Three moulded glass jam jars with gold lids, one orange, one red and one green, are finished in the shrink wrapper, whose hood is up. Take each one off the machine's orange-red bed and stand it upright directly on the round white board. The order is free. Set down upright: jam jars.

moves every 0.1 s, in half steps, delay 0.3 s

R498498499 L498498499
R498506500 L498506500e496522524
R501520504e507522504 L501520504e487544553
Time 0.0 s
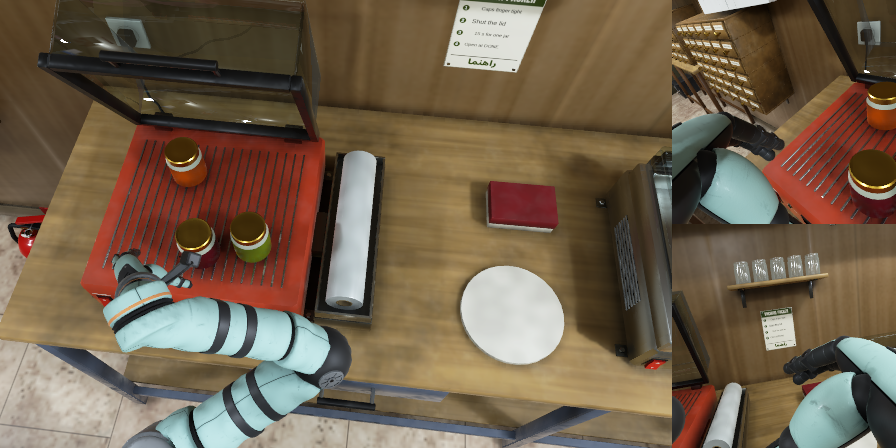C562 R537682261441551562559474577081t513490603i518589604m503590605e572714164 L430692340521589540588500452081t513510603i518411604m503411605e492703309

R501530506e510532508 L501530506e483552562
R499524502e510530508 L499526502e481540554
R493506496e505516505 L493508496e479518540
R490494492 Le488506519
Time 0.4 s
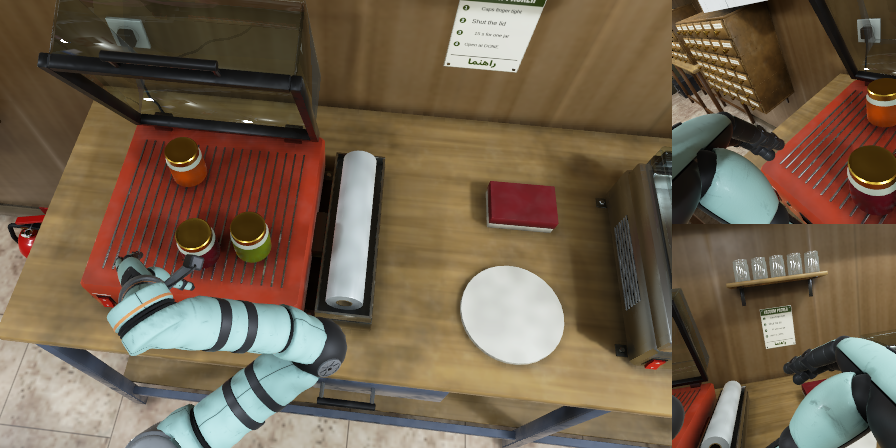C562 R537687262440551562559475577081t513490603i518589604m503590605e573718164 L431697340521589540588501453081t513510603i518411604m503411605e489711318

hold
hold
hold
hold
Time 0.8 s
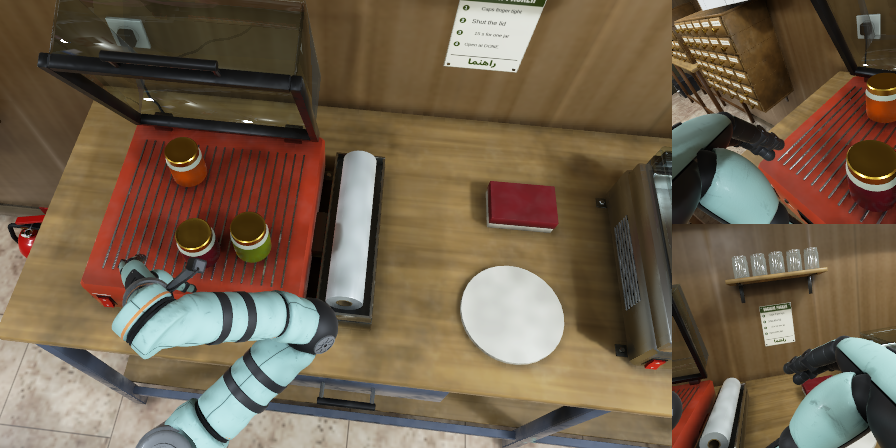C562 R536688261441551562559474577081t513490603i518589604m503590605e574719164 L430698340521589540588500453081t513510603i518411604m503411605e486712323

L495498503499500496500
L479494507497498488500e499478490
R495496497 L464490519497496478500e498450476
L452486539497494470500e492428461
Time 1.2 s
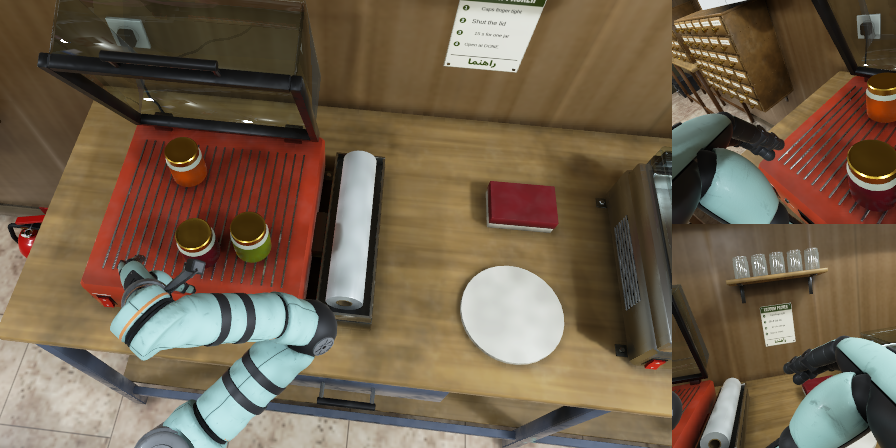C562 R537688261440551562559474577081t513490603i518589604m503590605e574720165 L430698340522589540588499453081t513510603i518411604m503411605e486712323

L451484558500494467500e485414448
L462484569507494471500e480420445
L478480569514496476500e480436452
L491482554514496482500e485458465
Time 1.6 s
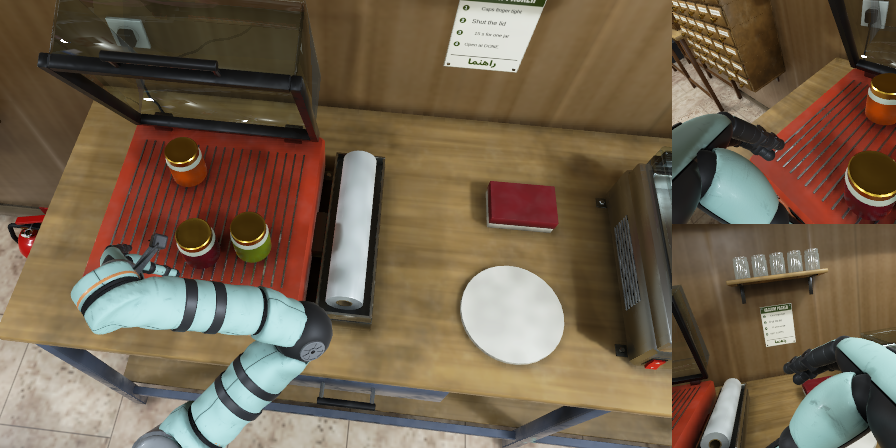C562 R536688261440551562558474577081t513490603i518589604m503590605e574720164 L422695348539584538587479456081t513510603i518411604m503410605e483695314

L497488528510496491500e495482481
L500494506505498497500e503500495
hold
hold
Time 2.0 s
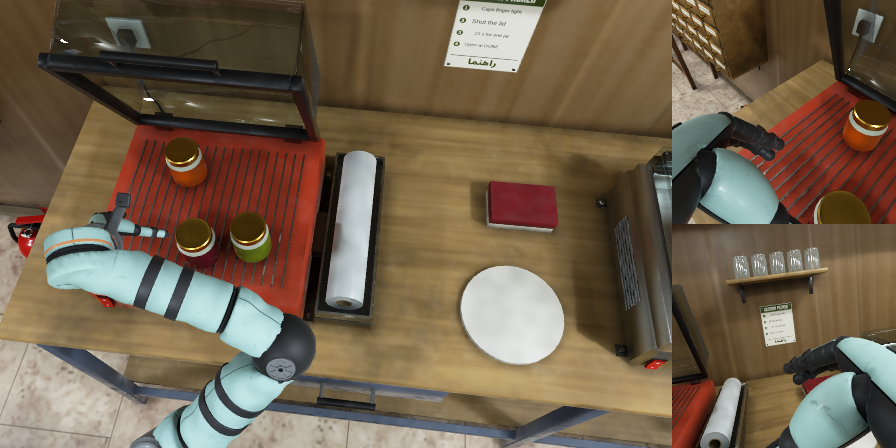C562 R537688261440551562558474577081t513490603i518589604m503590605e574720164 L420692360549575545585471456081t513510603i518411604m503410605e479684306

L496498501
L488502509502504501500
L477506522504510501500e482504534
L464512536508518500500e466500546
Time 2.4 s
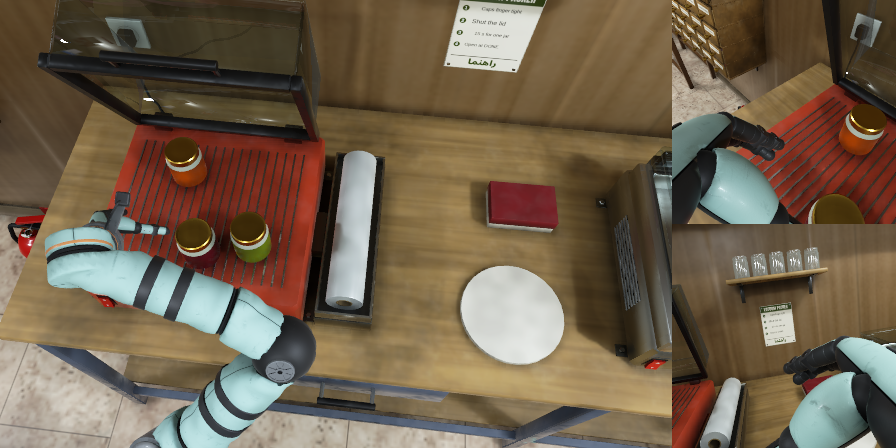C562 R537688261440551562559474577081t513490603i518589604m503590605e574720165 L420692360550574545585470456081t513510603i518411604m503410605e479684306

L453518551514526499500e451488541
L449524560516530498500e441484537
L448526565518530499500e433484538
L452530570522528498500e434492539
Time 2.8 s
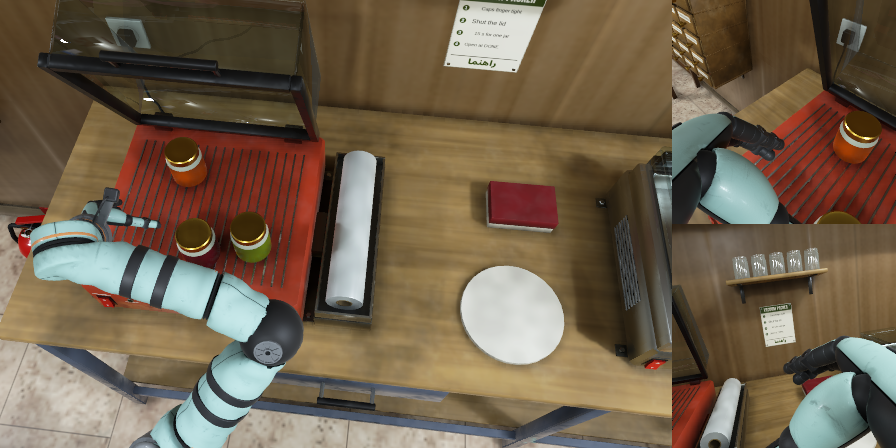C562 R537688261440551562559474577081t513490603i518589604m503590605e574720164 L413695368555571543578474443081t513510603i518411604m503410605e471682314

L453534576524524496500e433502544
L458540579526520498500e438514547
L467546581528516497500
L476550576526510498500
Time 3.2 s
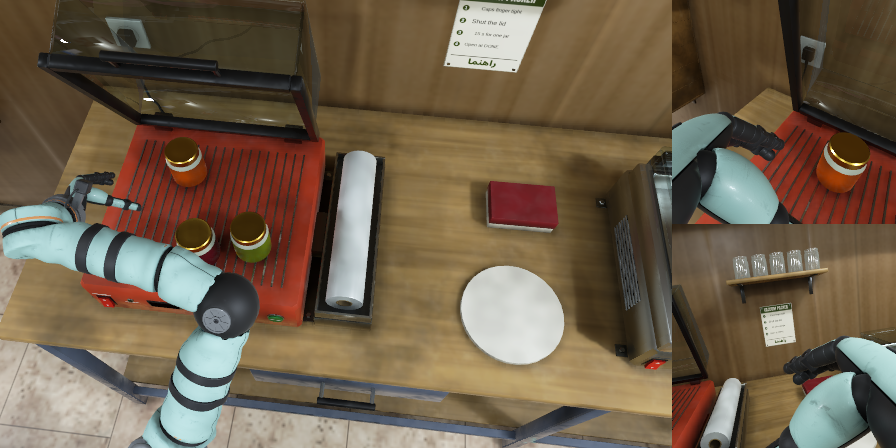C562 R537688261440551562559474577081t513490603i518589604m503590605e574720164 L403702384566564539563482424081t513510603i518411604m503410605e455679323

L484552568522502498500
L493548553518498499500
L500542539512496499500
L500528525508496500500
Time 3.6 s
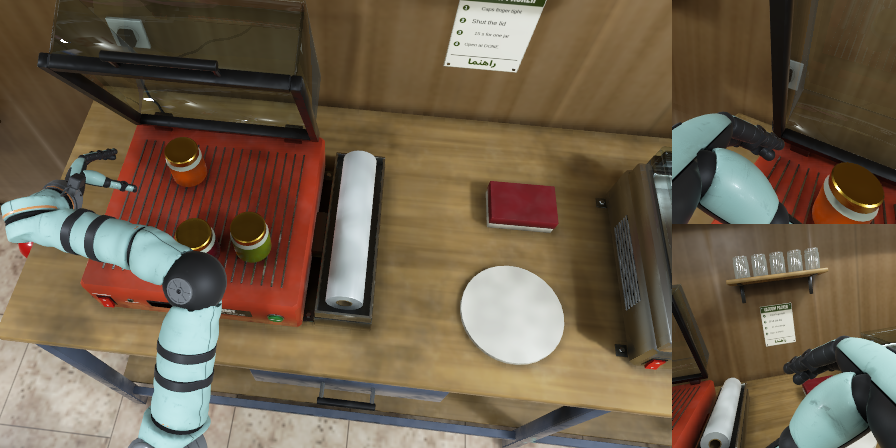C562 R536688261441551562559474577081t513490603i518589604m503590605e574720164 L398713401570556544556495417081t513510603i518411604m503410605e445686332

hold
hold
hold
hold
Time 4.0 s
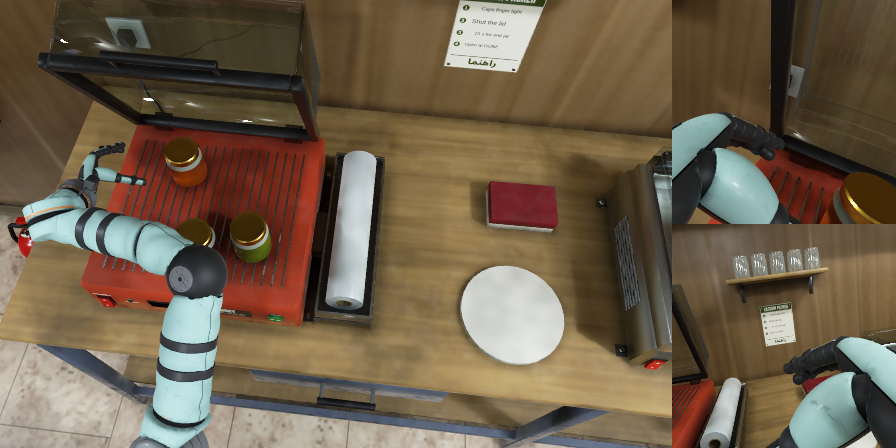C562 R537688261440551562559474577081t513490603i518589604m503590605e574720165 L398720408570553549557500418081t513510603i518411604m503410605e444690336

hold
hold
L499494496
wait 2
L500496498
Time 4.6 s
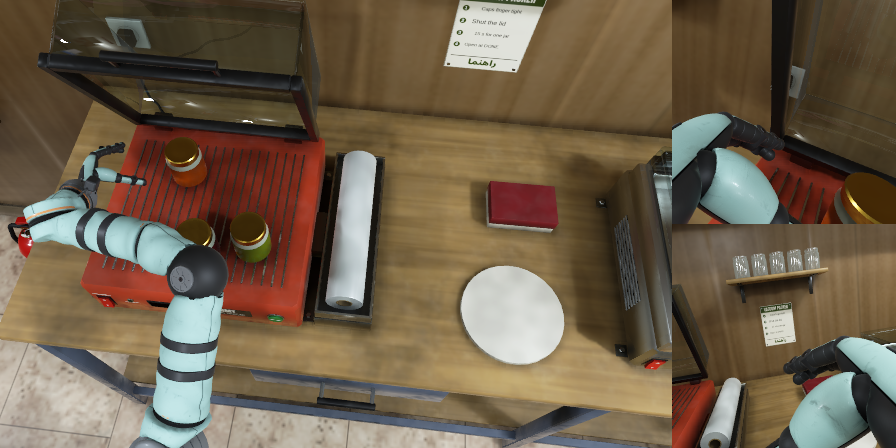C562 R537688261440551562559474577081t513490603i518589604m503590605e574720165 L398720408569553549557500418081t513510603i518411604m503410605e445690336

hold
L504500499
L519512510
L539528523
L554540534e538522505
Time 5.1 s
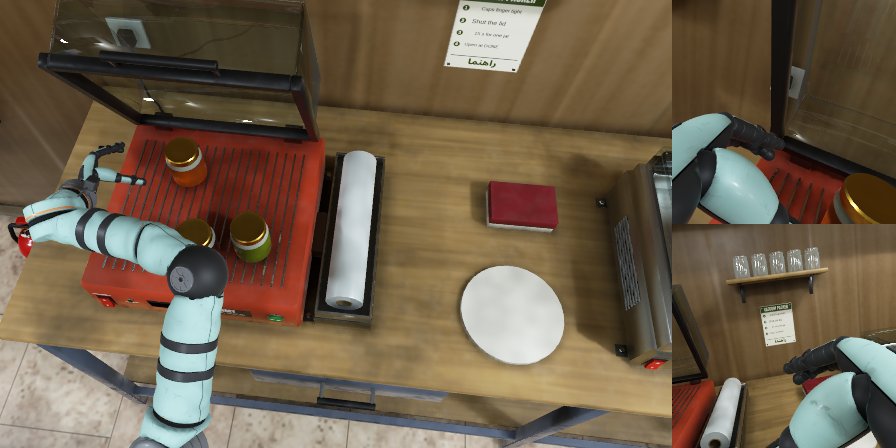C562 R536688261440551562559474577081t513490603i518589604m503590605e574720164 L398719407569553549557500418081t513510603i518411604m503410605e445690336

L561544538498500499500e541528506
L556538533
L547532529500500500500
L534522522
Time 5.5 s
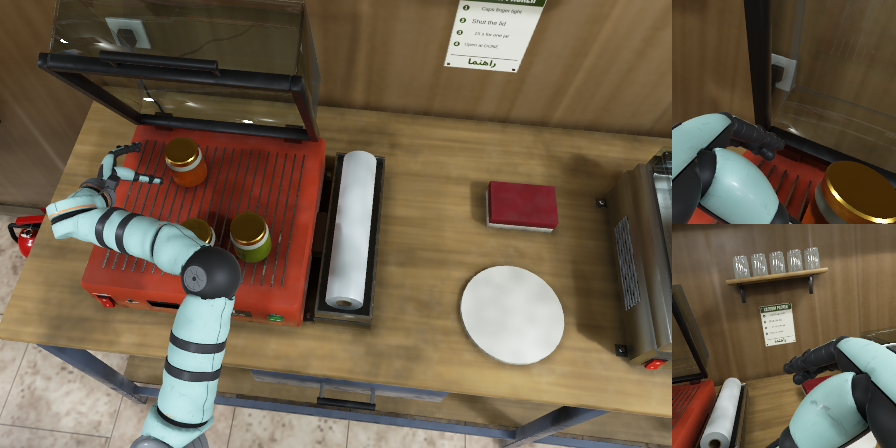C562 R537688261441551562559474577081t513490603i518589604m503590605e574719164 L408727414570553548557500418081t513510603i518411604m503410605e452695337

L522514515
L512506505
hold
hold
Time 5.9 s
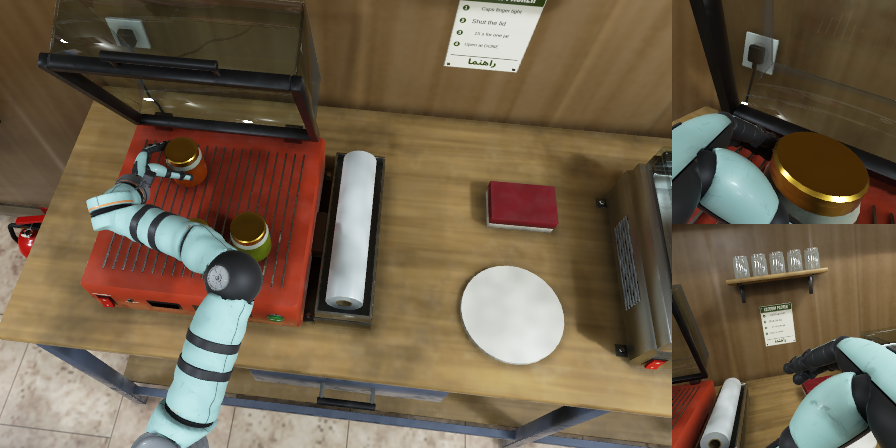C562 R537688261440551562559474577081t513490603i518589604m503590605e574719164 L417734420570553548557500418081t513510603i518411604m503410605e458701338

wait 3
L498496499
hold
L497496497
hold
hold
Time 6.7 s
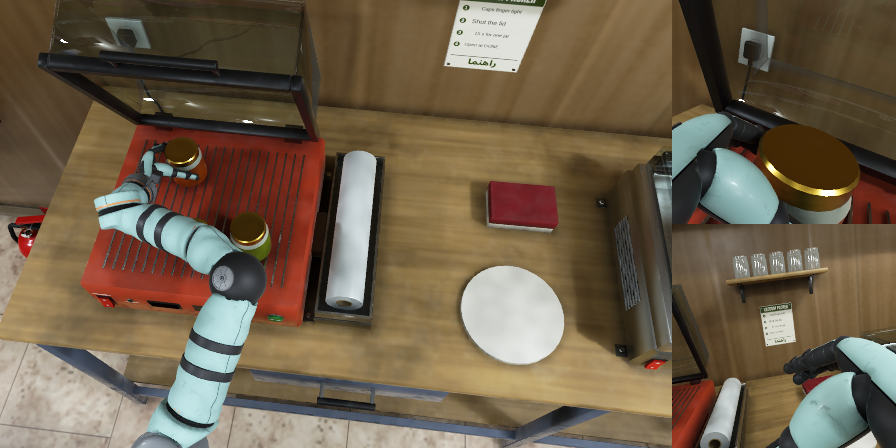C562 R537688261440551562559474577081t513490603i518589604m503590605e574719164 L418735421570553548557500418081t513511603i518411604m503410605e458701339

L500496498t500498501i500502501m500503500
Lt500495501i500505501m500505500
Lm500505500
Li500505500m500505500
Li500505500m500505500
Li500505500m500505500
Li500503500m500505500
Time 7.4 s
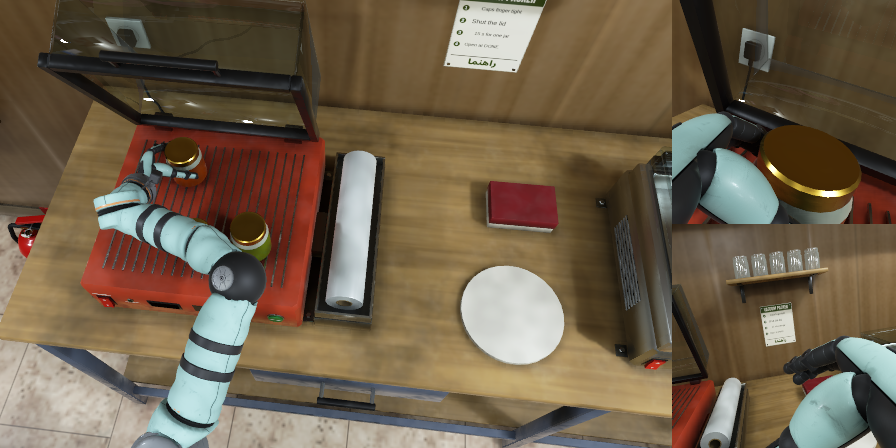C562 R537688261440551562558474577081t513490603i518589604m503590605e574719164 L418735420570553548557500418078t513506604i518416605m503415605e458701338

Lt500491502i500504501m500502500
Lt501473502i500514501m500507500
Lt502458498i499525500m500512500
Lt502456495i499529498m500515499
Lm500516499
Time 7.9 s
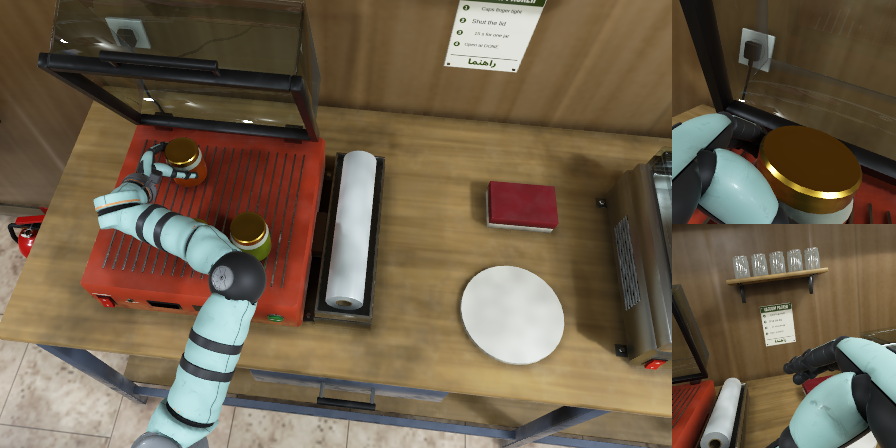C562 R536688261440551562558474577081t513490603i518589604m503590605e574719164 L418735421570553548557500418072t513505605i518420605m504420605e458701338

Li499530498
hold
L500494498500502500500
L501484498500506500500
L507470496502512500500
L529466491502520500500
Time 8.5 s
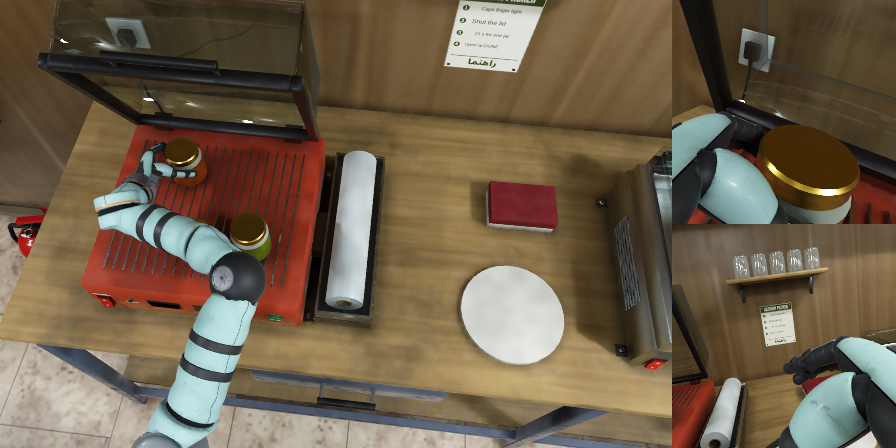C562 R537688261440551562559474577081t513490603i518589604m503590605e574719164 L418735420570553548556500417068t512501605i517420605m503419605e458701338

L552466485500530500500
L573468479500534500500
L589472477502536500500
L597478476500536500500e520478474
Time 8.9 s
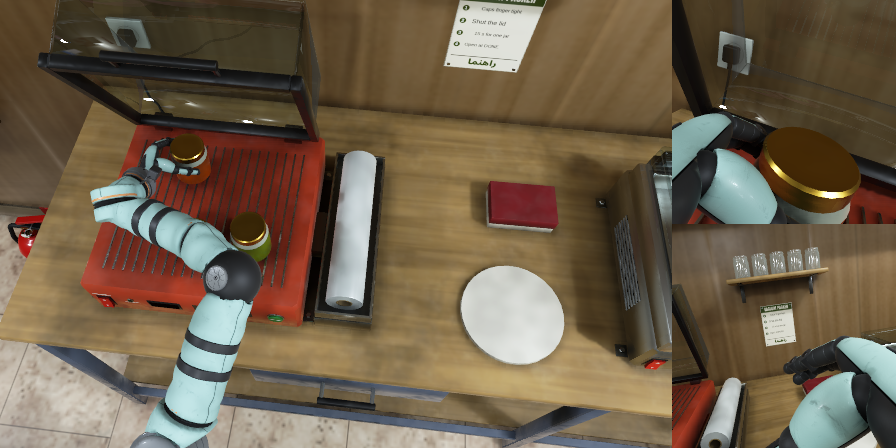C562 R536688261441551562558474577081t513490603i518589604m503590605e574719164 L425729419576553537543500410068t511501605i517421605m503420605e456697337

L600480473500536500500t506459495
L600482473500534498500
L600484471500532498500
L602486470500532500500
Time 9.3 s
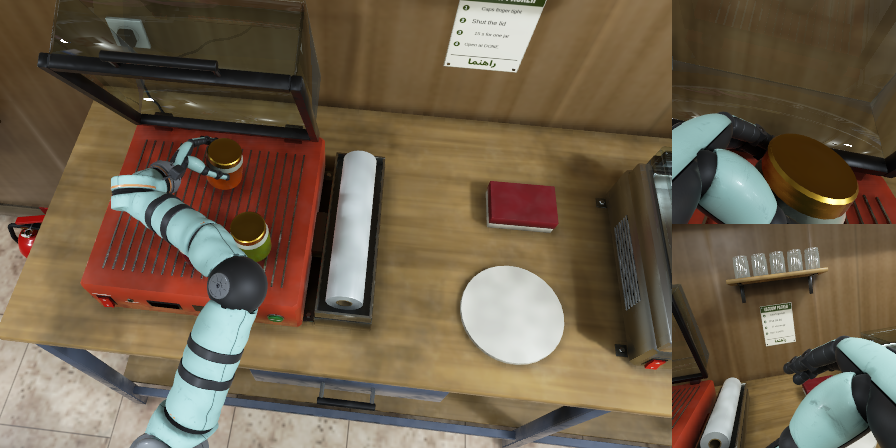C562 R537688261440551562559475577081t513490603i518589604m503590605e574720165 L446725414583553516518500402068t510501605i517421605m503420605e461692331

L602488470500532500500
L601492468500530500500e530498478
L601492468500528498500e530500478
L599494467500528498500e532508480
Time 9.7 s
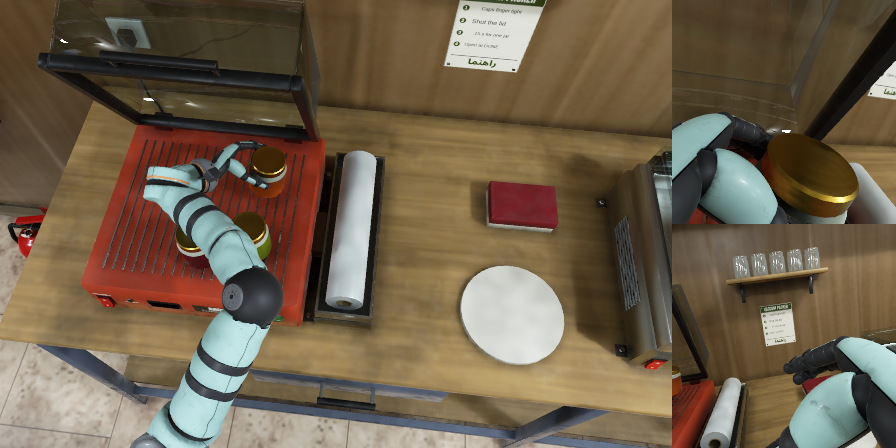C562 R537688261441551562559474577081t513490603i518589604m503590605e574720164 L469724407585553495495500400068t512501605i517421605m503420605e468691326

L599498467500526500500e534514481
L601498468500526500500e534516479
L601498466500524500500e533518483
L598500465500524500500e532520481
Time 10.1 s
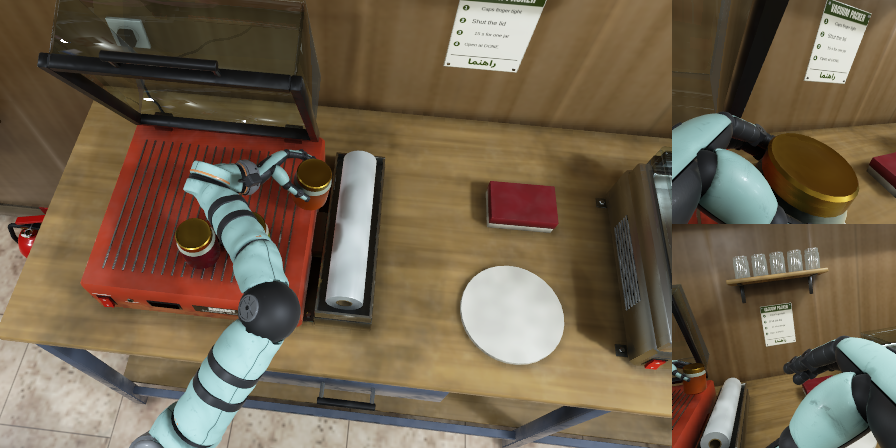C562 R537688261440551562559474577081t513490603i518589604m503590605e574719164 L491724400582553478474500403068t512501605i517421605m503420605e474691320

L598498463501522498500
L598502463500522498500
L598504463500520500500
L595508461500518500500
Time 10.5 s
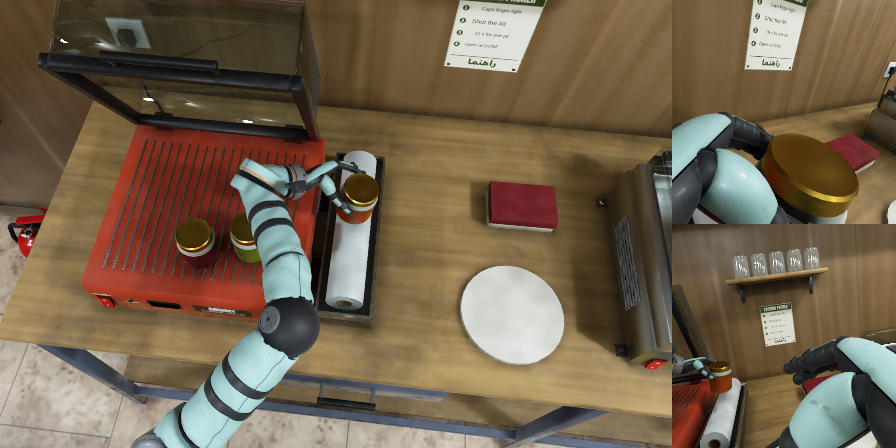C562 R537688261440551562559475577081t513490603i518589604m503590605e574720164 L514724392577553464457500410068t512501605i517421605m503420605e481694316

L595508460500518498500
L593508460501516498500
L593510460501516498500e529544493
L594514458500514498500e527550493
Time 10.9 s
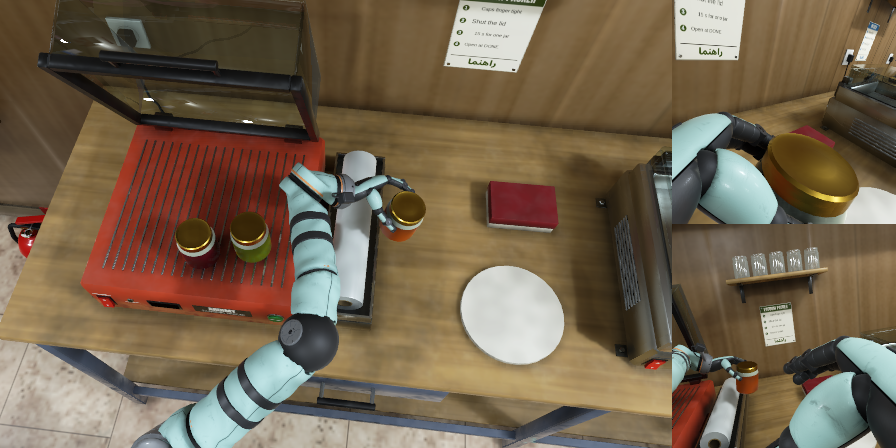C562 R537688261440551562559474577081t513490603i518589604m503590605e574719164 L536727383570553452444500417068t512501605i517421605m503420605e488700312

L592516456500512500500e521542495
L590518455500512500500
L590520455500510498500
L587522453500508498500
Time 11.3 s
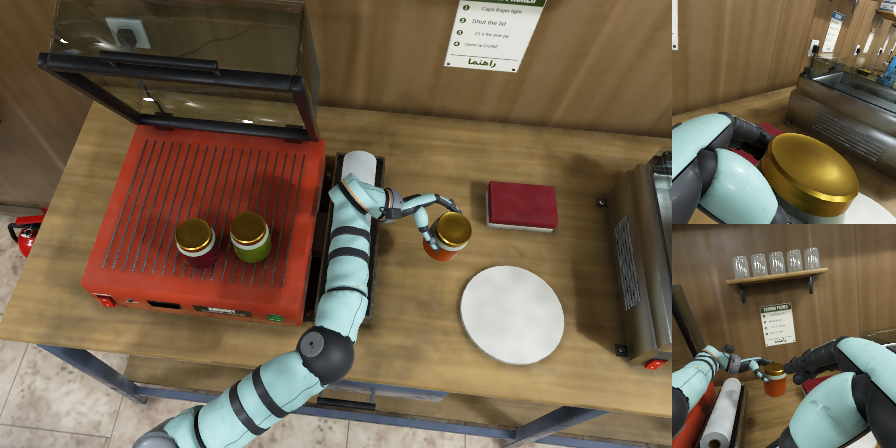C562 R537688261440551562559474577081t513490603i518589604m503590605e574719164 L557731373564553445435500424068t512501605i517421605m503420605e494709310

L585526452500506498500
L582528450
L580532449500502498500
L576538448500500498500
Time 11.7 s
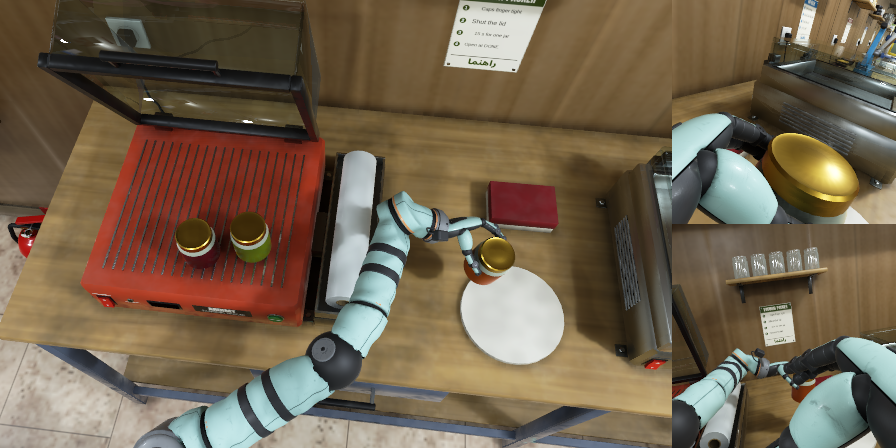C562 R537688261440551562559474577081t513490603i518589604m503590605e574719164 L577737363559553440429499430068t512501605i517421605m503420605e496717310

L569544447501496498500
L556544451501494498500
L541542459500492498500
L523540469500490500500
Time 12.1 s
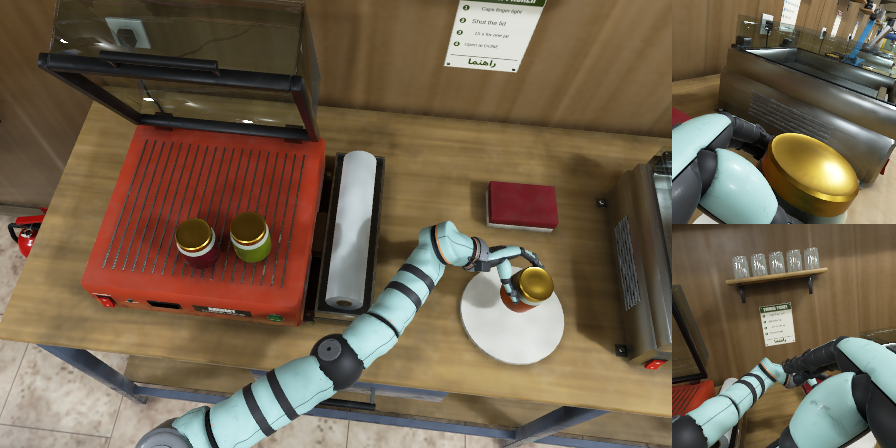C562 R537688261440551562559474577081t513490603i518589604m503590605e574719164 L595746351559553439428500430068t512501605i517421605m503420605e497726312

L509536479500492500500
L499518488
hold
hold
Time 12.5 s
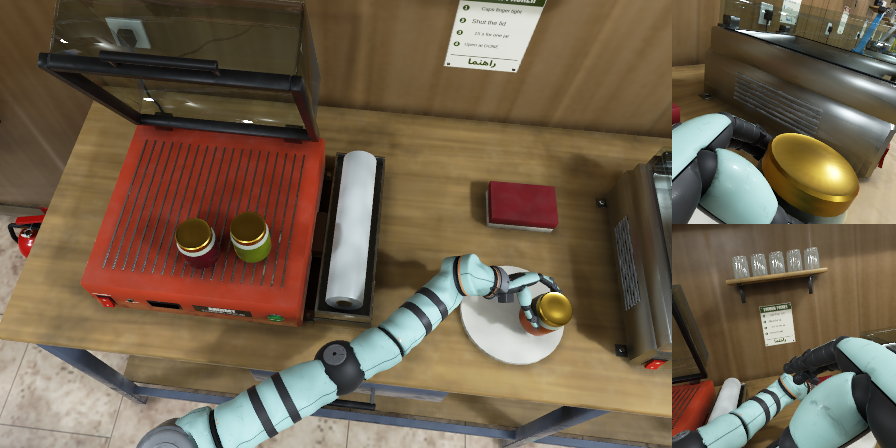C562 R537688261440551562559474577081t513490603i518589604m503590605e574719164 L603756345562553442432499426068t512501605i517421605m503420605e499733310

hold
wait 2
L489502497497498495500
L487506497493498489500
L487508497493500489500
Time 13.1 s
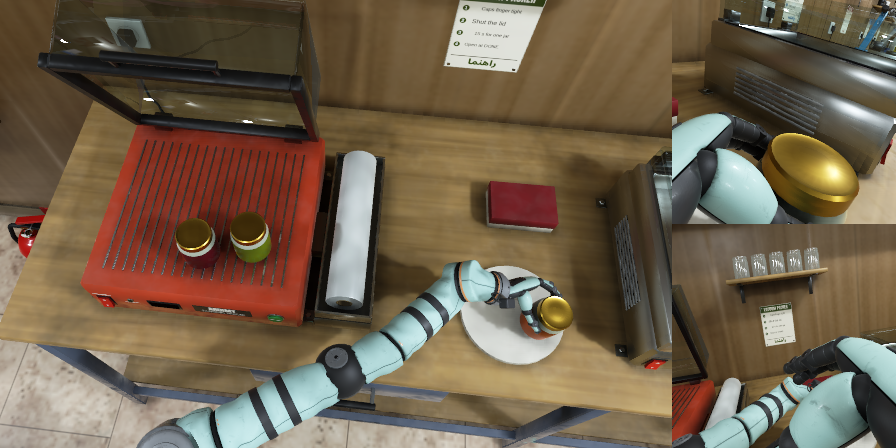C562 R537688261440551562559474577081t513490603i518589604m503590605e574719164 L604757344563553443433500426068t512501605i517421605m503420605e499733310

L487508499493500489500
L487508499493500489500
L489506497494500491500
L489504497495500495500
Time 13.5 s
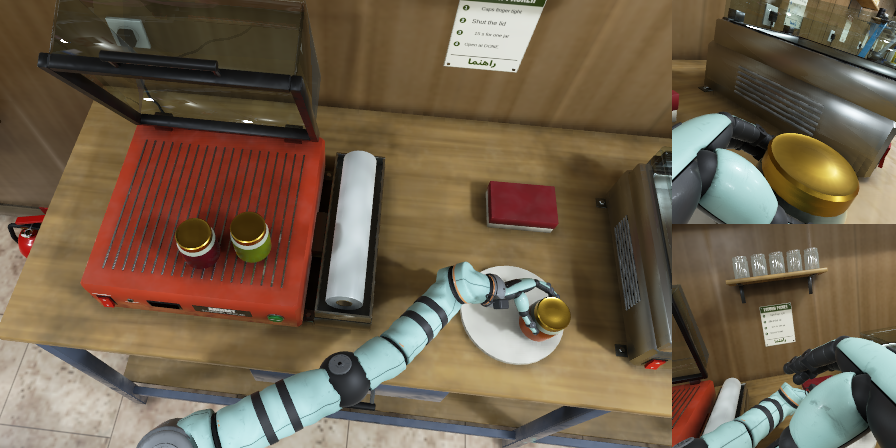C562 R537688261440551562559474577081t513490603i518589604m503590605e574719164 L603759345566546441433501426068t512501605i517421605m503420605e501734307

L491500498497500497500
L491498498
hold
hold
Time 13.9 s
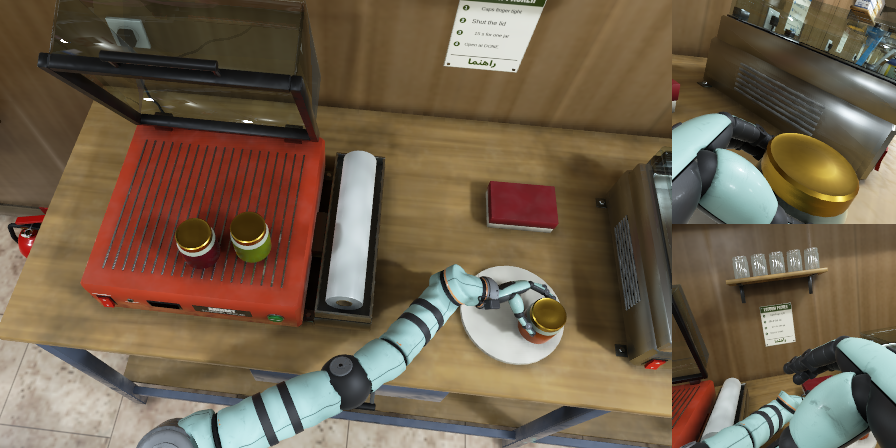C562 R537688261440551562559474577081t513490603i518589604m503590605e574719164 L602761345569540439433501426068t512501605i517421605m503420605e501735306

L493498498t502469498i501523499m499512499
Lt500490501i500508501m500504500
Lt500501500i499500500m500499500
Lt500501500i499499500m500499500
Lt500501500i499498500m500498500
Lt500501500i500498500m500498500
Lt499504499i500494499m500493500
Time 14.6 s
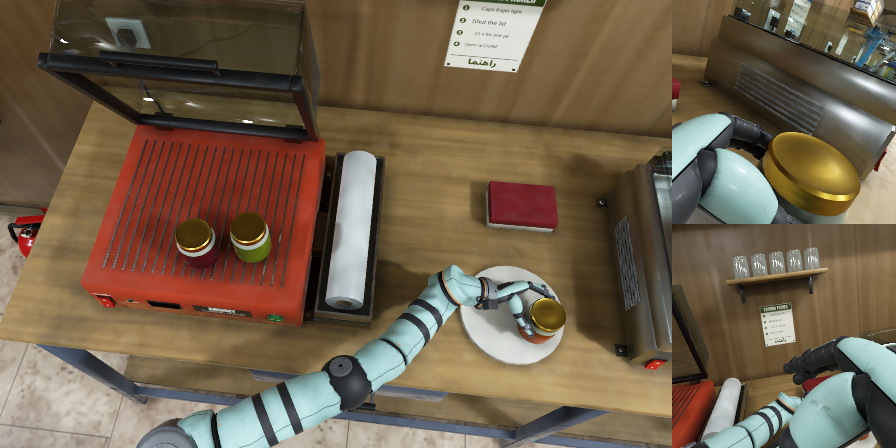C562 R537688261440551562559474577081t513490603i518589604m503590605e574719164 L602762344569539439433501426074t513504605i517418605m504418605e501735306

Lt499505499i501494499m500493500
Lt500505499
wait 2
Lt500501500
L492494500
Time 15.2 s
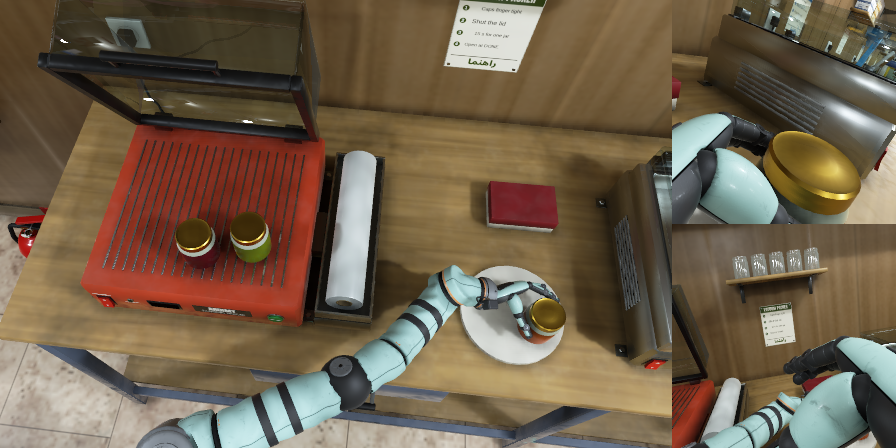C562 R537688261440551562559474577081t513490603i518589604m503590605e574719164 L602762344569539439433501426081t513510603i518411604m503411605e501735306

L482480509500500498500
L468462520
L453444535500500500500
L441434546
L434436556500496502500
L431442561499494504500e486476520
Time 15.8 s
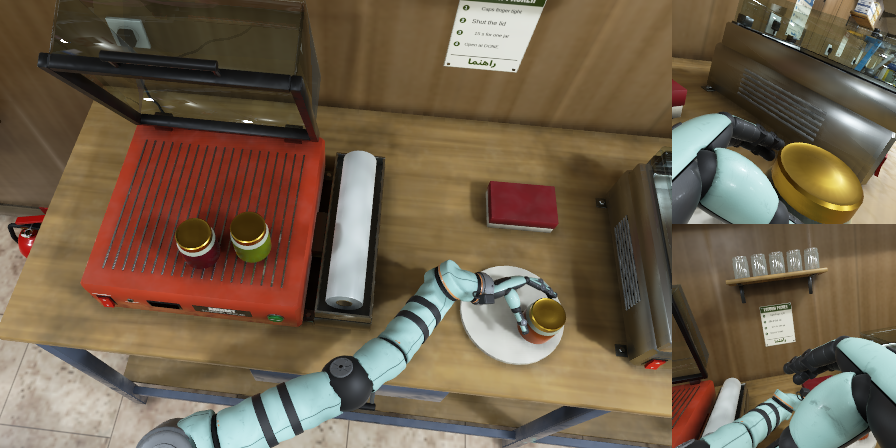C562 R537688261440551562559474577081t513490603i518589604m503590605e574719164 L598756348569539439433502425081t513511603i518411604m503411605e501729305

L427444564499492504500
L425448564499492504500
L423448561501490504500
L420450559501488504500
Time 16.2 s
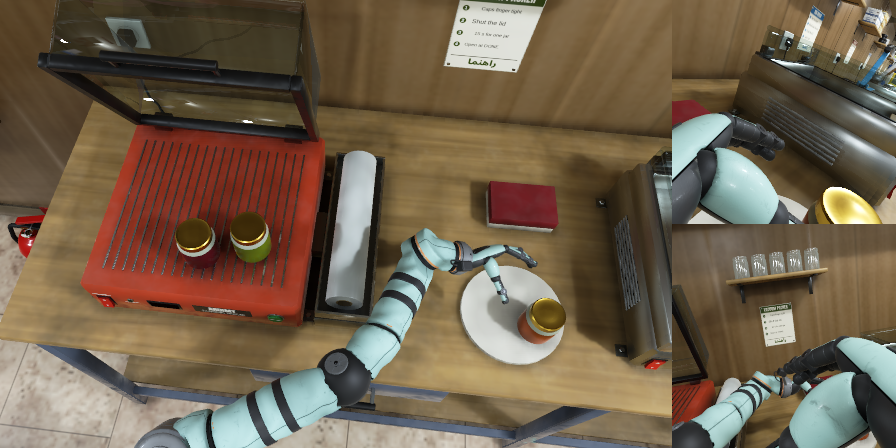C562 R537688261440551562558474577081t513490603i518589604m503590605e574719164 L584743361570540441436500423081t513511603i518411604m503410605e499722307

L417452554500488506500
L414454551500486506500
L411454549501484506500
L408458546501484506500
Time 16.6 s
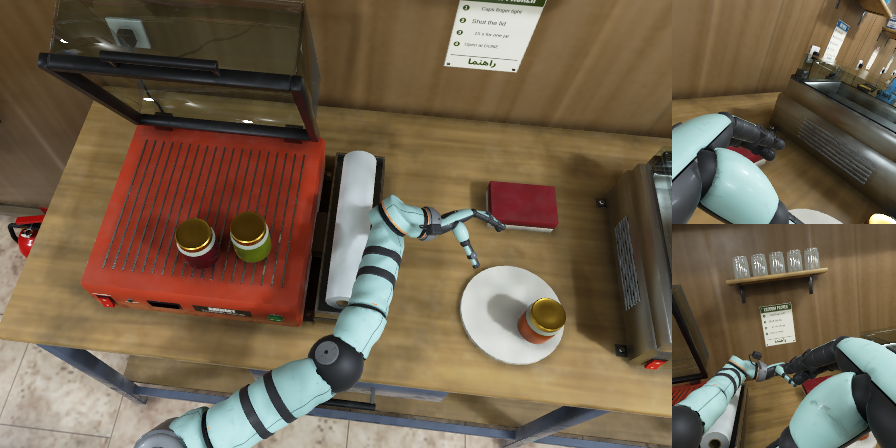C562 R537688261440551562558474577081t513490603i518589604m503590605e574719164 L568733375574543448443498418081t513511603i518411604m503410605e495715311

L405460540501484506500
L404464535500482508500
L400464527500480508500e482466501
L396468522502478508500
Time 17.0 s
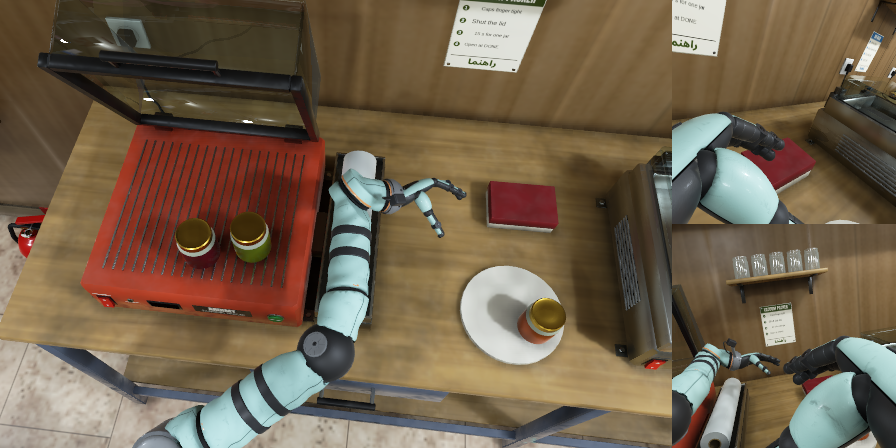C562 R537688261440551562558474577081t513490603i518589604m503590605e574719164 L548724387578546457454496412081t513511603i518411604m503410605e492708313

L395472516502476508500
L395474510500476508500
L392476505500476508500
L392480498502476508500
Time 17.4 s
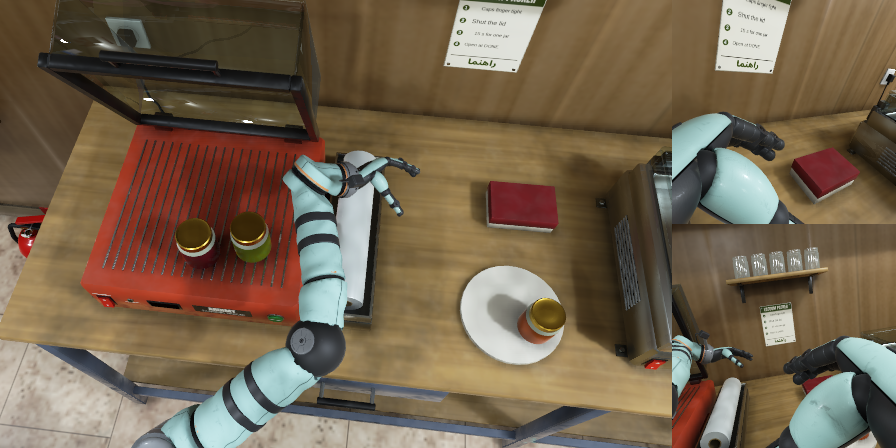C562 R537688261440551562559474577081t513490603i518589604m503590605e574720164 L526717393581551471469495405081t513511603i518411604m503410605e488700311

L393484492502474510500e490474486
L394486488501474510500e488472486
L392490480500474508500e491478488
L393494476500474508500e494482485
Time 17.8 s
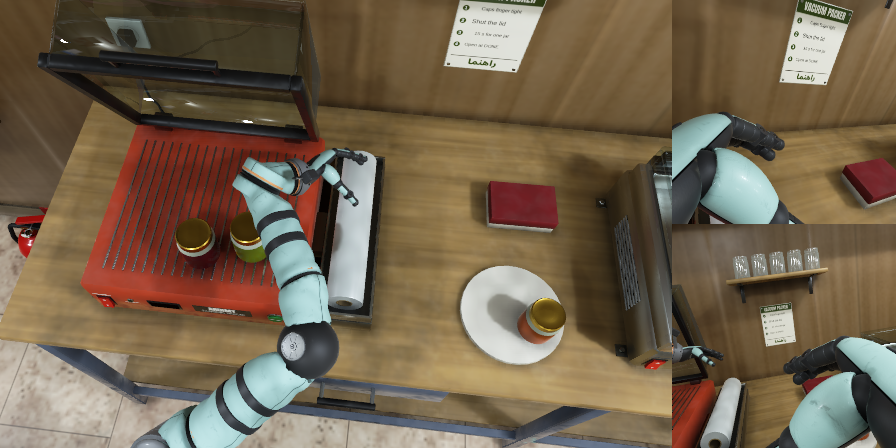C562 R537688261440551562558474577081t513490603i518589604m503590605e574720164 L503713395582555487488495401081t513511603i518411604m503410605e486693308

L396496471500474508500e492482485
L397498466500474508500e492482485
L398502462500474508500e493484487
L399502459500474508500e493486489
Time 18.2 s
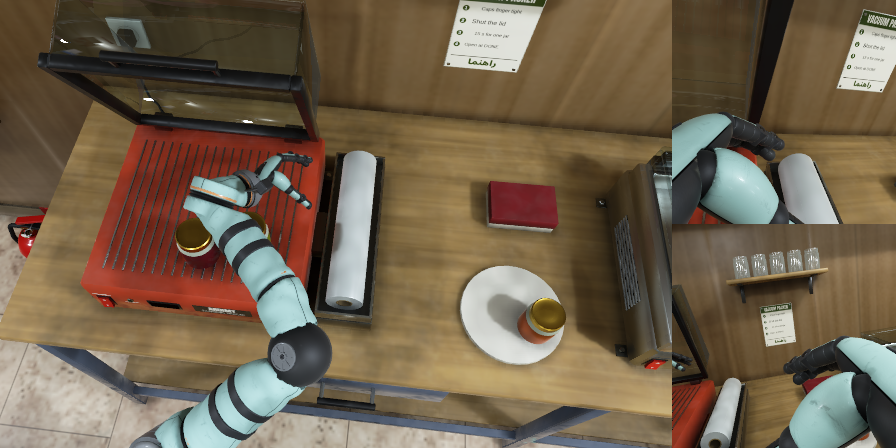C562 R537688261440551562558474577081t513490603i518589604m503590605e574720164 L479712391580560504509495401081t513511603i518411604m503410605e483688305

L400504455500474508500e491486490
L401508453500476508500e490484492
L405512450500476508500e486484493
L404512448500476506500
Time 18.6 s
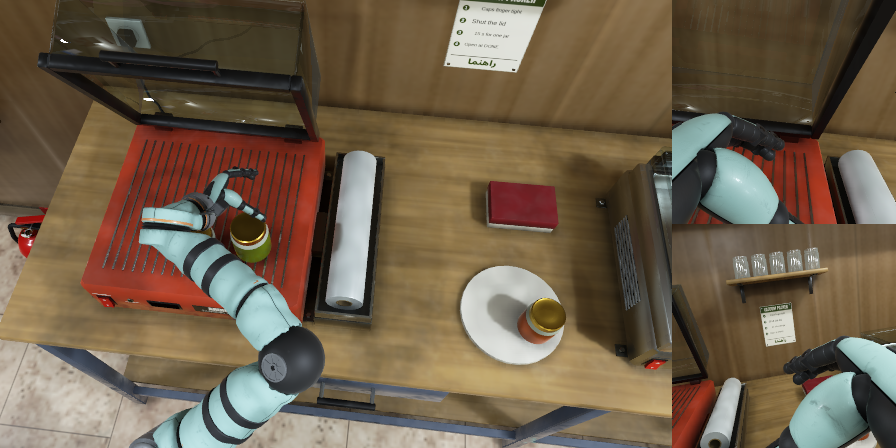C562 R537688261440551562558474577081t513490603i518589604m503590605e574720164 L456712383575563520529496404081t513511603i518411604m503410605e481683302

L406516445500478506500
L410516444500480506500e484496518
L415516447500482506500e481496523
L424516451499484504500e478494526
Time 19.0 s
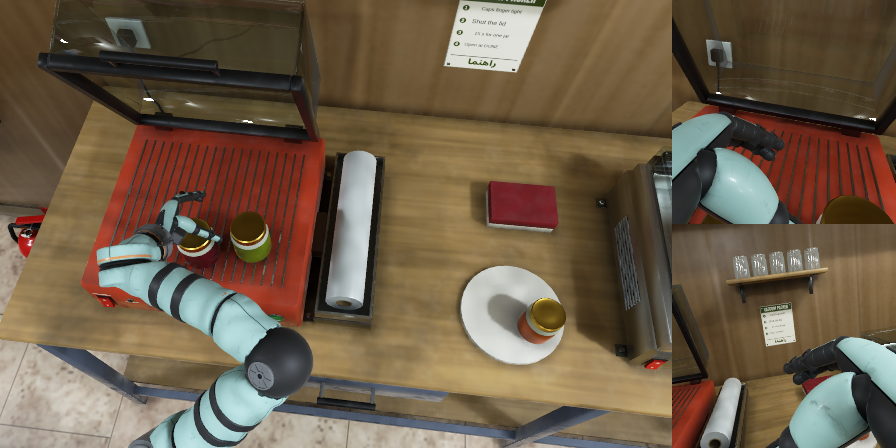C562 R537688261440551562558474577081t513490603i518589604m503590605e574720164 L435715373567566534546498411081t513511603i518411604m503410605e476678301

L436514458499488502500e478498528
L450512467499492502500
L473506482499496502500
L490500494499498502500
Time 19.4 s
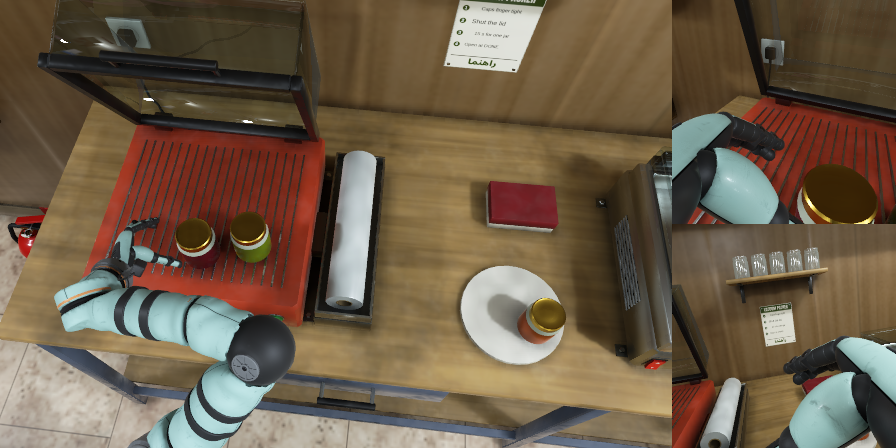C562 R537688261440551562558474577081t513490603i518589604m503590605e574719164 L418719362561567542558499418081t513511603i518411604m503410605e470676306

hold
hold
hold
hold
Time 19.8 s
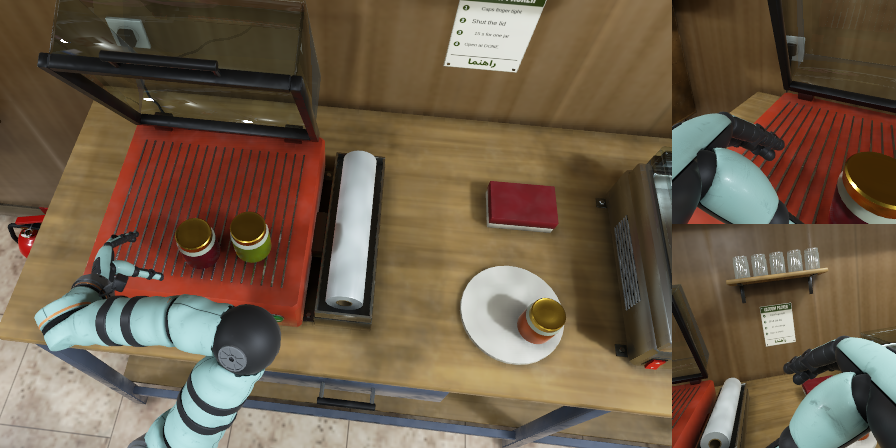C562 R537688261440551562559474577081t513490603i518589604m503590605e574720165 L413721359558569543560500420081t513511603i518411604m503410605e468676307

L496498499
hold
hold
hold
L516512513
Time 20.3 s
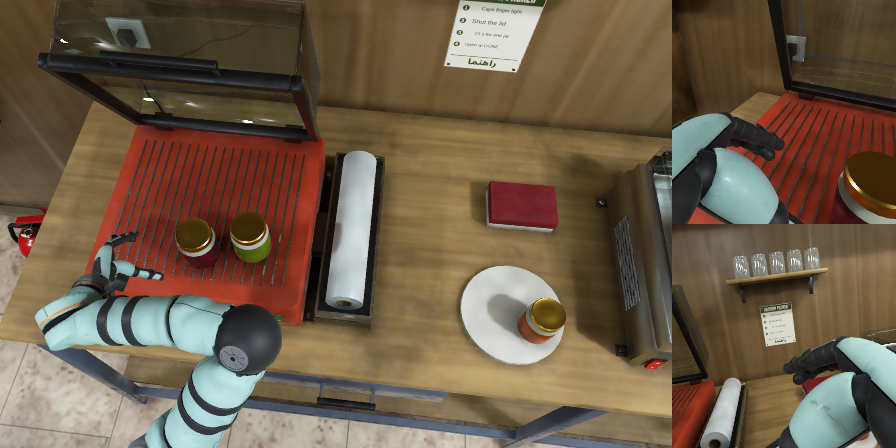C562 R537688261440551562559474577081t513490603i518589604m503590605e574720165 L412721359558569543560500420081t513511603i518411604m503410605e467675307

L536526528
L549536537
L553538540
L546536536e553562513
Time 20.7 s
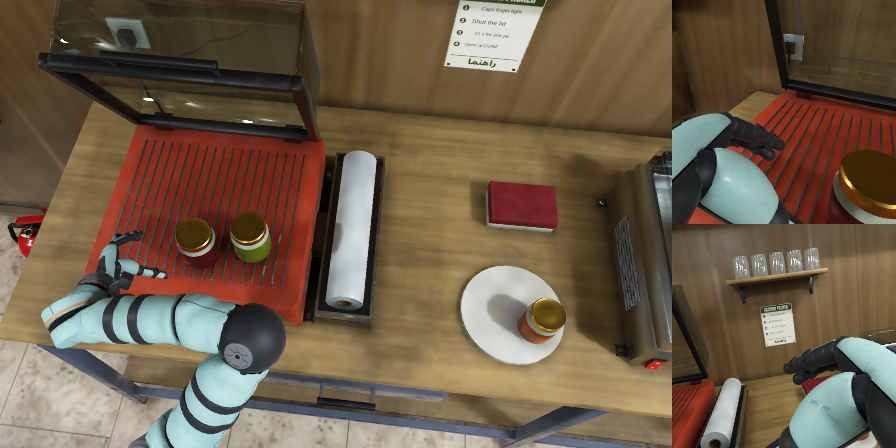C562 R536688261441551562559474577081t513490603i518589604m503590605e574720164 L416724362558569543560500420081t513511603i518411604m503410605e472680309

L538530529e543556508
L528520522e534548506
L518512516e527534501
L508506508
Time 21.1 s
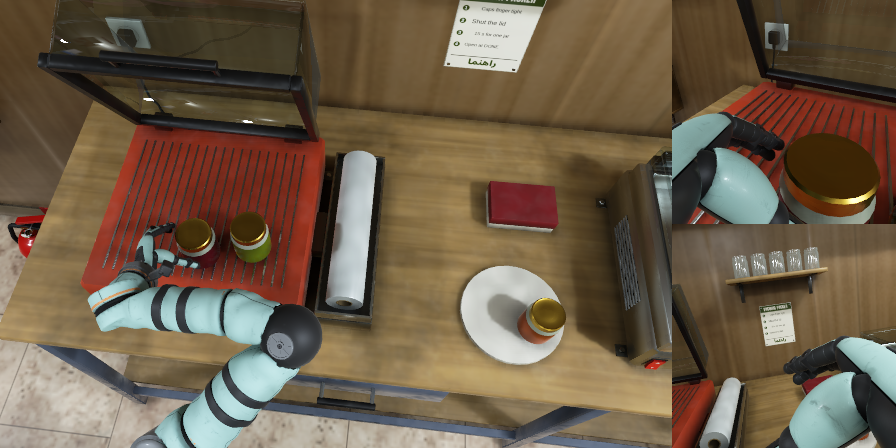C562 R537688261440551562559474577081t513490603i518589604m503590605e574720164 L427733370558569543560500420081t513511603i518411604m503410605e483693313

hold
hold
hold
Lt500498501i500508501m500505500
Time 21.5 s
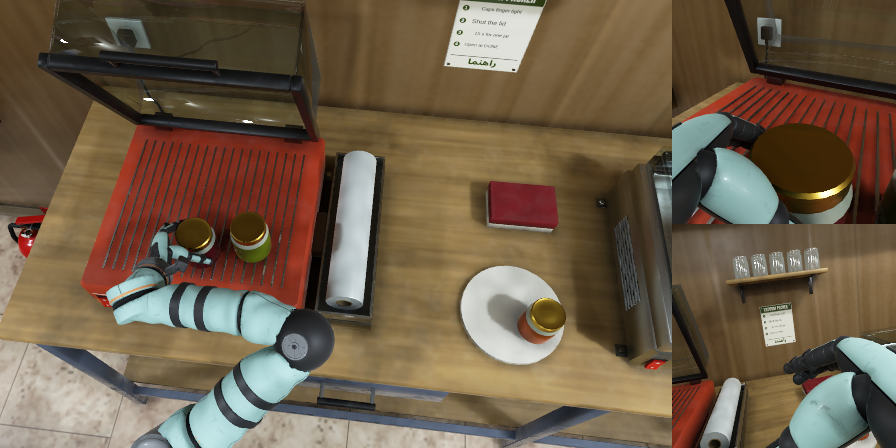C562 R537688261440551562559474577081t513490603i518589604m503590605e574719164 L430735373558569543560500420081t513511603i518411604m503410605e485697313

hold
Li500507501
Lt499500500i500499500m500505500
Lt500501500i500499500
L500496498m500505500
Lm500505500
Lt500492502i500506501m500502500
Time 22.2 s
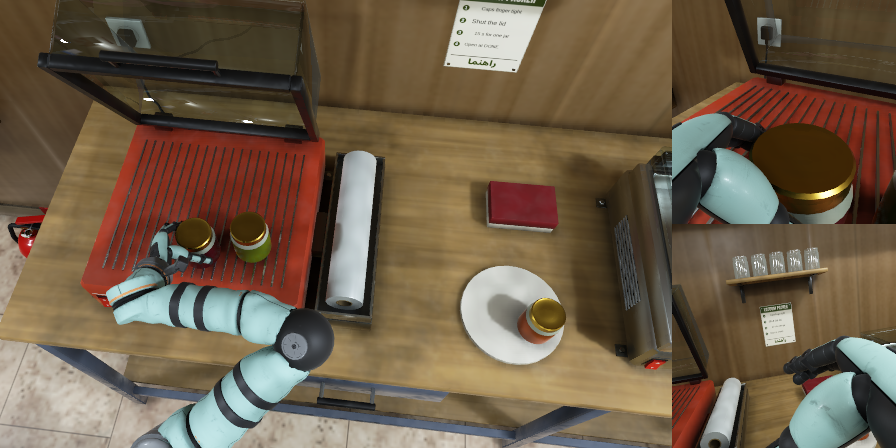C562 R537688261440551562559474577081t513490603i518589604m503590605e574720164 L430735373558569543560500420080t513510604i518417605m504417605e485697313

L498498499t500475504i500516502m500507500
Lt501460501i499526500m500512499
Lt501459500i499527499m500515499
Lt502459498i499531497m500519498
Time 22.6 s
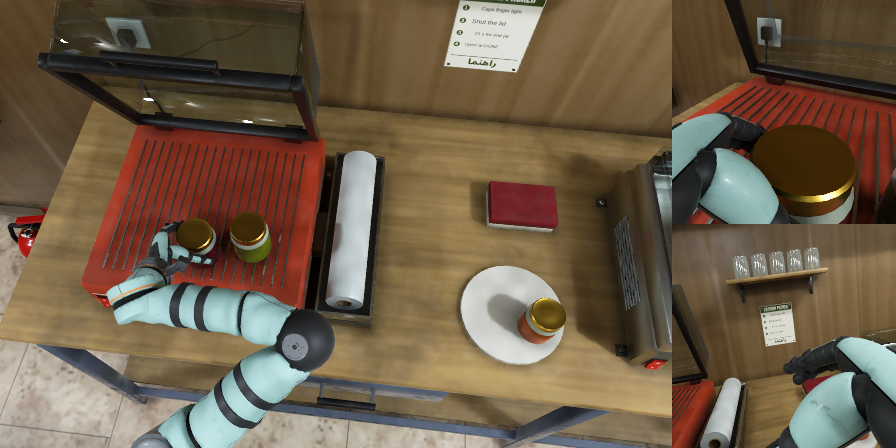C562 R537688261440551562559474577081t513490603i518589604m503590605e574720164 L430735373558569543560500420075t513508604i518420606m503420605e485697313

Lt502461498
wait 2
L498478499500500502500
L498454500500502502500
L500424500500506500500
L502400500500510500500
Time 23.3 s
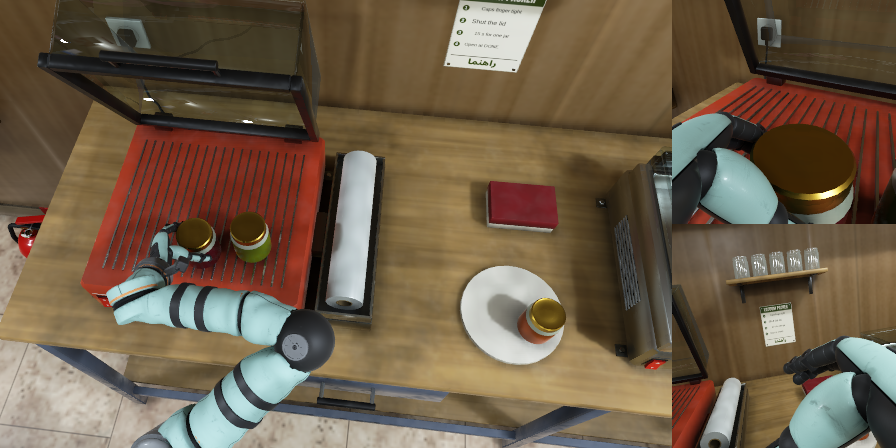C562 R537688261440551562559474577081t513490603i518589604m503590605e574720164 L430734373558569543560500420069t512502605i518421606m503421605e485696312

L504390501502514500500e479448464
L511388503502516500500e473448466
L520390507502520500500e471454468
L532394511501526498500e468458473
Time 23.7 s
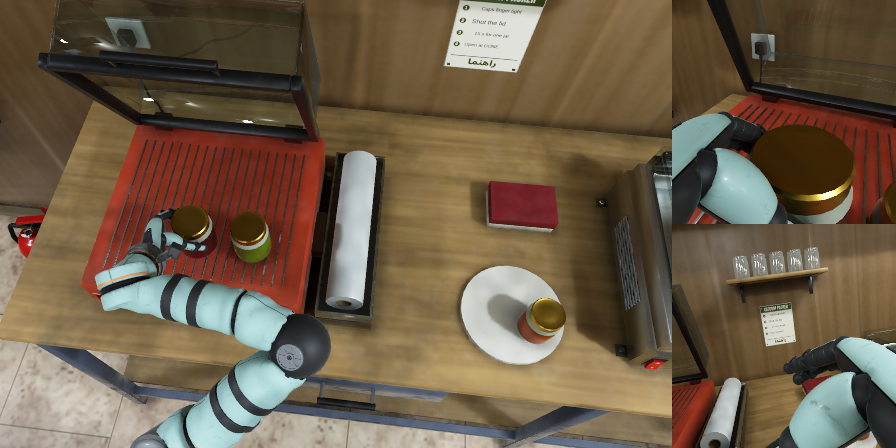C562 R537688261440551562558474577081t513490603i518589604m503590605e574720164 L431717373560570540555500417069t512502605i518421606m503421605e481686306

L543404514500532498500e470470489
L553414513502536500500e476484504
L561432513502536500500e487498516
L569448511501538498500e491498513
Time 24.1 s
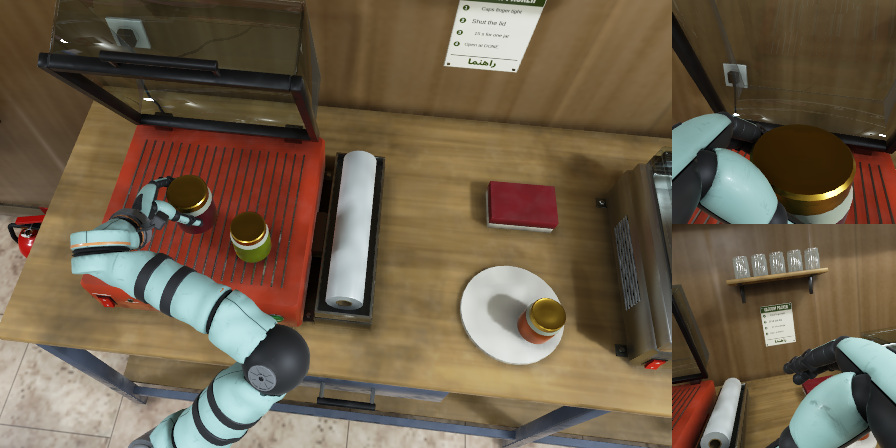C562 R537688261440551562558474577081t513490603i518589604m503590605e574720164 L438694375566570529540500408069t512502605i518421606m503421605e474677300

L575458510501538498500e495500512
L578468507501538498500e500508515
L583478504501538498500
L589484502501538498500
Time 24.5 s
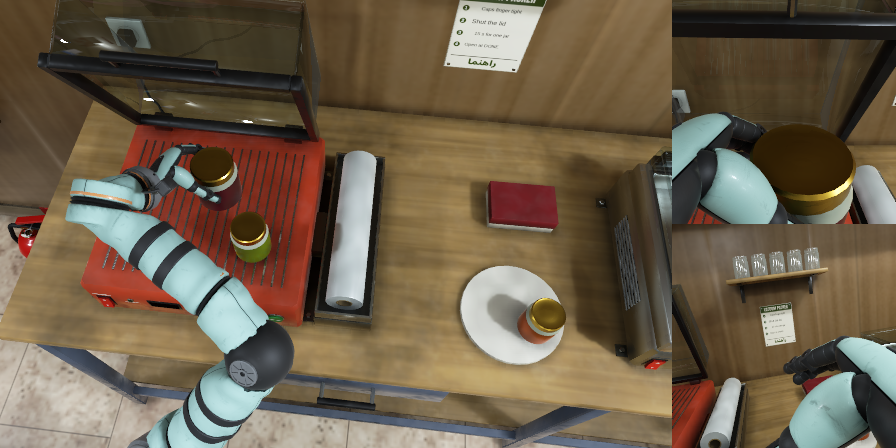C562 R537688261440551562559474577081t513490603i518589604m503590605e574719164 L453681377571570509513500401068t512502605i518421606m503421605e471675302

L595490499501538498500
L600494495501538498500
L605498492501538498500
L607502490500536498500
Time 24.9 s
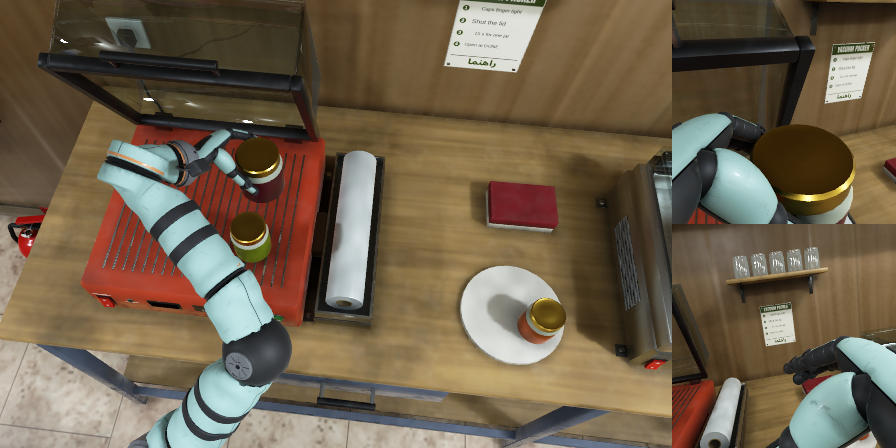C562 R537688261440551562559474577081t513490603i518589604m503590605e574720164 L472677377571570489484500401068t512502605i518421606m503421605e471676304

L606508486500534498500e519522512
L605510484500532498500e521524511
L604512480501532496500e524530514
L604516478501530496500e527536516
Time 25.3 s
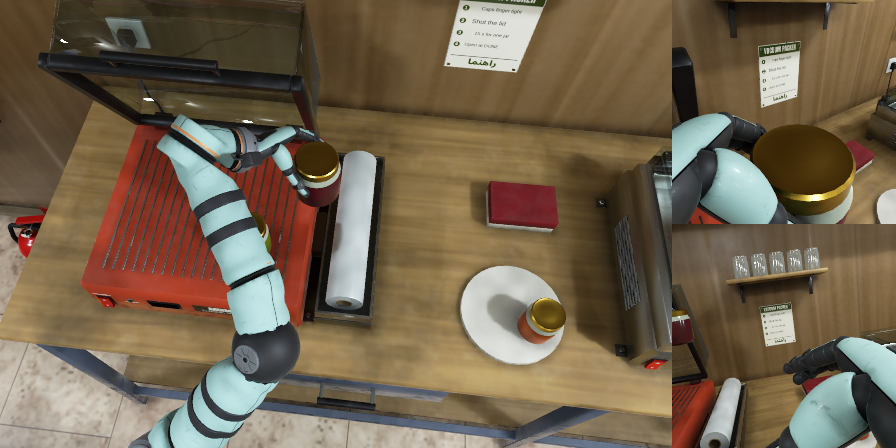C562 R537688261441551562559474577081t513490603i518589604m503590605e574720164 L495678375564570469457499409068t512502605i518421606m503421605e475680305

L603520476500526498500t504462499m501518498e525538518
L601524475500524498500e523536517
L600528471499524496500
L595532470499524496500
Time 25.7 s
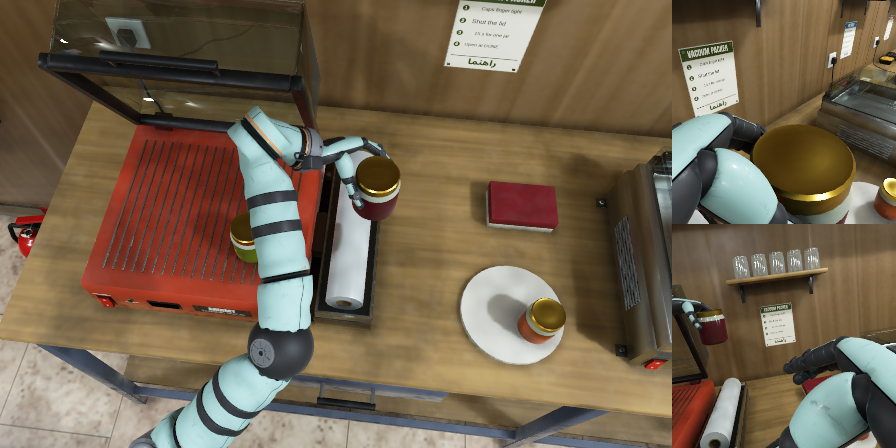C562 R537688261441551562559474577081t513490603i518589604m503590605e574719164 L519681370556570455437500422068t512502605i518421606m503421606e480686308

L594538470500522498500
L591544469500518498500
L585552468499516496500
L581560469499516496500
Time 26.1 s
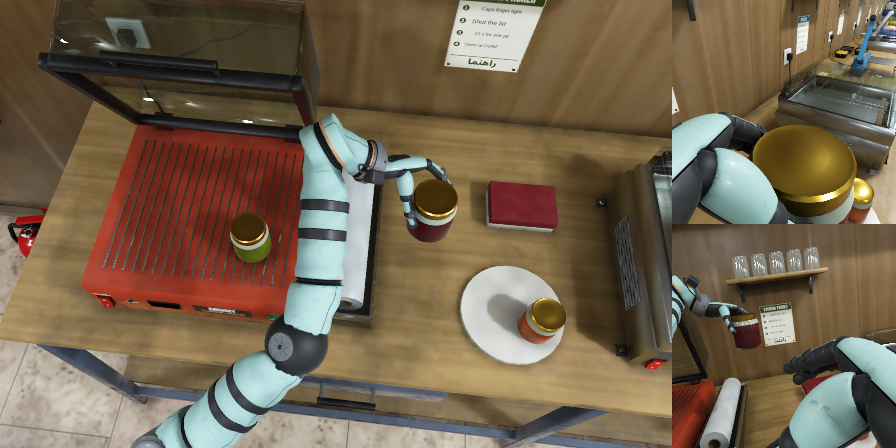C562 R537688261440551562559474577081t513490603i518589604m503590605e574719164 L541688363546570445424500435068t513503605i518422606m503422606e484693312

L573568469500514498500
L565576471500512498500
L555584474499512496500
L546592478499510496500
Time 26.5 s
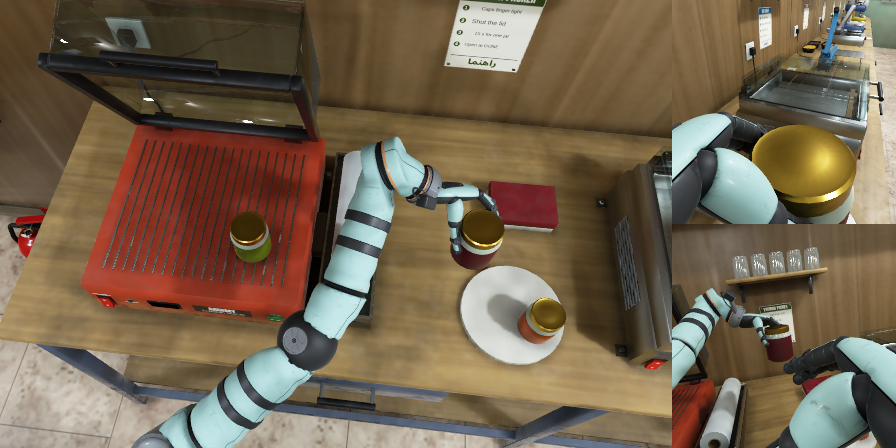C562 R537688261440551562559474577081t513490603i518589604m503590605e574719164 L561701356538570440416500446068t513503605i518422606m503422606e488702314

L536598481500506498500
L527600483500506500500
L519602485500506500500
L512602489500504500500
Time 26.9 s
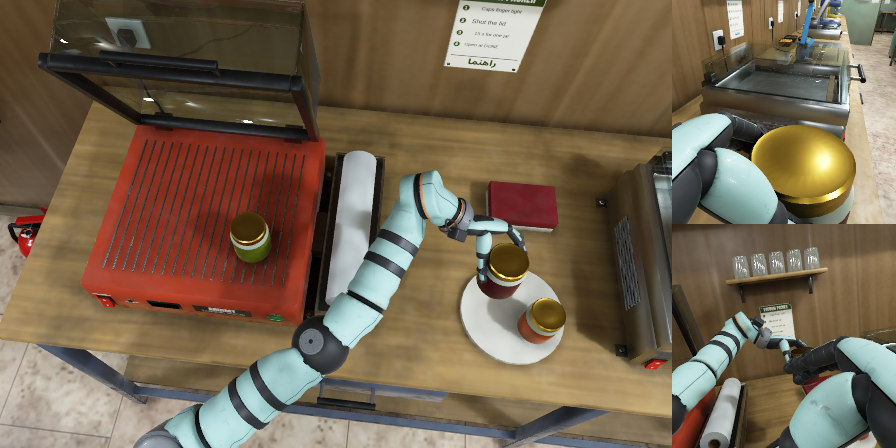C562 R537688261440551562559474577081t513490603i518589604m503590605e574719164 L573720350534569436411500454068t513503605i518422606m503422606e493712313

L504592493500502500500
L501580496500502500500
L497562497
L495544497
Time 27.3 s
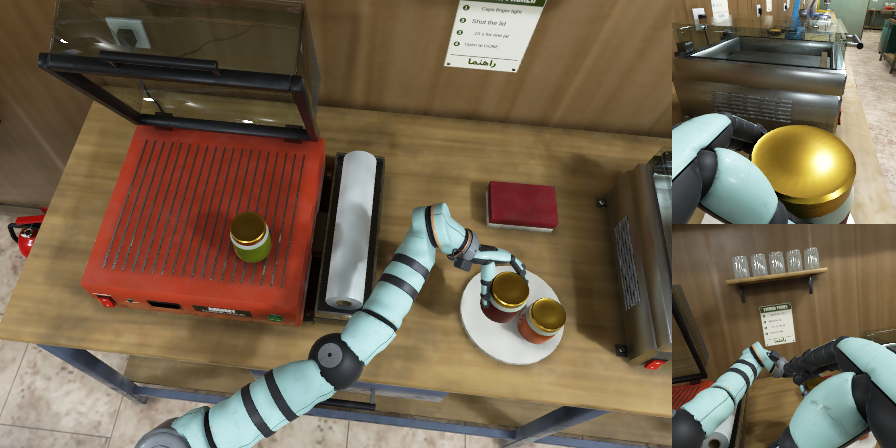C562 R537688261440551562559474577081t513490603i518589604m503590605e574719164 L578744348531569435410500457068t513503605i518422606m503422606e498724310

L493522498
L493504498
hold
hold
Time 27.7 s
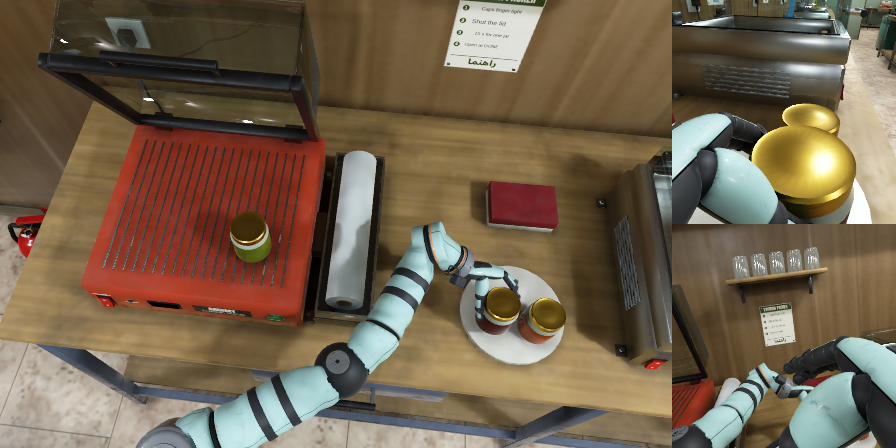C562 R537688261440551562559474577081t513490603i518589604m503590605e574719164 L579757347530569435409500458068t513503605i518422606m503422606e499729309

hold
Lt502462499i498529497m501516498
L493494498
L491492498
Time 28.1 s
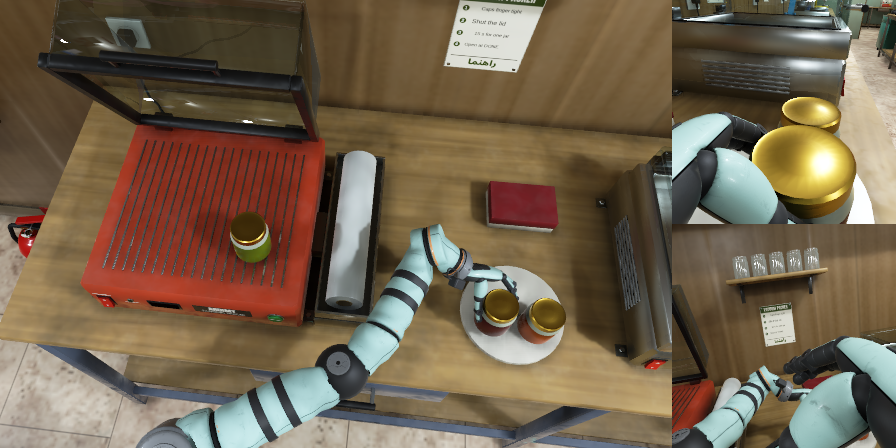C562 R537688261440551562559474577081t513490603i518589604m503590605e574719164 L579758347530569435409500458068t513503605i517422606m503422606e499729309

hold
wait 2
L493506498500502500500
L493516498
L496518499
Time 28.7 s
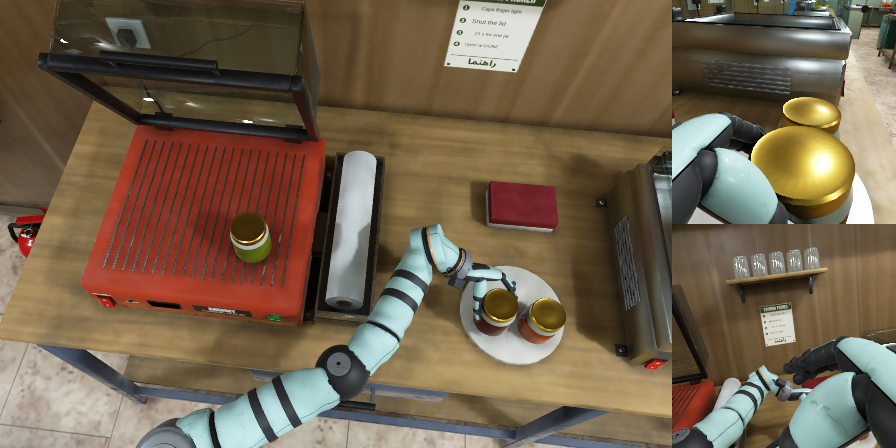C562 R537688261440551562559474577081t513490603i518589604m503590605e574719164 L579757347531569435409500458068t512503605i516422606m503422606e499729309

L496514499500500498500
L493510498
L493506498
hold
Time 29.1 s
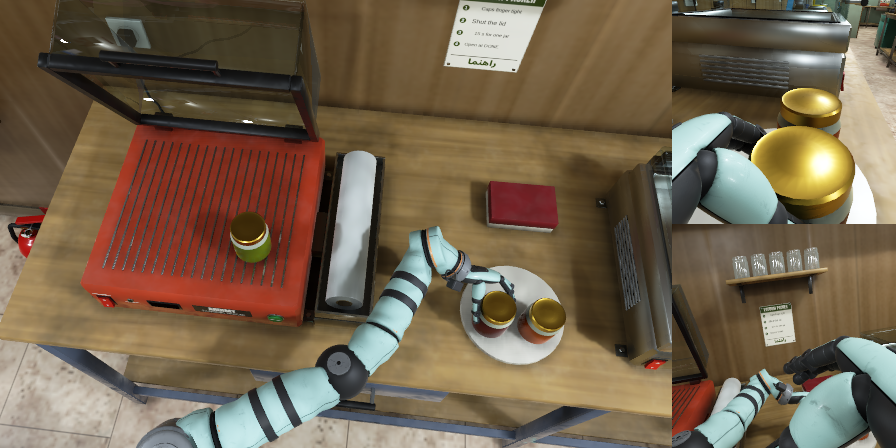C562 R537688261440551562559474577081t513490603i518589604m503590605e574719164 L579761347530569434409500458068t512503605i516422606m503422606e499731309

hold
Lt500463499i500529497
hold
L495500497t499472501i500522499m502512499
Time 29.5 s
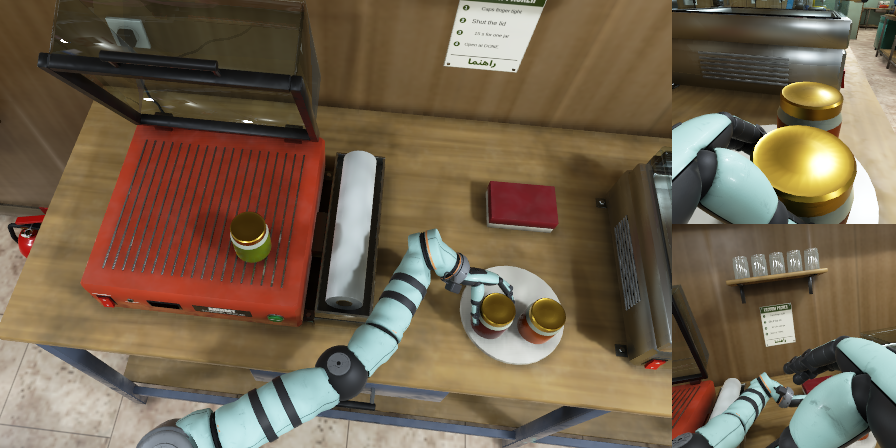C562 R537688261440551562559474577081t513490603i518589604m503590605e574719164 L579763347530569434409500458068t514503605i516422606m503422606e499732309

Lt500491502i499508501m500504500
L496500499t500501500i499500500m499500500
Li499499500m499499500
Lt500499500i499499500m500498500
Lt500499500i499499500m500498500
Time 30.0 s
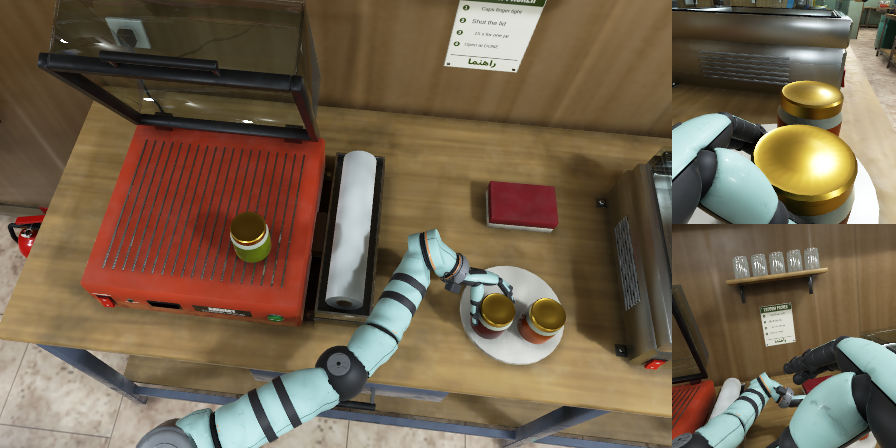C562 R537688261440551562559474577081t513490603i518589604m503590605e574719164 L578763347530569434409500458072t514506605i517421606m503421606e499732309

Lt499501500i500496500m500493500
Lt499502500i501492499m501491500
L495496497t498503499
hold
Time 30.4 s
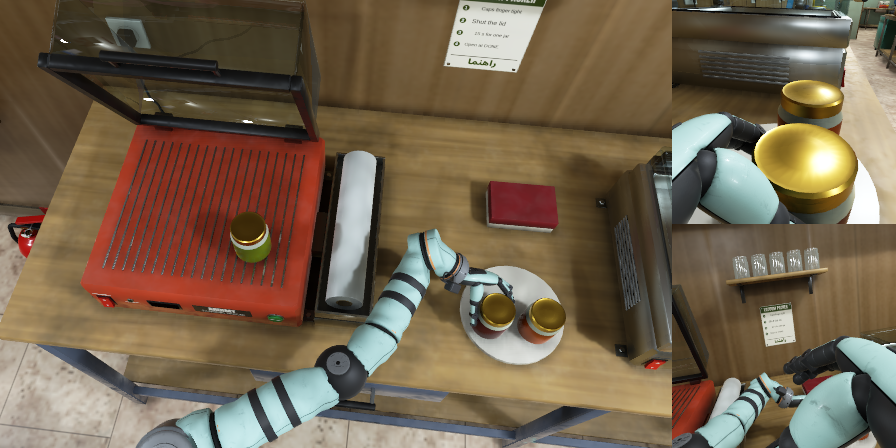C562 R537688261440551562559474577081t513490603i518589604m503590605e574720164 L578763348530569434409500458077t514508604i516419605m502418606e499732309

L494494500
L489480513
L481462530
L470450551500498500500
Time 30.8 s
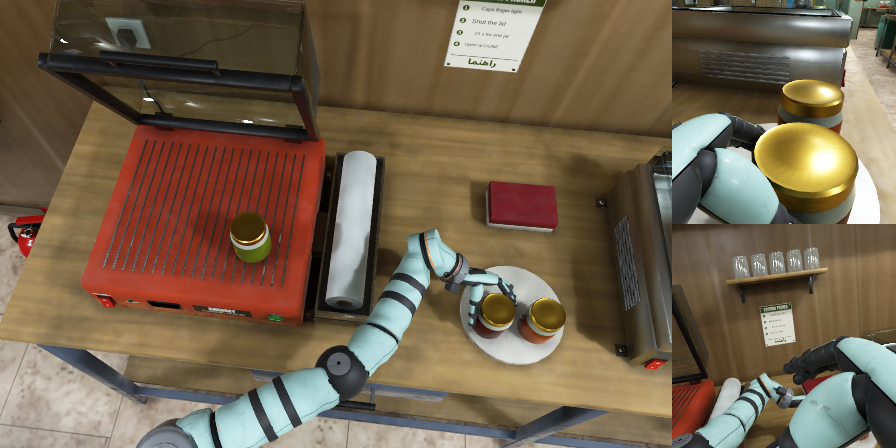C562 R537688261440551562559474577081t513490603i518589604m503590605e574719164 L578763347530569434409500458081t513511603i517411604m503410606e499732309

L459446568500494500500
L450462581500482498500
L442482589499472496500
L439490586499466496500
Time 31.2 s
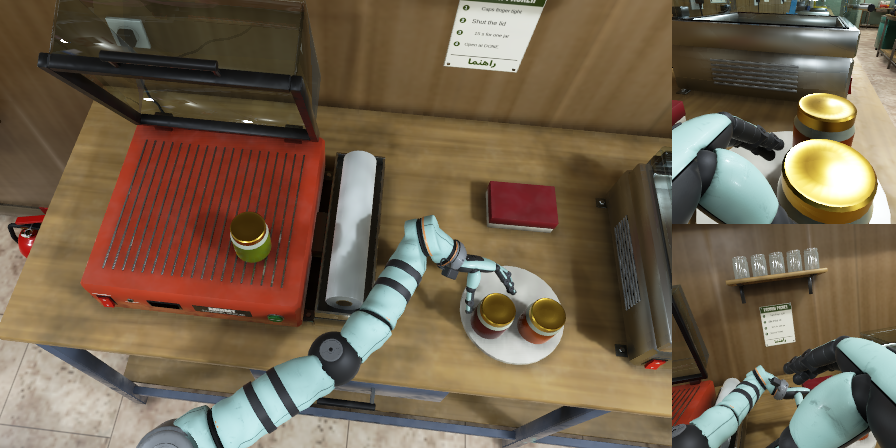C562 R537688261440551562559474577081t513490603i518589604m503590605e574719164 L575755356531569435409500458081t512511603i517411604m503410606e492729322

L438490580499462496500
L435488570499462496500
L433484562499462496500e506482490
L429476555500462498500
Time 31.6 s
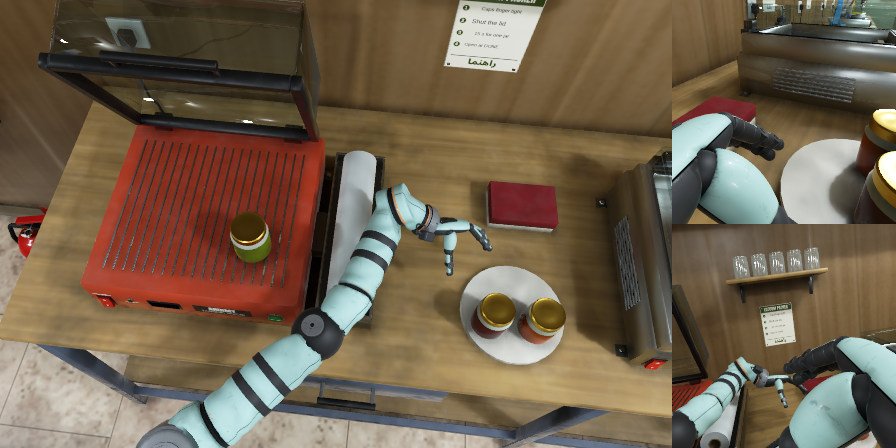C562 R537688261440551562559474577081t513490603i518589604m503590605e574719164 L564751376546568442421501439081t512511603i517411604m503410606e490727323

L425472548500462498500
L423466540500462498500
L418458535500462498500
L412452526499462496500
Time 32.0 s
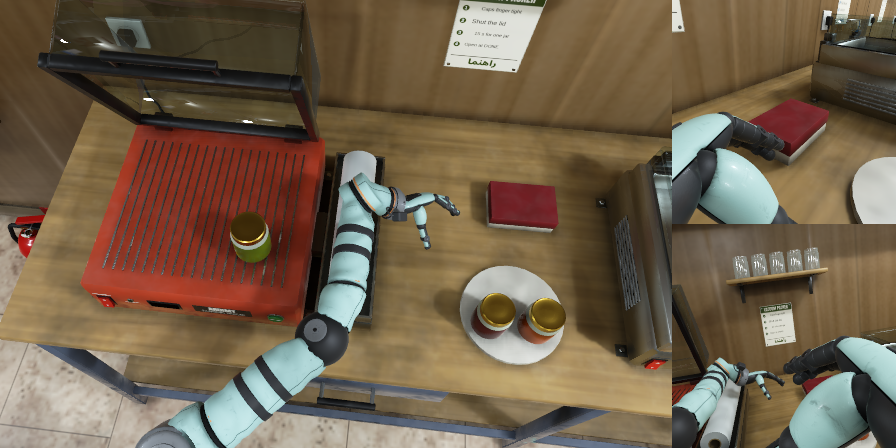C562 R537688261440551562558474577081t513490603i518589604m503590605e574719164 L549747391562566458442503419081t512511603i517411604m503410606e492721320

L407446517499464496500
L405442509500466498500
L406440503500468498500
L406438495499472496500
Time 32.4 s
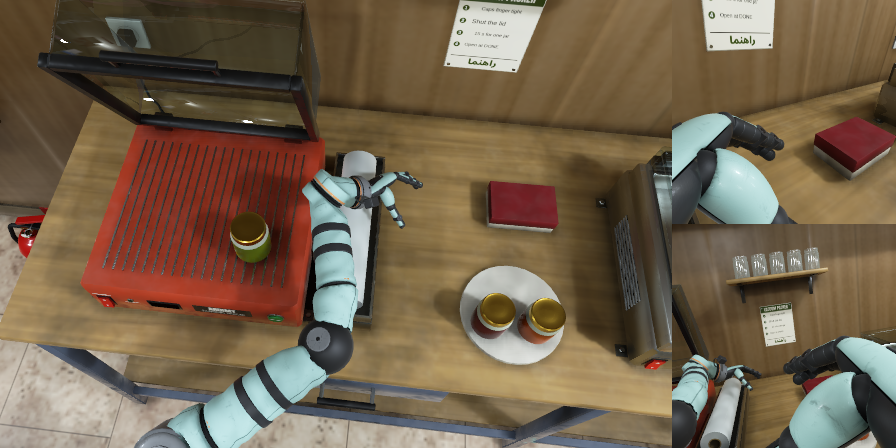C562 R537688261440551562558474577081t513490603i518589604m503590605e574719164 L532738400574563477468503405081t512511603i517411604m503410606e493715314

L404438489499474496500e489454482
L405440483498476499500e488452478
L403440477498478499500
L404444473498480499500
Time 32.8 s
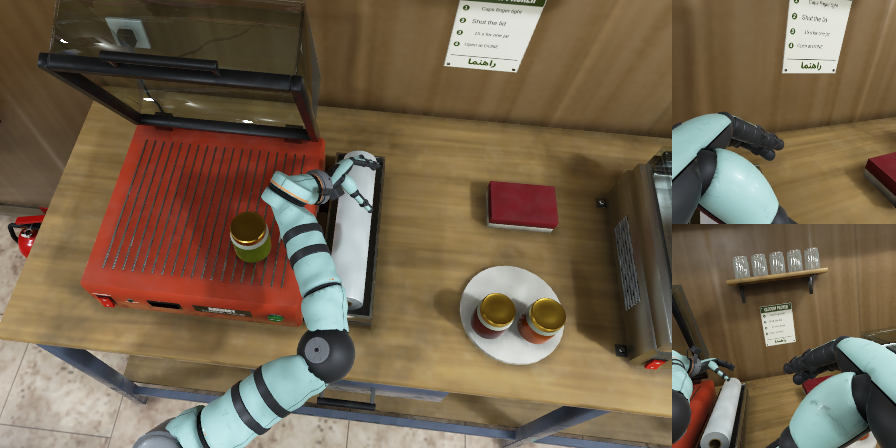C562 R537688261440551562558474577081t513490603i518589604m503590605e574719164 L511726401579561495491504400081t512511603i517411604m503410606e492705310

L406444470500480498500
L404450464500482498500
L403456459500484498500e473452482
L402462455500486498500
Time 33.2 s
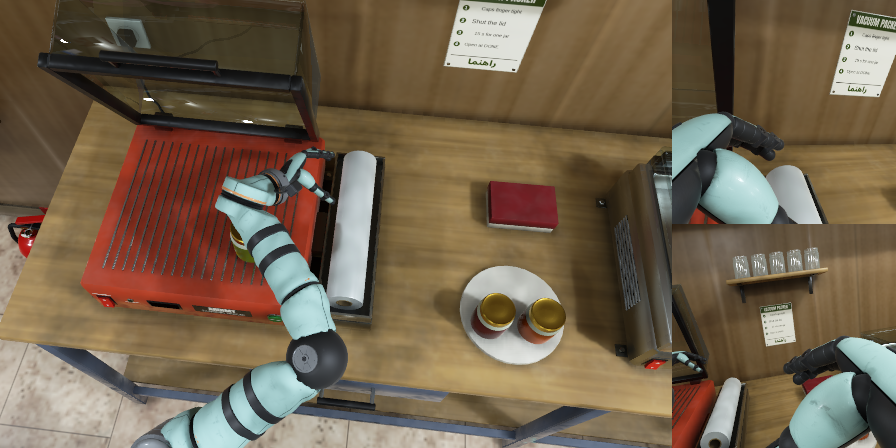C562 R537688261440551562558474577081t513490603i518589604m503590605e574719164 L490713397580559508508502400081t512511603i517411604m503410606e489695305

L401472453498488499500
L402484448498488499500
L402500446498490499500
L406518445498492499500e473478507
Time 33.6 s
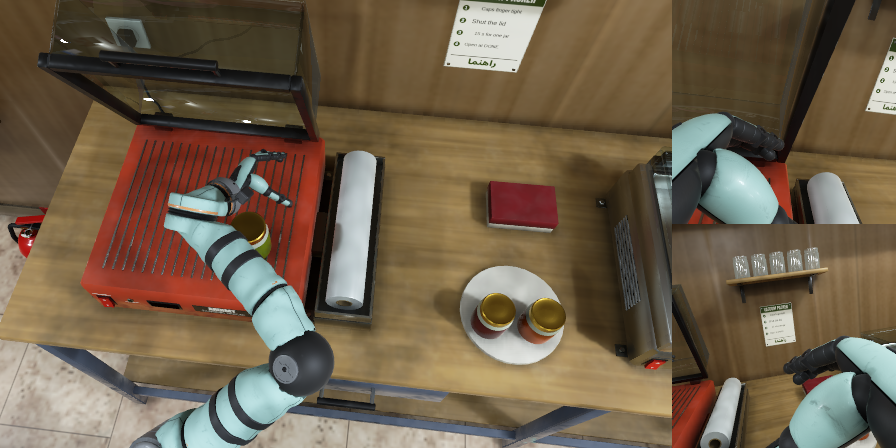C562 R537688261440551562558474577081t513490603i518589604m503590605e574720164 L469705388580557518520502402081t512511603i517411604m503410606e482685301

L412534446498492499500e481494523
L425548455498494500500e478494526
L437556462e478500534
L453554469500498500500e479504532
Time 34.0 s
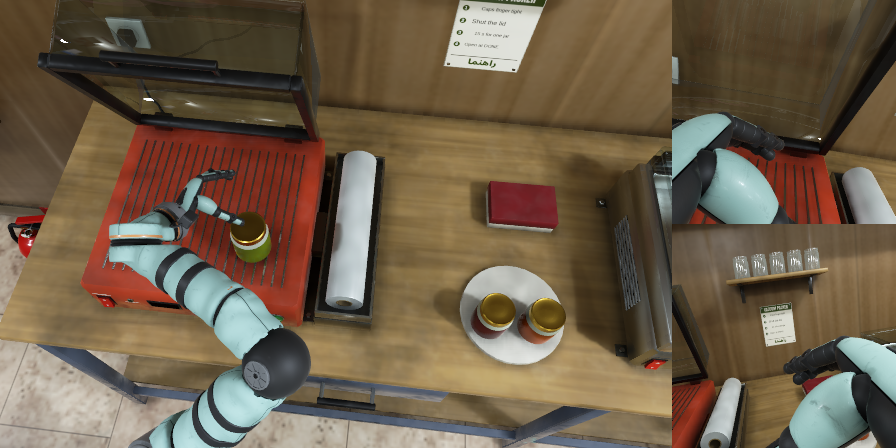C562 R537688261440551562558474577081t513490603i518589604m503590605e574720164 L448707377579556524528500404081t512511603i517411604m503410606e476679302

L467546477
L483524488
L493506496498500500500
hold
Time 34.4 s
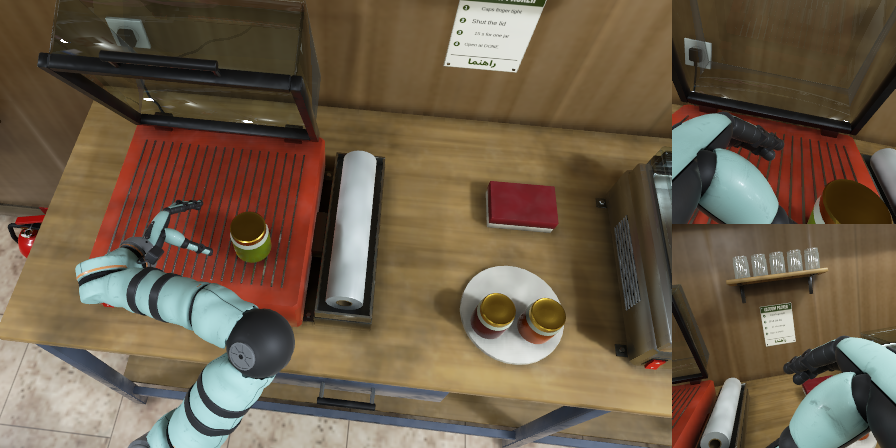C562 R537688261440551562559474577081t513490603i518589604m503590605e574720165 L436719370579556526531501405081t512511603i517411604m503410606e470677308

hold
hold
hold
hold
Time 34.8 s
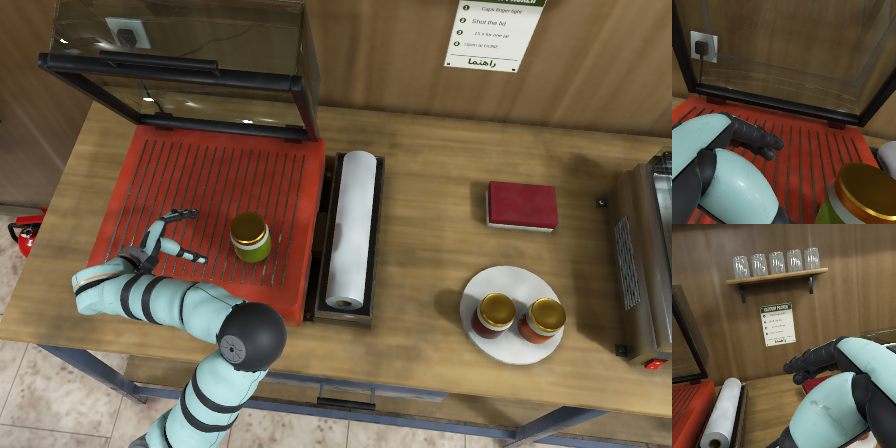C562 R537688261440551562559474577081t513490603i518589604m503590605e574720165 L435721369579556526531500405081t512511603i517411604m503410606e469677308

L500498500
hold
L500498498
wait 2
L518510506
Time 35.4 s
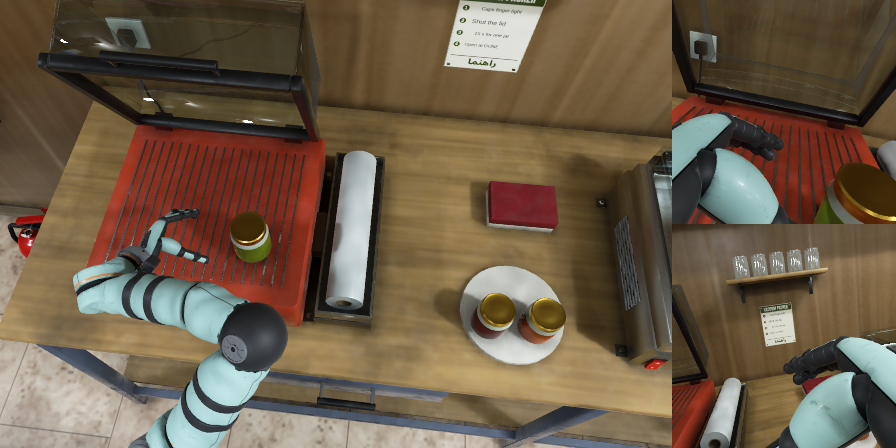C562 R537688261440551562559474577081t513490603i518589604m503590605e574720165 L435721369579556526531500405081t512511603i517411604m503410606e469678308

L539524515
L555534521
L561538522
L554534517e555558498
L543528514e544546493
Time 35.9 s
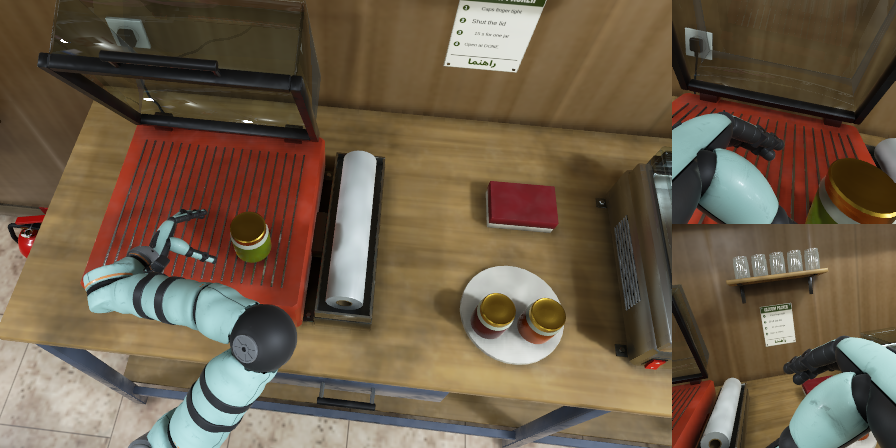C562 R537688261441551562559474577081t513490603i518589604m503590605e574720165 L441725372579556526531500405081t512511603i517411604m503410606e477685310

L531520509e534542496
L522514507
L511506503
hold
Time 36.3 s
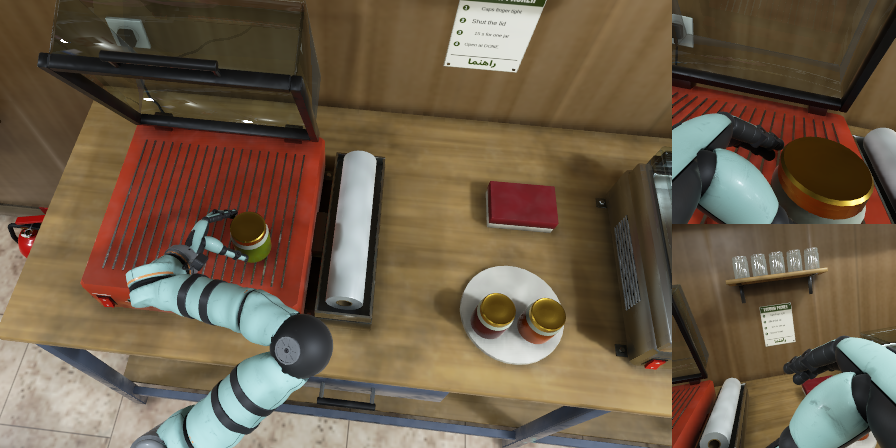C562 R537688261440551562559474577081t513490603i518589604m503590605e574719164 L453733376578556526531500405081t512511603i517411604m503410606e487695309

hold
hold
Lt500490501i500505501m500505499
hold
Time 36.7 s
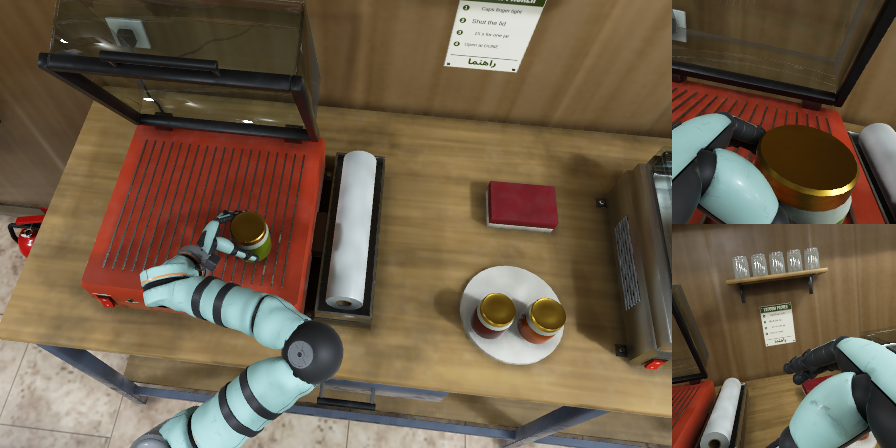C562 R537688261440551562559474577081t513490603i518589604m503590605e574719164 L456735376579556526531500405081t512511603i517411604m503410606e488697309

Lt500492501i500505501m500504500
Lt500498500i500506500m500506500
Li500501500
Lm500505500
Lt500496500i500502500m500501500
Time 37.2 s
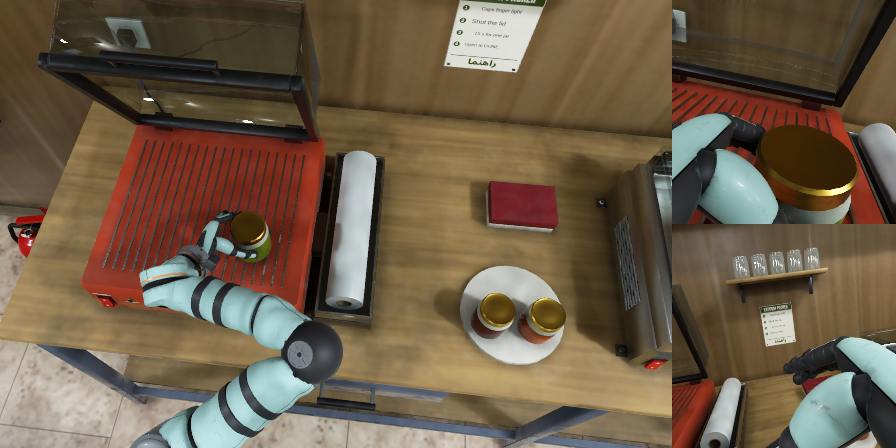C562 R537688261440551562559474577081t513490603i518589604m503590605e574719164 L456735376579556526531500405075t512503604i517416605m503415605e488697309

Lt501481501i500512501m500505500
Lt502465498i500522501m500511500
Lt503455493i500529499m500516499
hold
Lt503456492i499530499m500517499
hold
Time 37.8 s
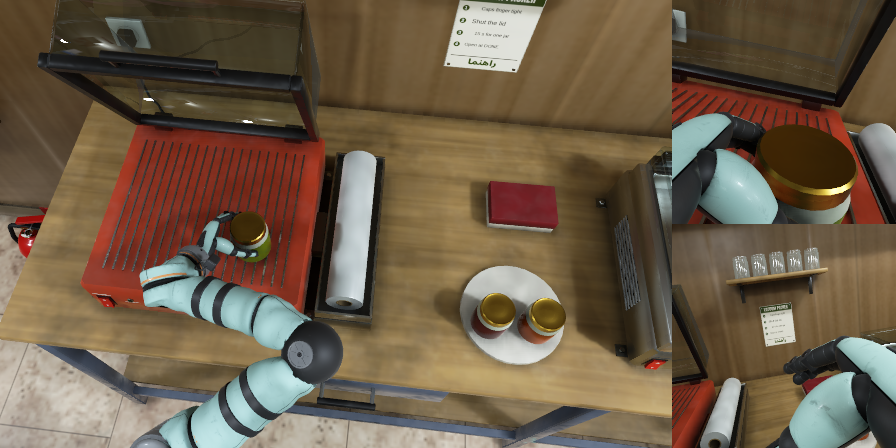C562 R537688261440551562559474577081t513490603i518589604m503590605e574719164 L456735376579556526531500405068t513500605i518419605m504419605e488697309

hold
L498486500
L498466500500502502500
L506444507500510502500
L519424518500518500500
L537422534501526498500
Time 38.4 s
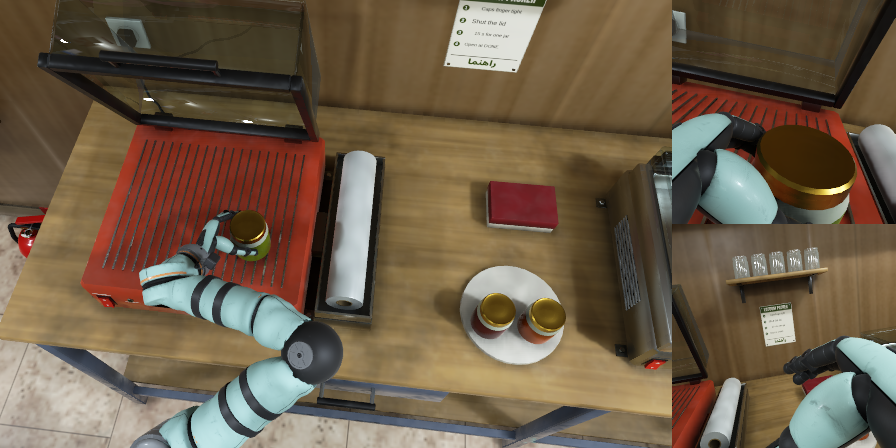C562 R537688261440551562559474577081t513490603i518589604m503590605e574719164 L456732377578557525531500405068t512499605i517419605m503419605e488696308

L559440547501532498500e482486511
L577462551502534500500e490502517
L587478550502532500500e500518523
L594490544501530498500e506528525
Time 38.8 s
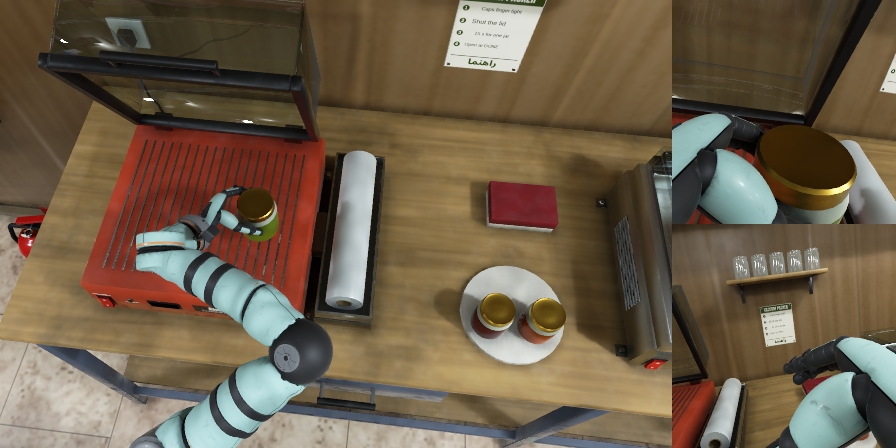C562 R536688261441551562559474577081t513490603i518589604m503590605e574719164 L465717383582557510512500401068t512499605i517419605m503419605e483690308

L594500536501528498500e510534524
L596508529501526498500e514538521
L599514523501524498500e515540519
L599518516501520498500
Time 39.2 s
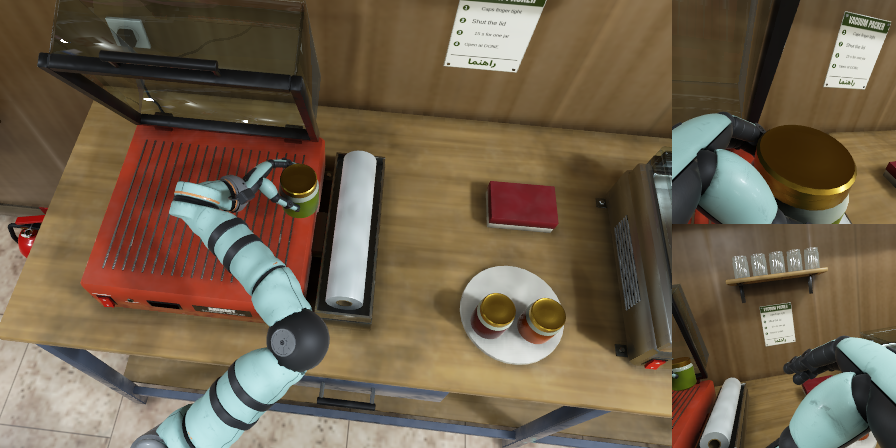C562 R537688261440551562559474577081t513490603i518589604m503590605e574720164 L485716393581557490488500401068t512499605i517419605m503419605e483694313

L599522510500518500500
L600524504500518500500
L599526500501516498500
L597528494501514498500
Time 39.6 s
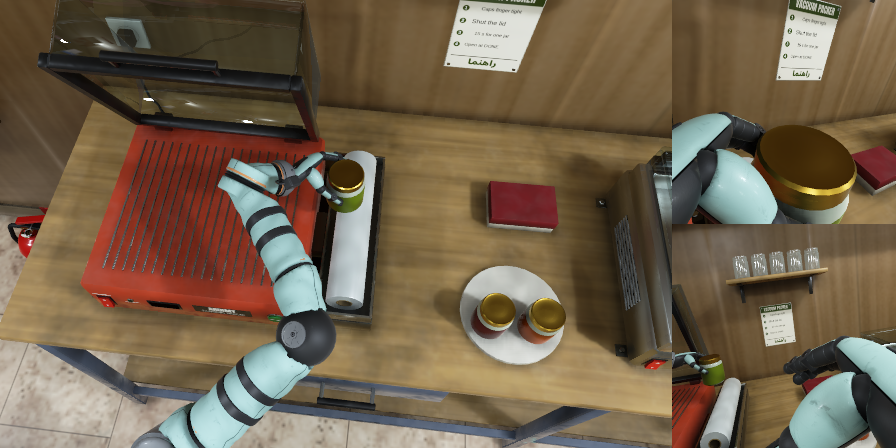C562 R537688261441551562559474577081t513490603i518589604m503590605e574719164 L508720396578557476471499404068t512499605i517419605m503419605e487702316

L598528488501512498500
L597528484501510498500
L594530478500508498500
L593532475500506498500
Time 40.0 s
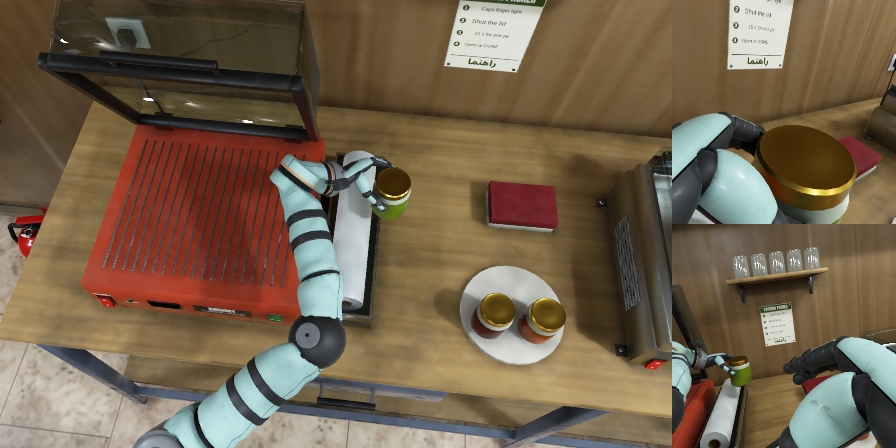C562 R537688261441551562559474577081t513490603i518589604m503590605e574719164 L530727395575557467460500408068t512499605i517419605m503419605e491711316

L592532473501504498500
L591532469501504498500
L590534463
L587534460500502498500
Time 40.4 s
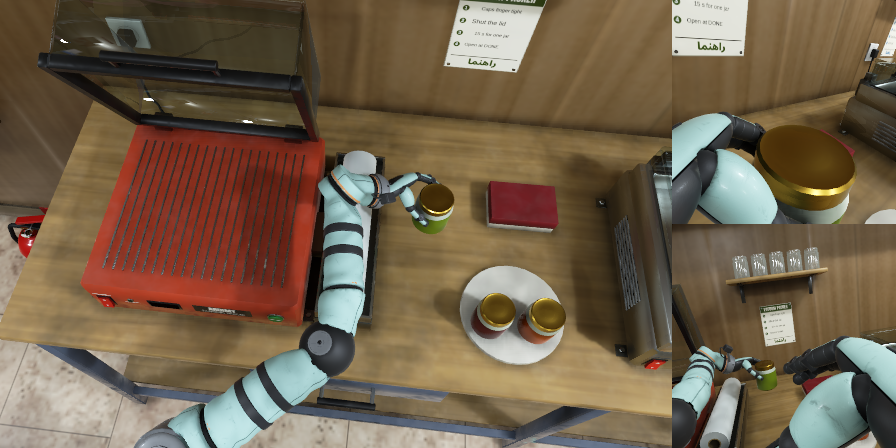C562 R537688261441551562559474577081t513490603i518589604m503590605e574719164 L551734390573557463455500411068t512499605i517419605m503419605e494718314

L584534456
L581536455
L579536453
L571536453500496498500
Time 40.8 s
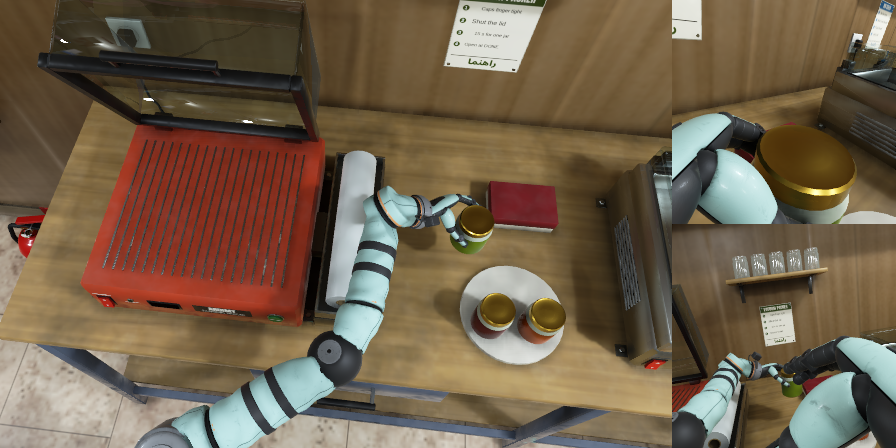C562 R537688261440551562559474577081t513490603i518589604m503590605e574719164 L572743382572557461452500412068t512499605i517419605m503419605e497724312

L559534456
L544532462500496498500
L526532473500496498500
L513522484e496512507
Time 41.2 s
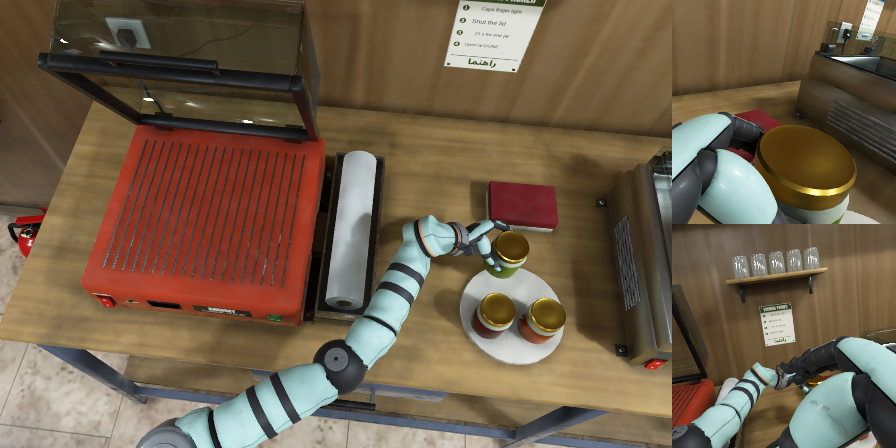C562 R537688261440551562559474577081t513490603i518589604m503590605e574719164 L588751372573557462453500412068t512499605i517419605m503419605e499730310

L500508492500498500500e496502509
L493498498
hold
hold
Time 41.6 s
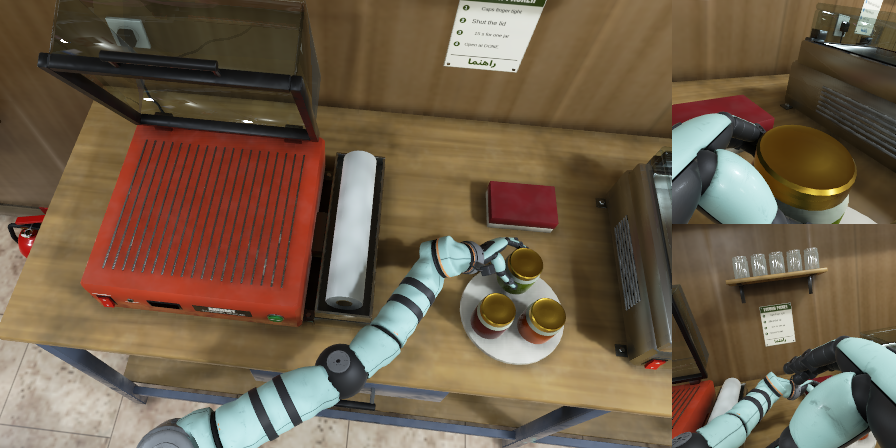C562 R537688261440551562559474577081t513490603i518589604m503590605e574719164 L593757368574557463455500411068t512499605i517419605m503419605e499732310

L491506496
L490516494
L490518494
L491514496
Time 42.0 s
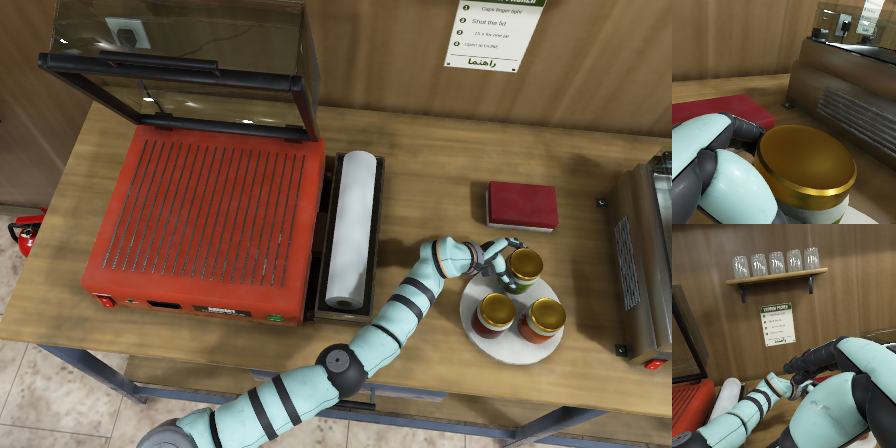C562 R537688261440551562559474577081t513490603i518589604m503590605e574719164 L593758368574557463455500411068t512499605i517419605m503419605e499732309

L491510498501498498500
L493506496
L493500496500500500500
hold
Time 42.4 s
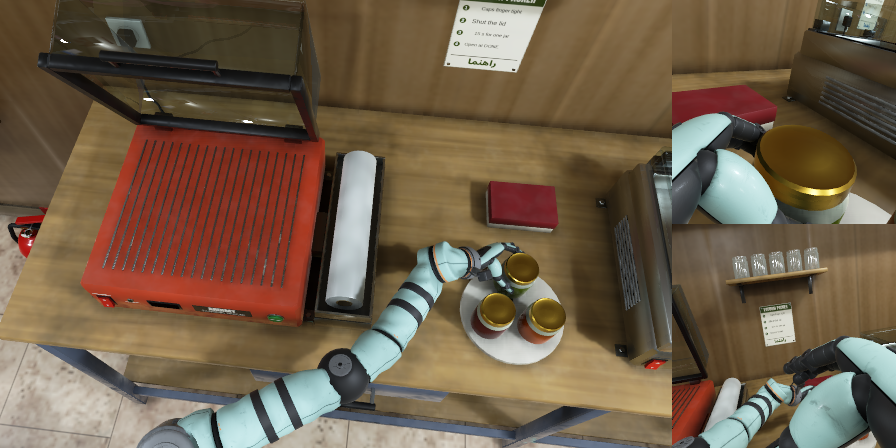C562 R537688261440551562559474577081t513490603i518589604m503590605e574719164 L593762368574556464456501410068t512499605i517419605m503419605e500734308

L495498497
hold
L495500497t502467496i500524500m501513499
Lt500489500i500508501m500505500
Lt499500500i500499500m500499500
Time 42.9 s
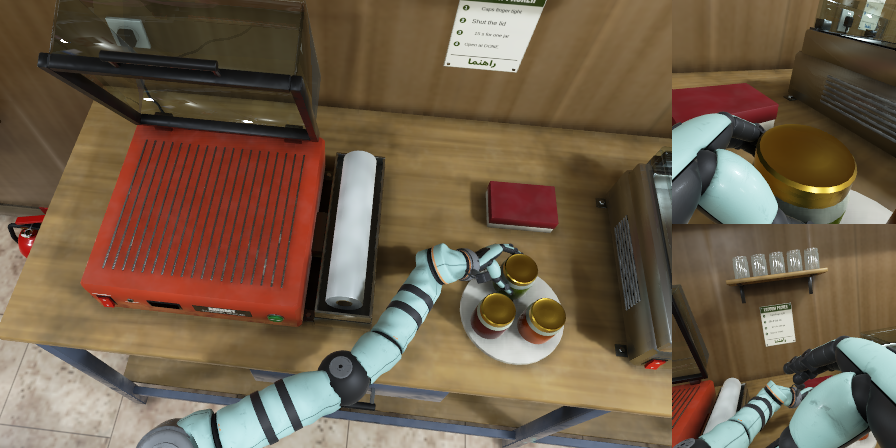C562 R537688261440551562559474577081t513490603i518589604m503590605e574719164 L592763368574556464456501410069t514500604i518418605m504419605e500734307

Lt499501500i499499500
Lt499501500i499499500m500498500
Lt500501500i499498500m500498500
Lt500505500i500496499m500494500
Lt500509499i500495499m500494500
Lt500507499i501496499
Li501499500
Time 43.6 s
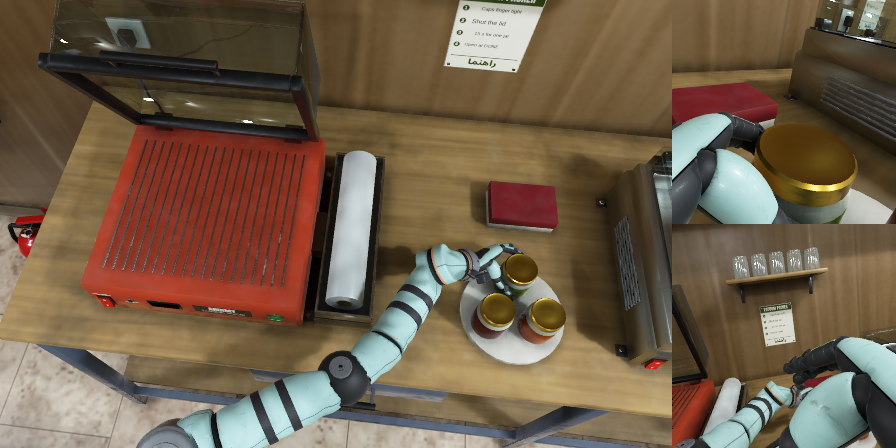C562 R537688261440551562559474577081t513490603i518589604m503590605e574719164 L592763368574557464456500410075t513503604i517414605m504416605e500734307

hold
hold
L492494500
L481480505
L466464511
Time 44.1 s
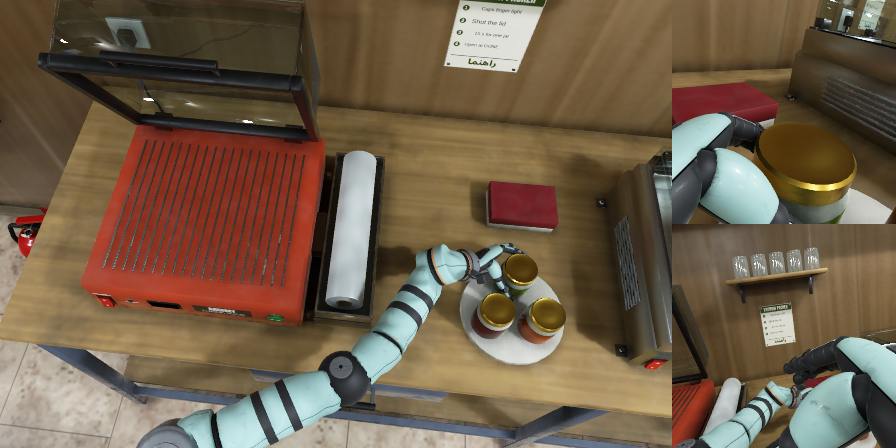C562 R537688261440551562559474577081t513490603i518589604m503590605e574719164 L593763368574557464456501410081t513511603i518410604m503410605e500734307

L451448519
L442436525
L440436525
L444442524
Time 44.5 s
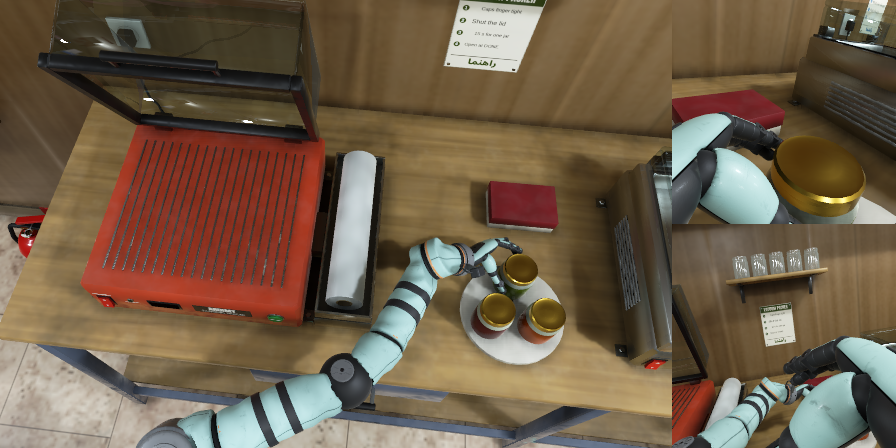C562 R537688261440551562559474577081t513490603i518589604m503590605e574719164 L587757370574556464456501410081t513511603i518411604m503410605e501730305

L453452520
L464462513
L479476507
hold
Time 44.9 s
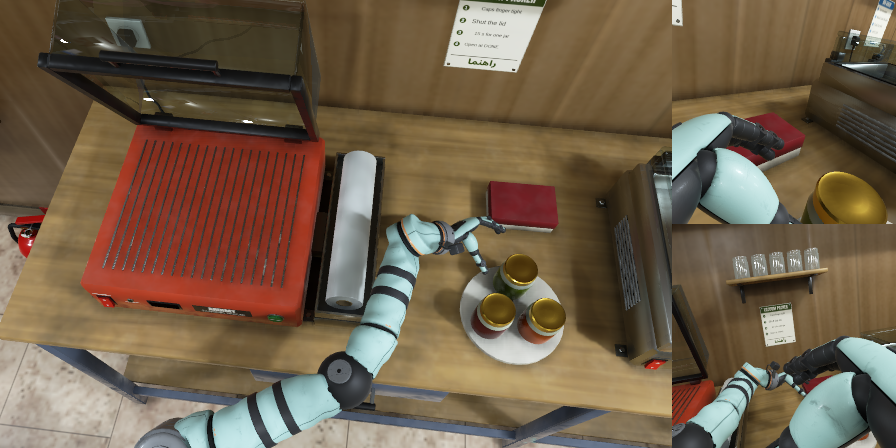C562 R537688261440551562558474577081t513490603i518589604m503590605e574719164 L575744376574556464456501410081t513511603i518411604m503410605e500722305

hold
hold
hold
hold
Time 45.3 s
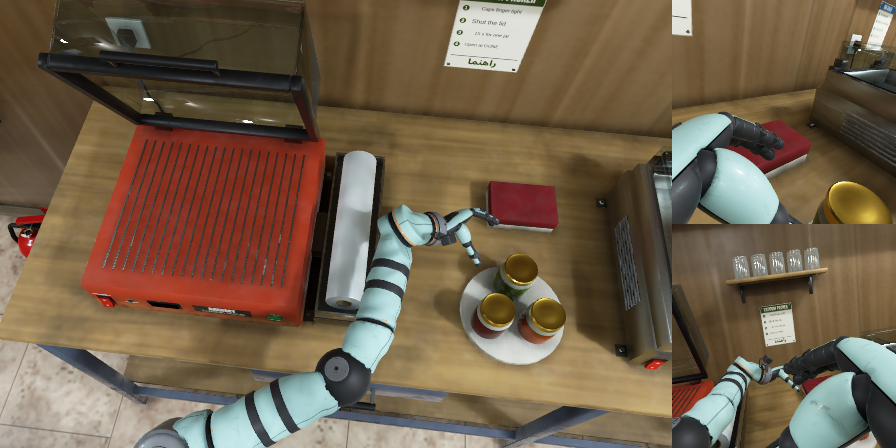C562 R537688261440551562559474577081t513490603i518589604m503590605e574719164 L573742377574557464456501410081t513511603i518411604m503410605e500721305

hold
hold
hold
hold
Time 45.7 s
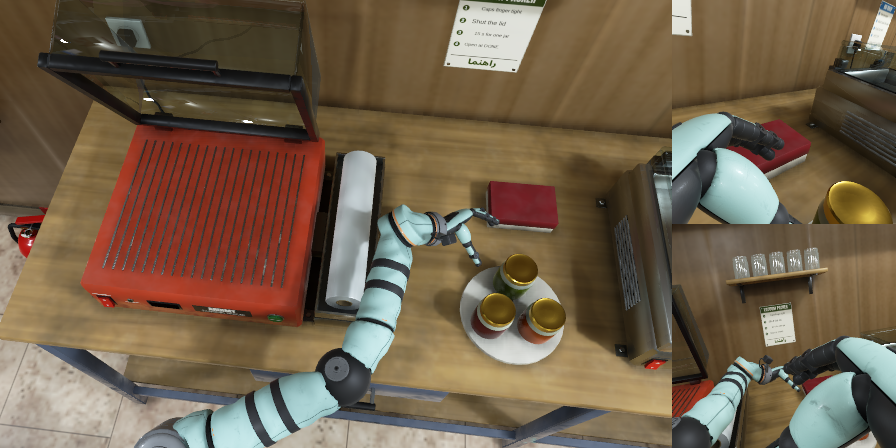C562 R537688261440551562559474577081t513490603i518589604m503590605e574719164 L573742377574557464456501410081t513511603i518411604m503410605e500721305

hold
hold
hold
hold
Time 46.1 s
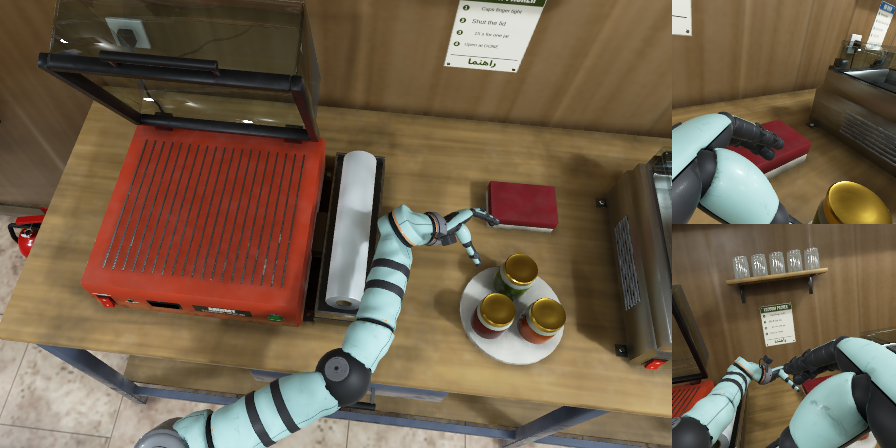C562 R537688261440551562559474577081t513490603i518589604m503590605e574719164 L573742377574557464456501410081t513511603i518411604m503410605e500721305

done
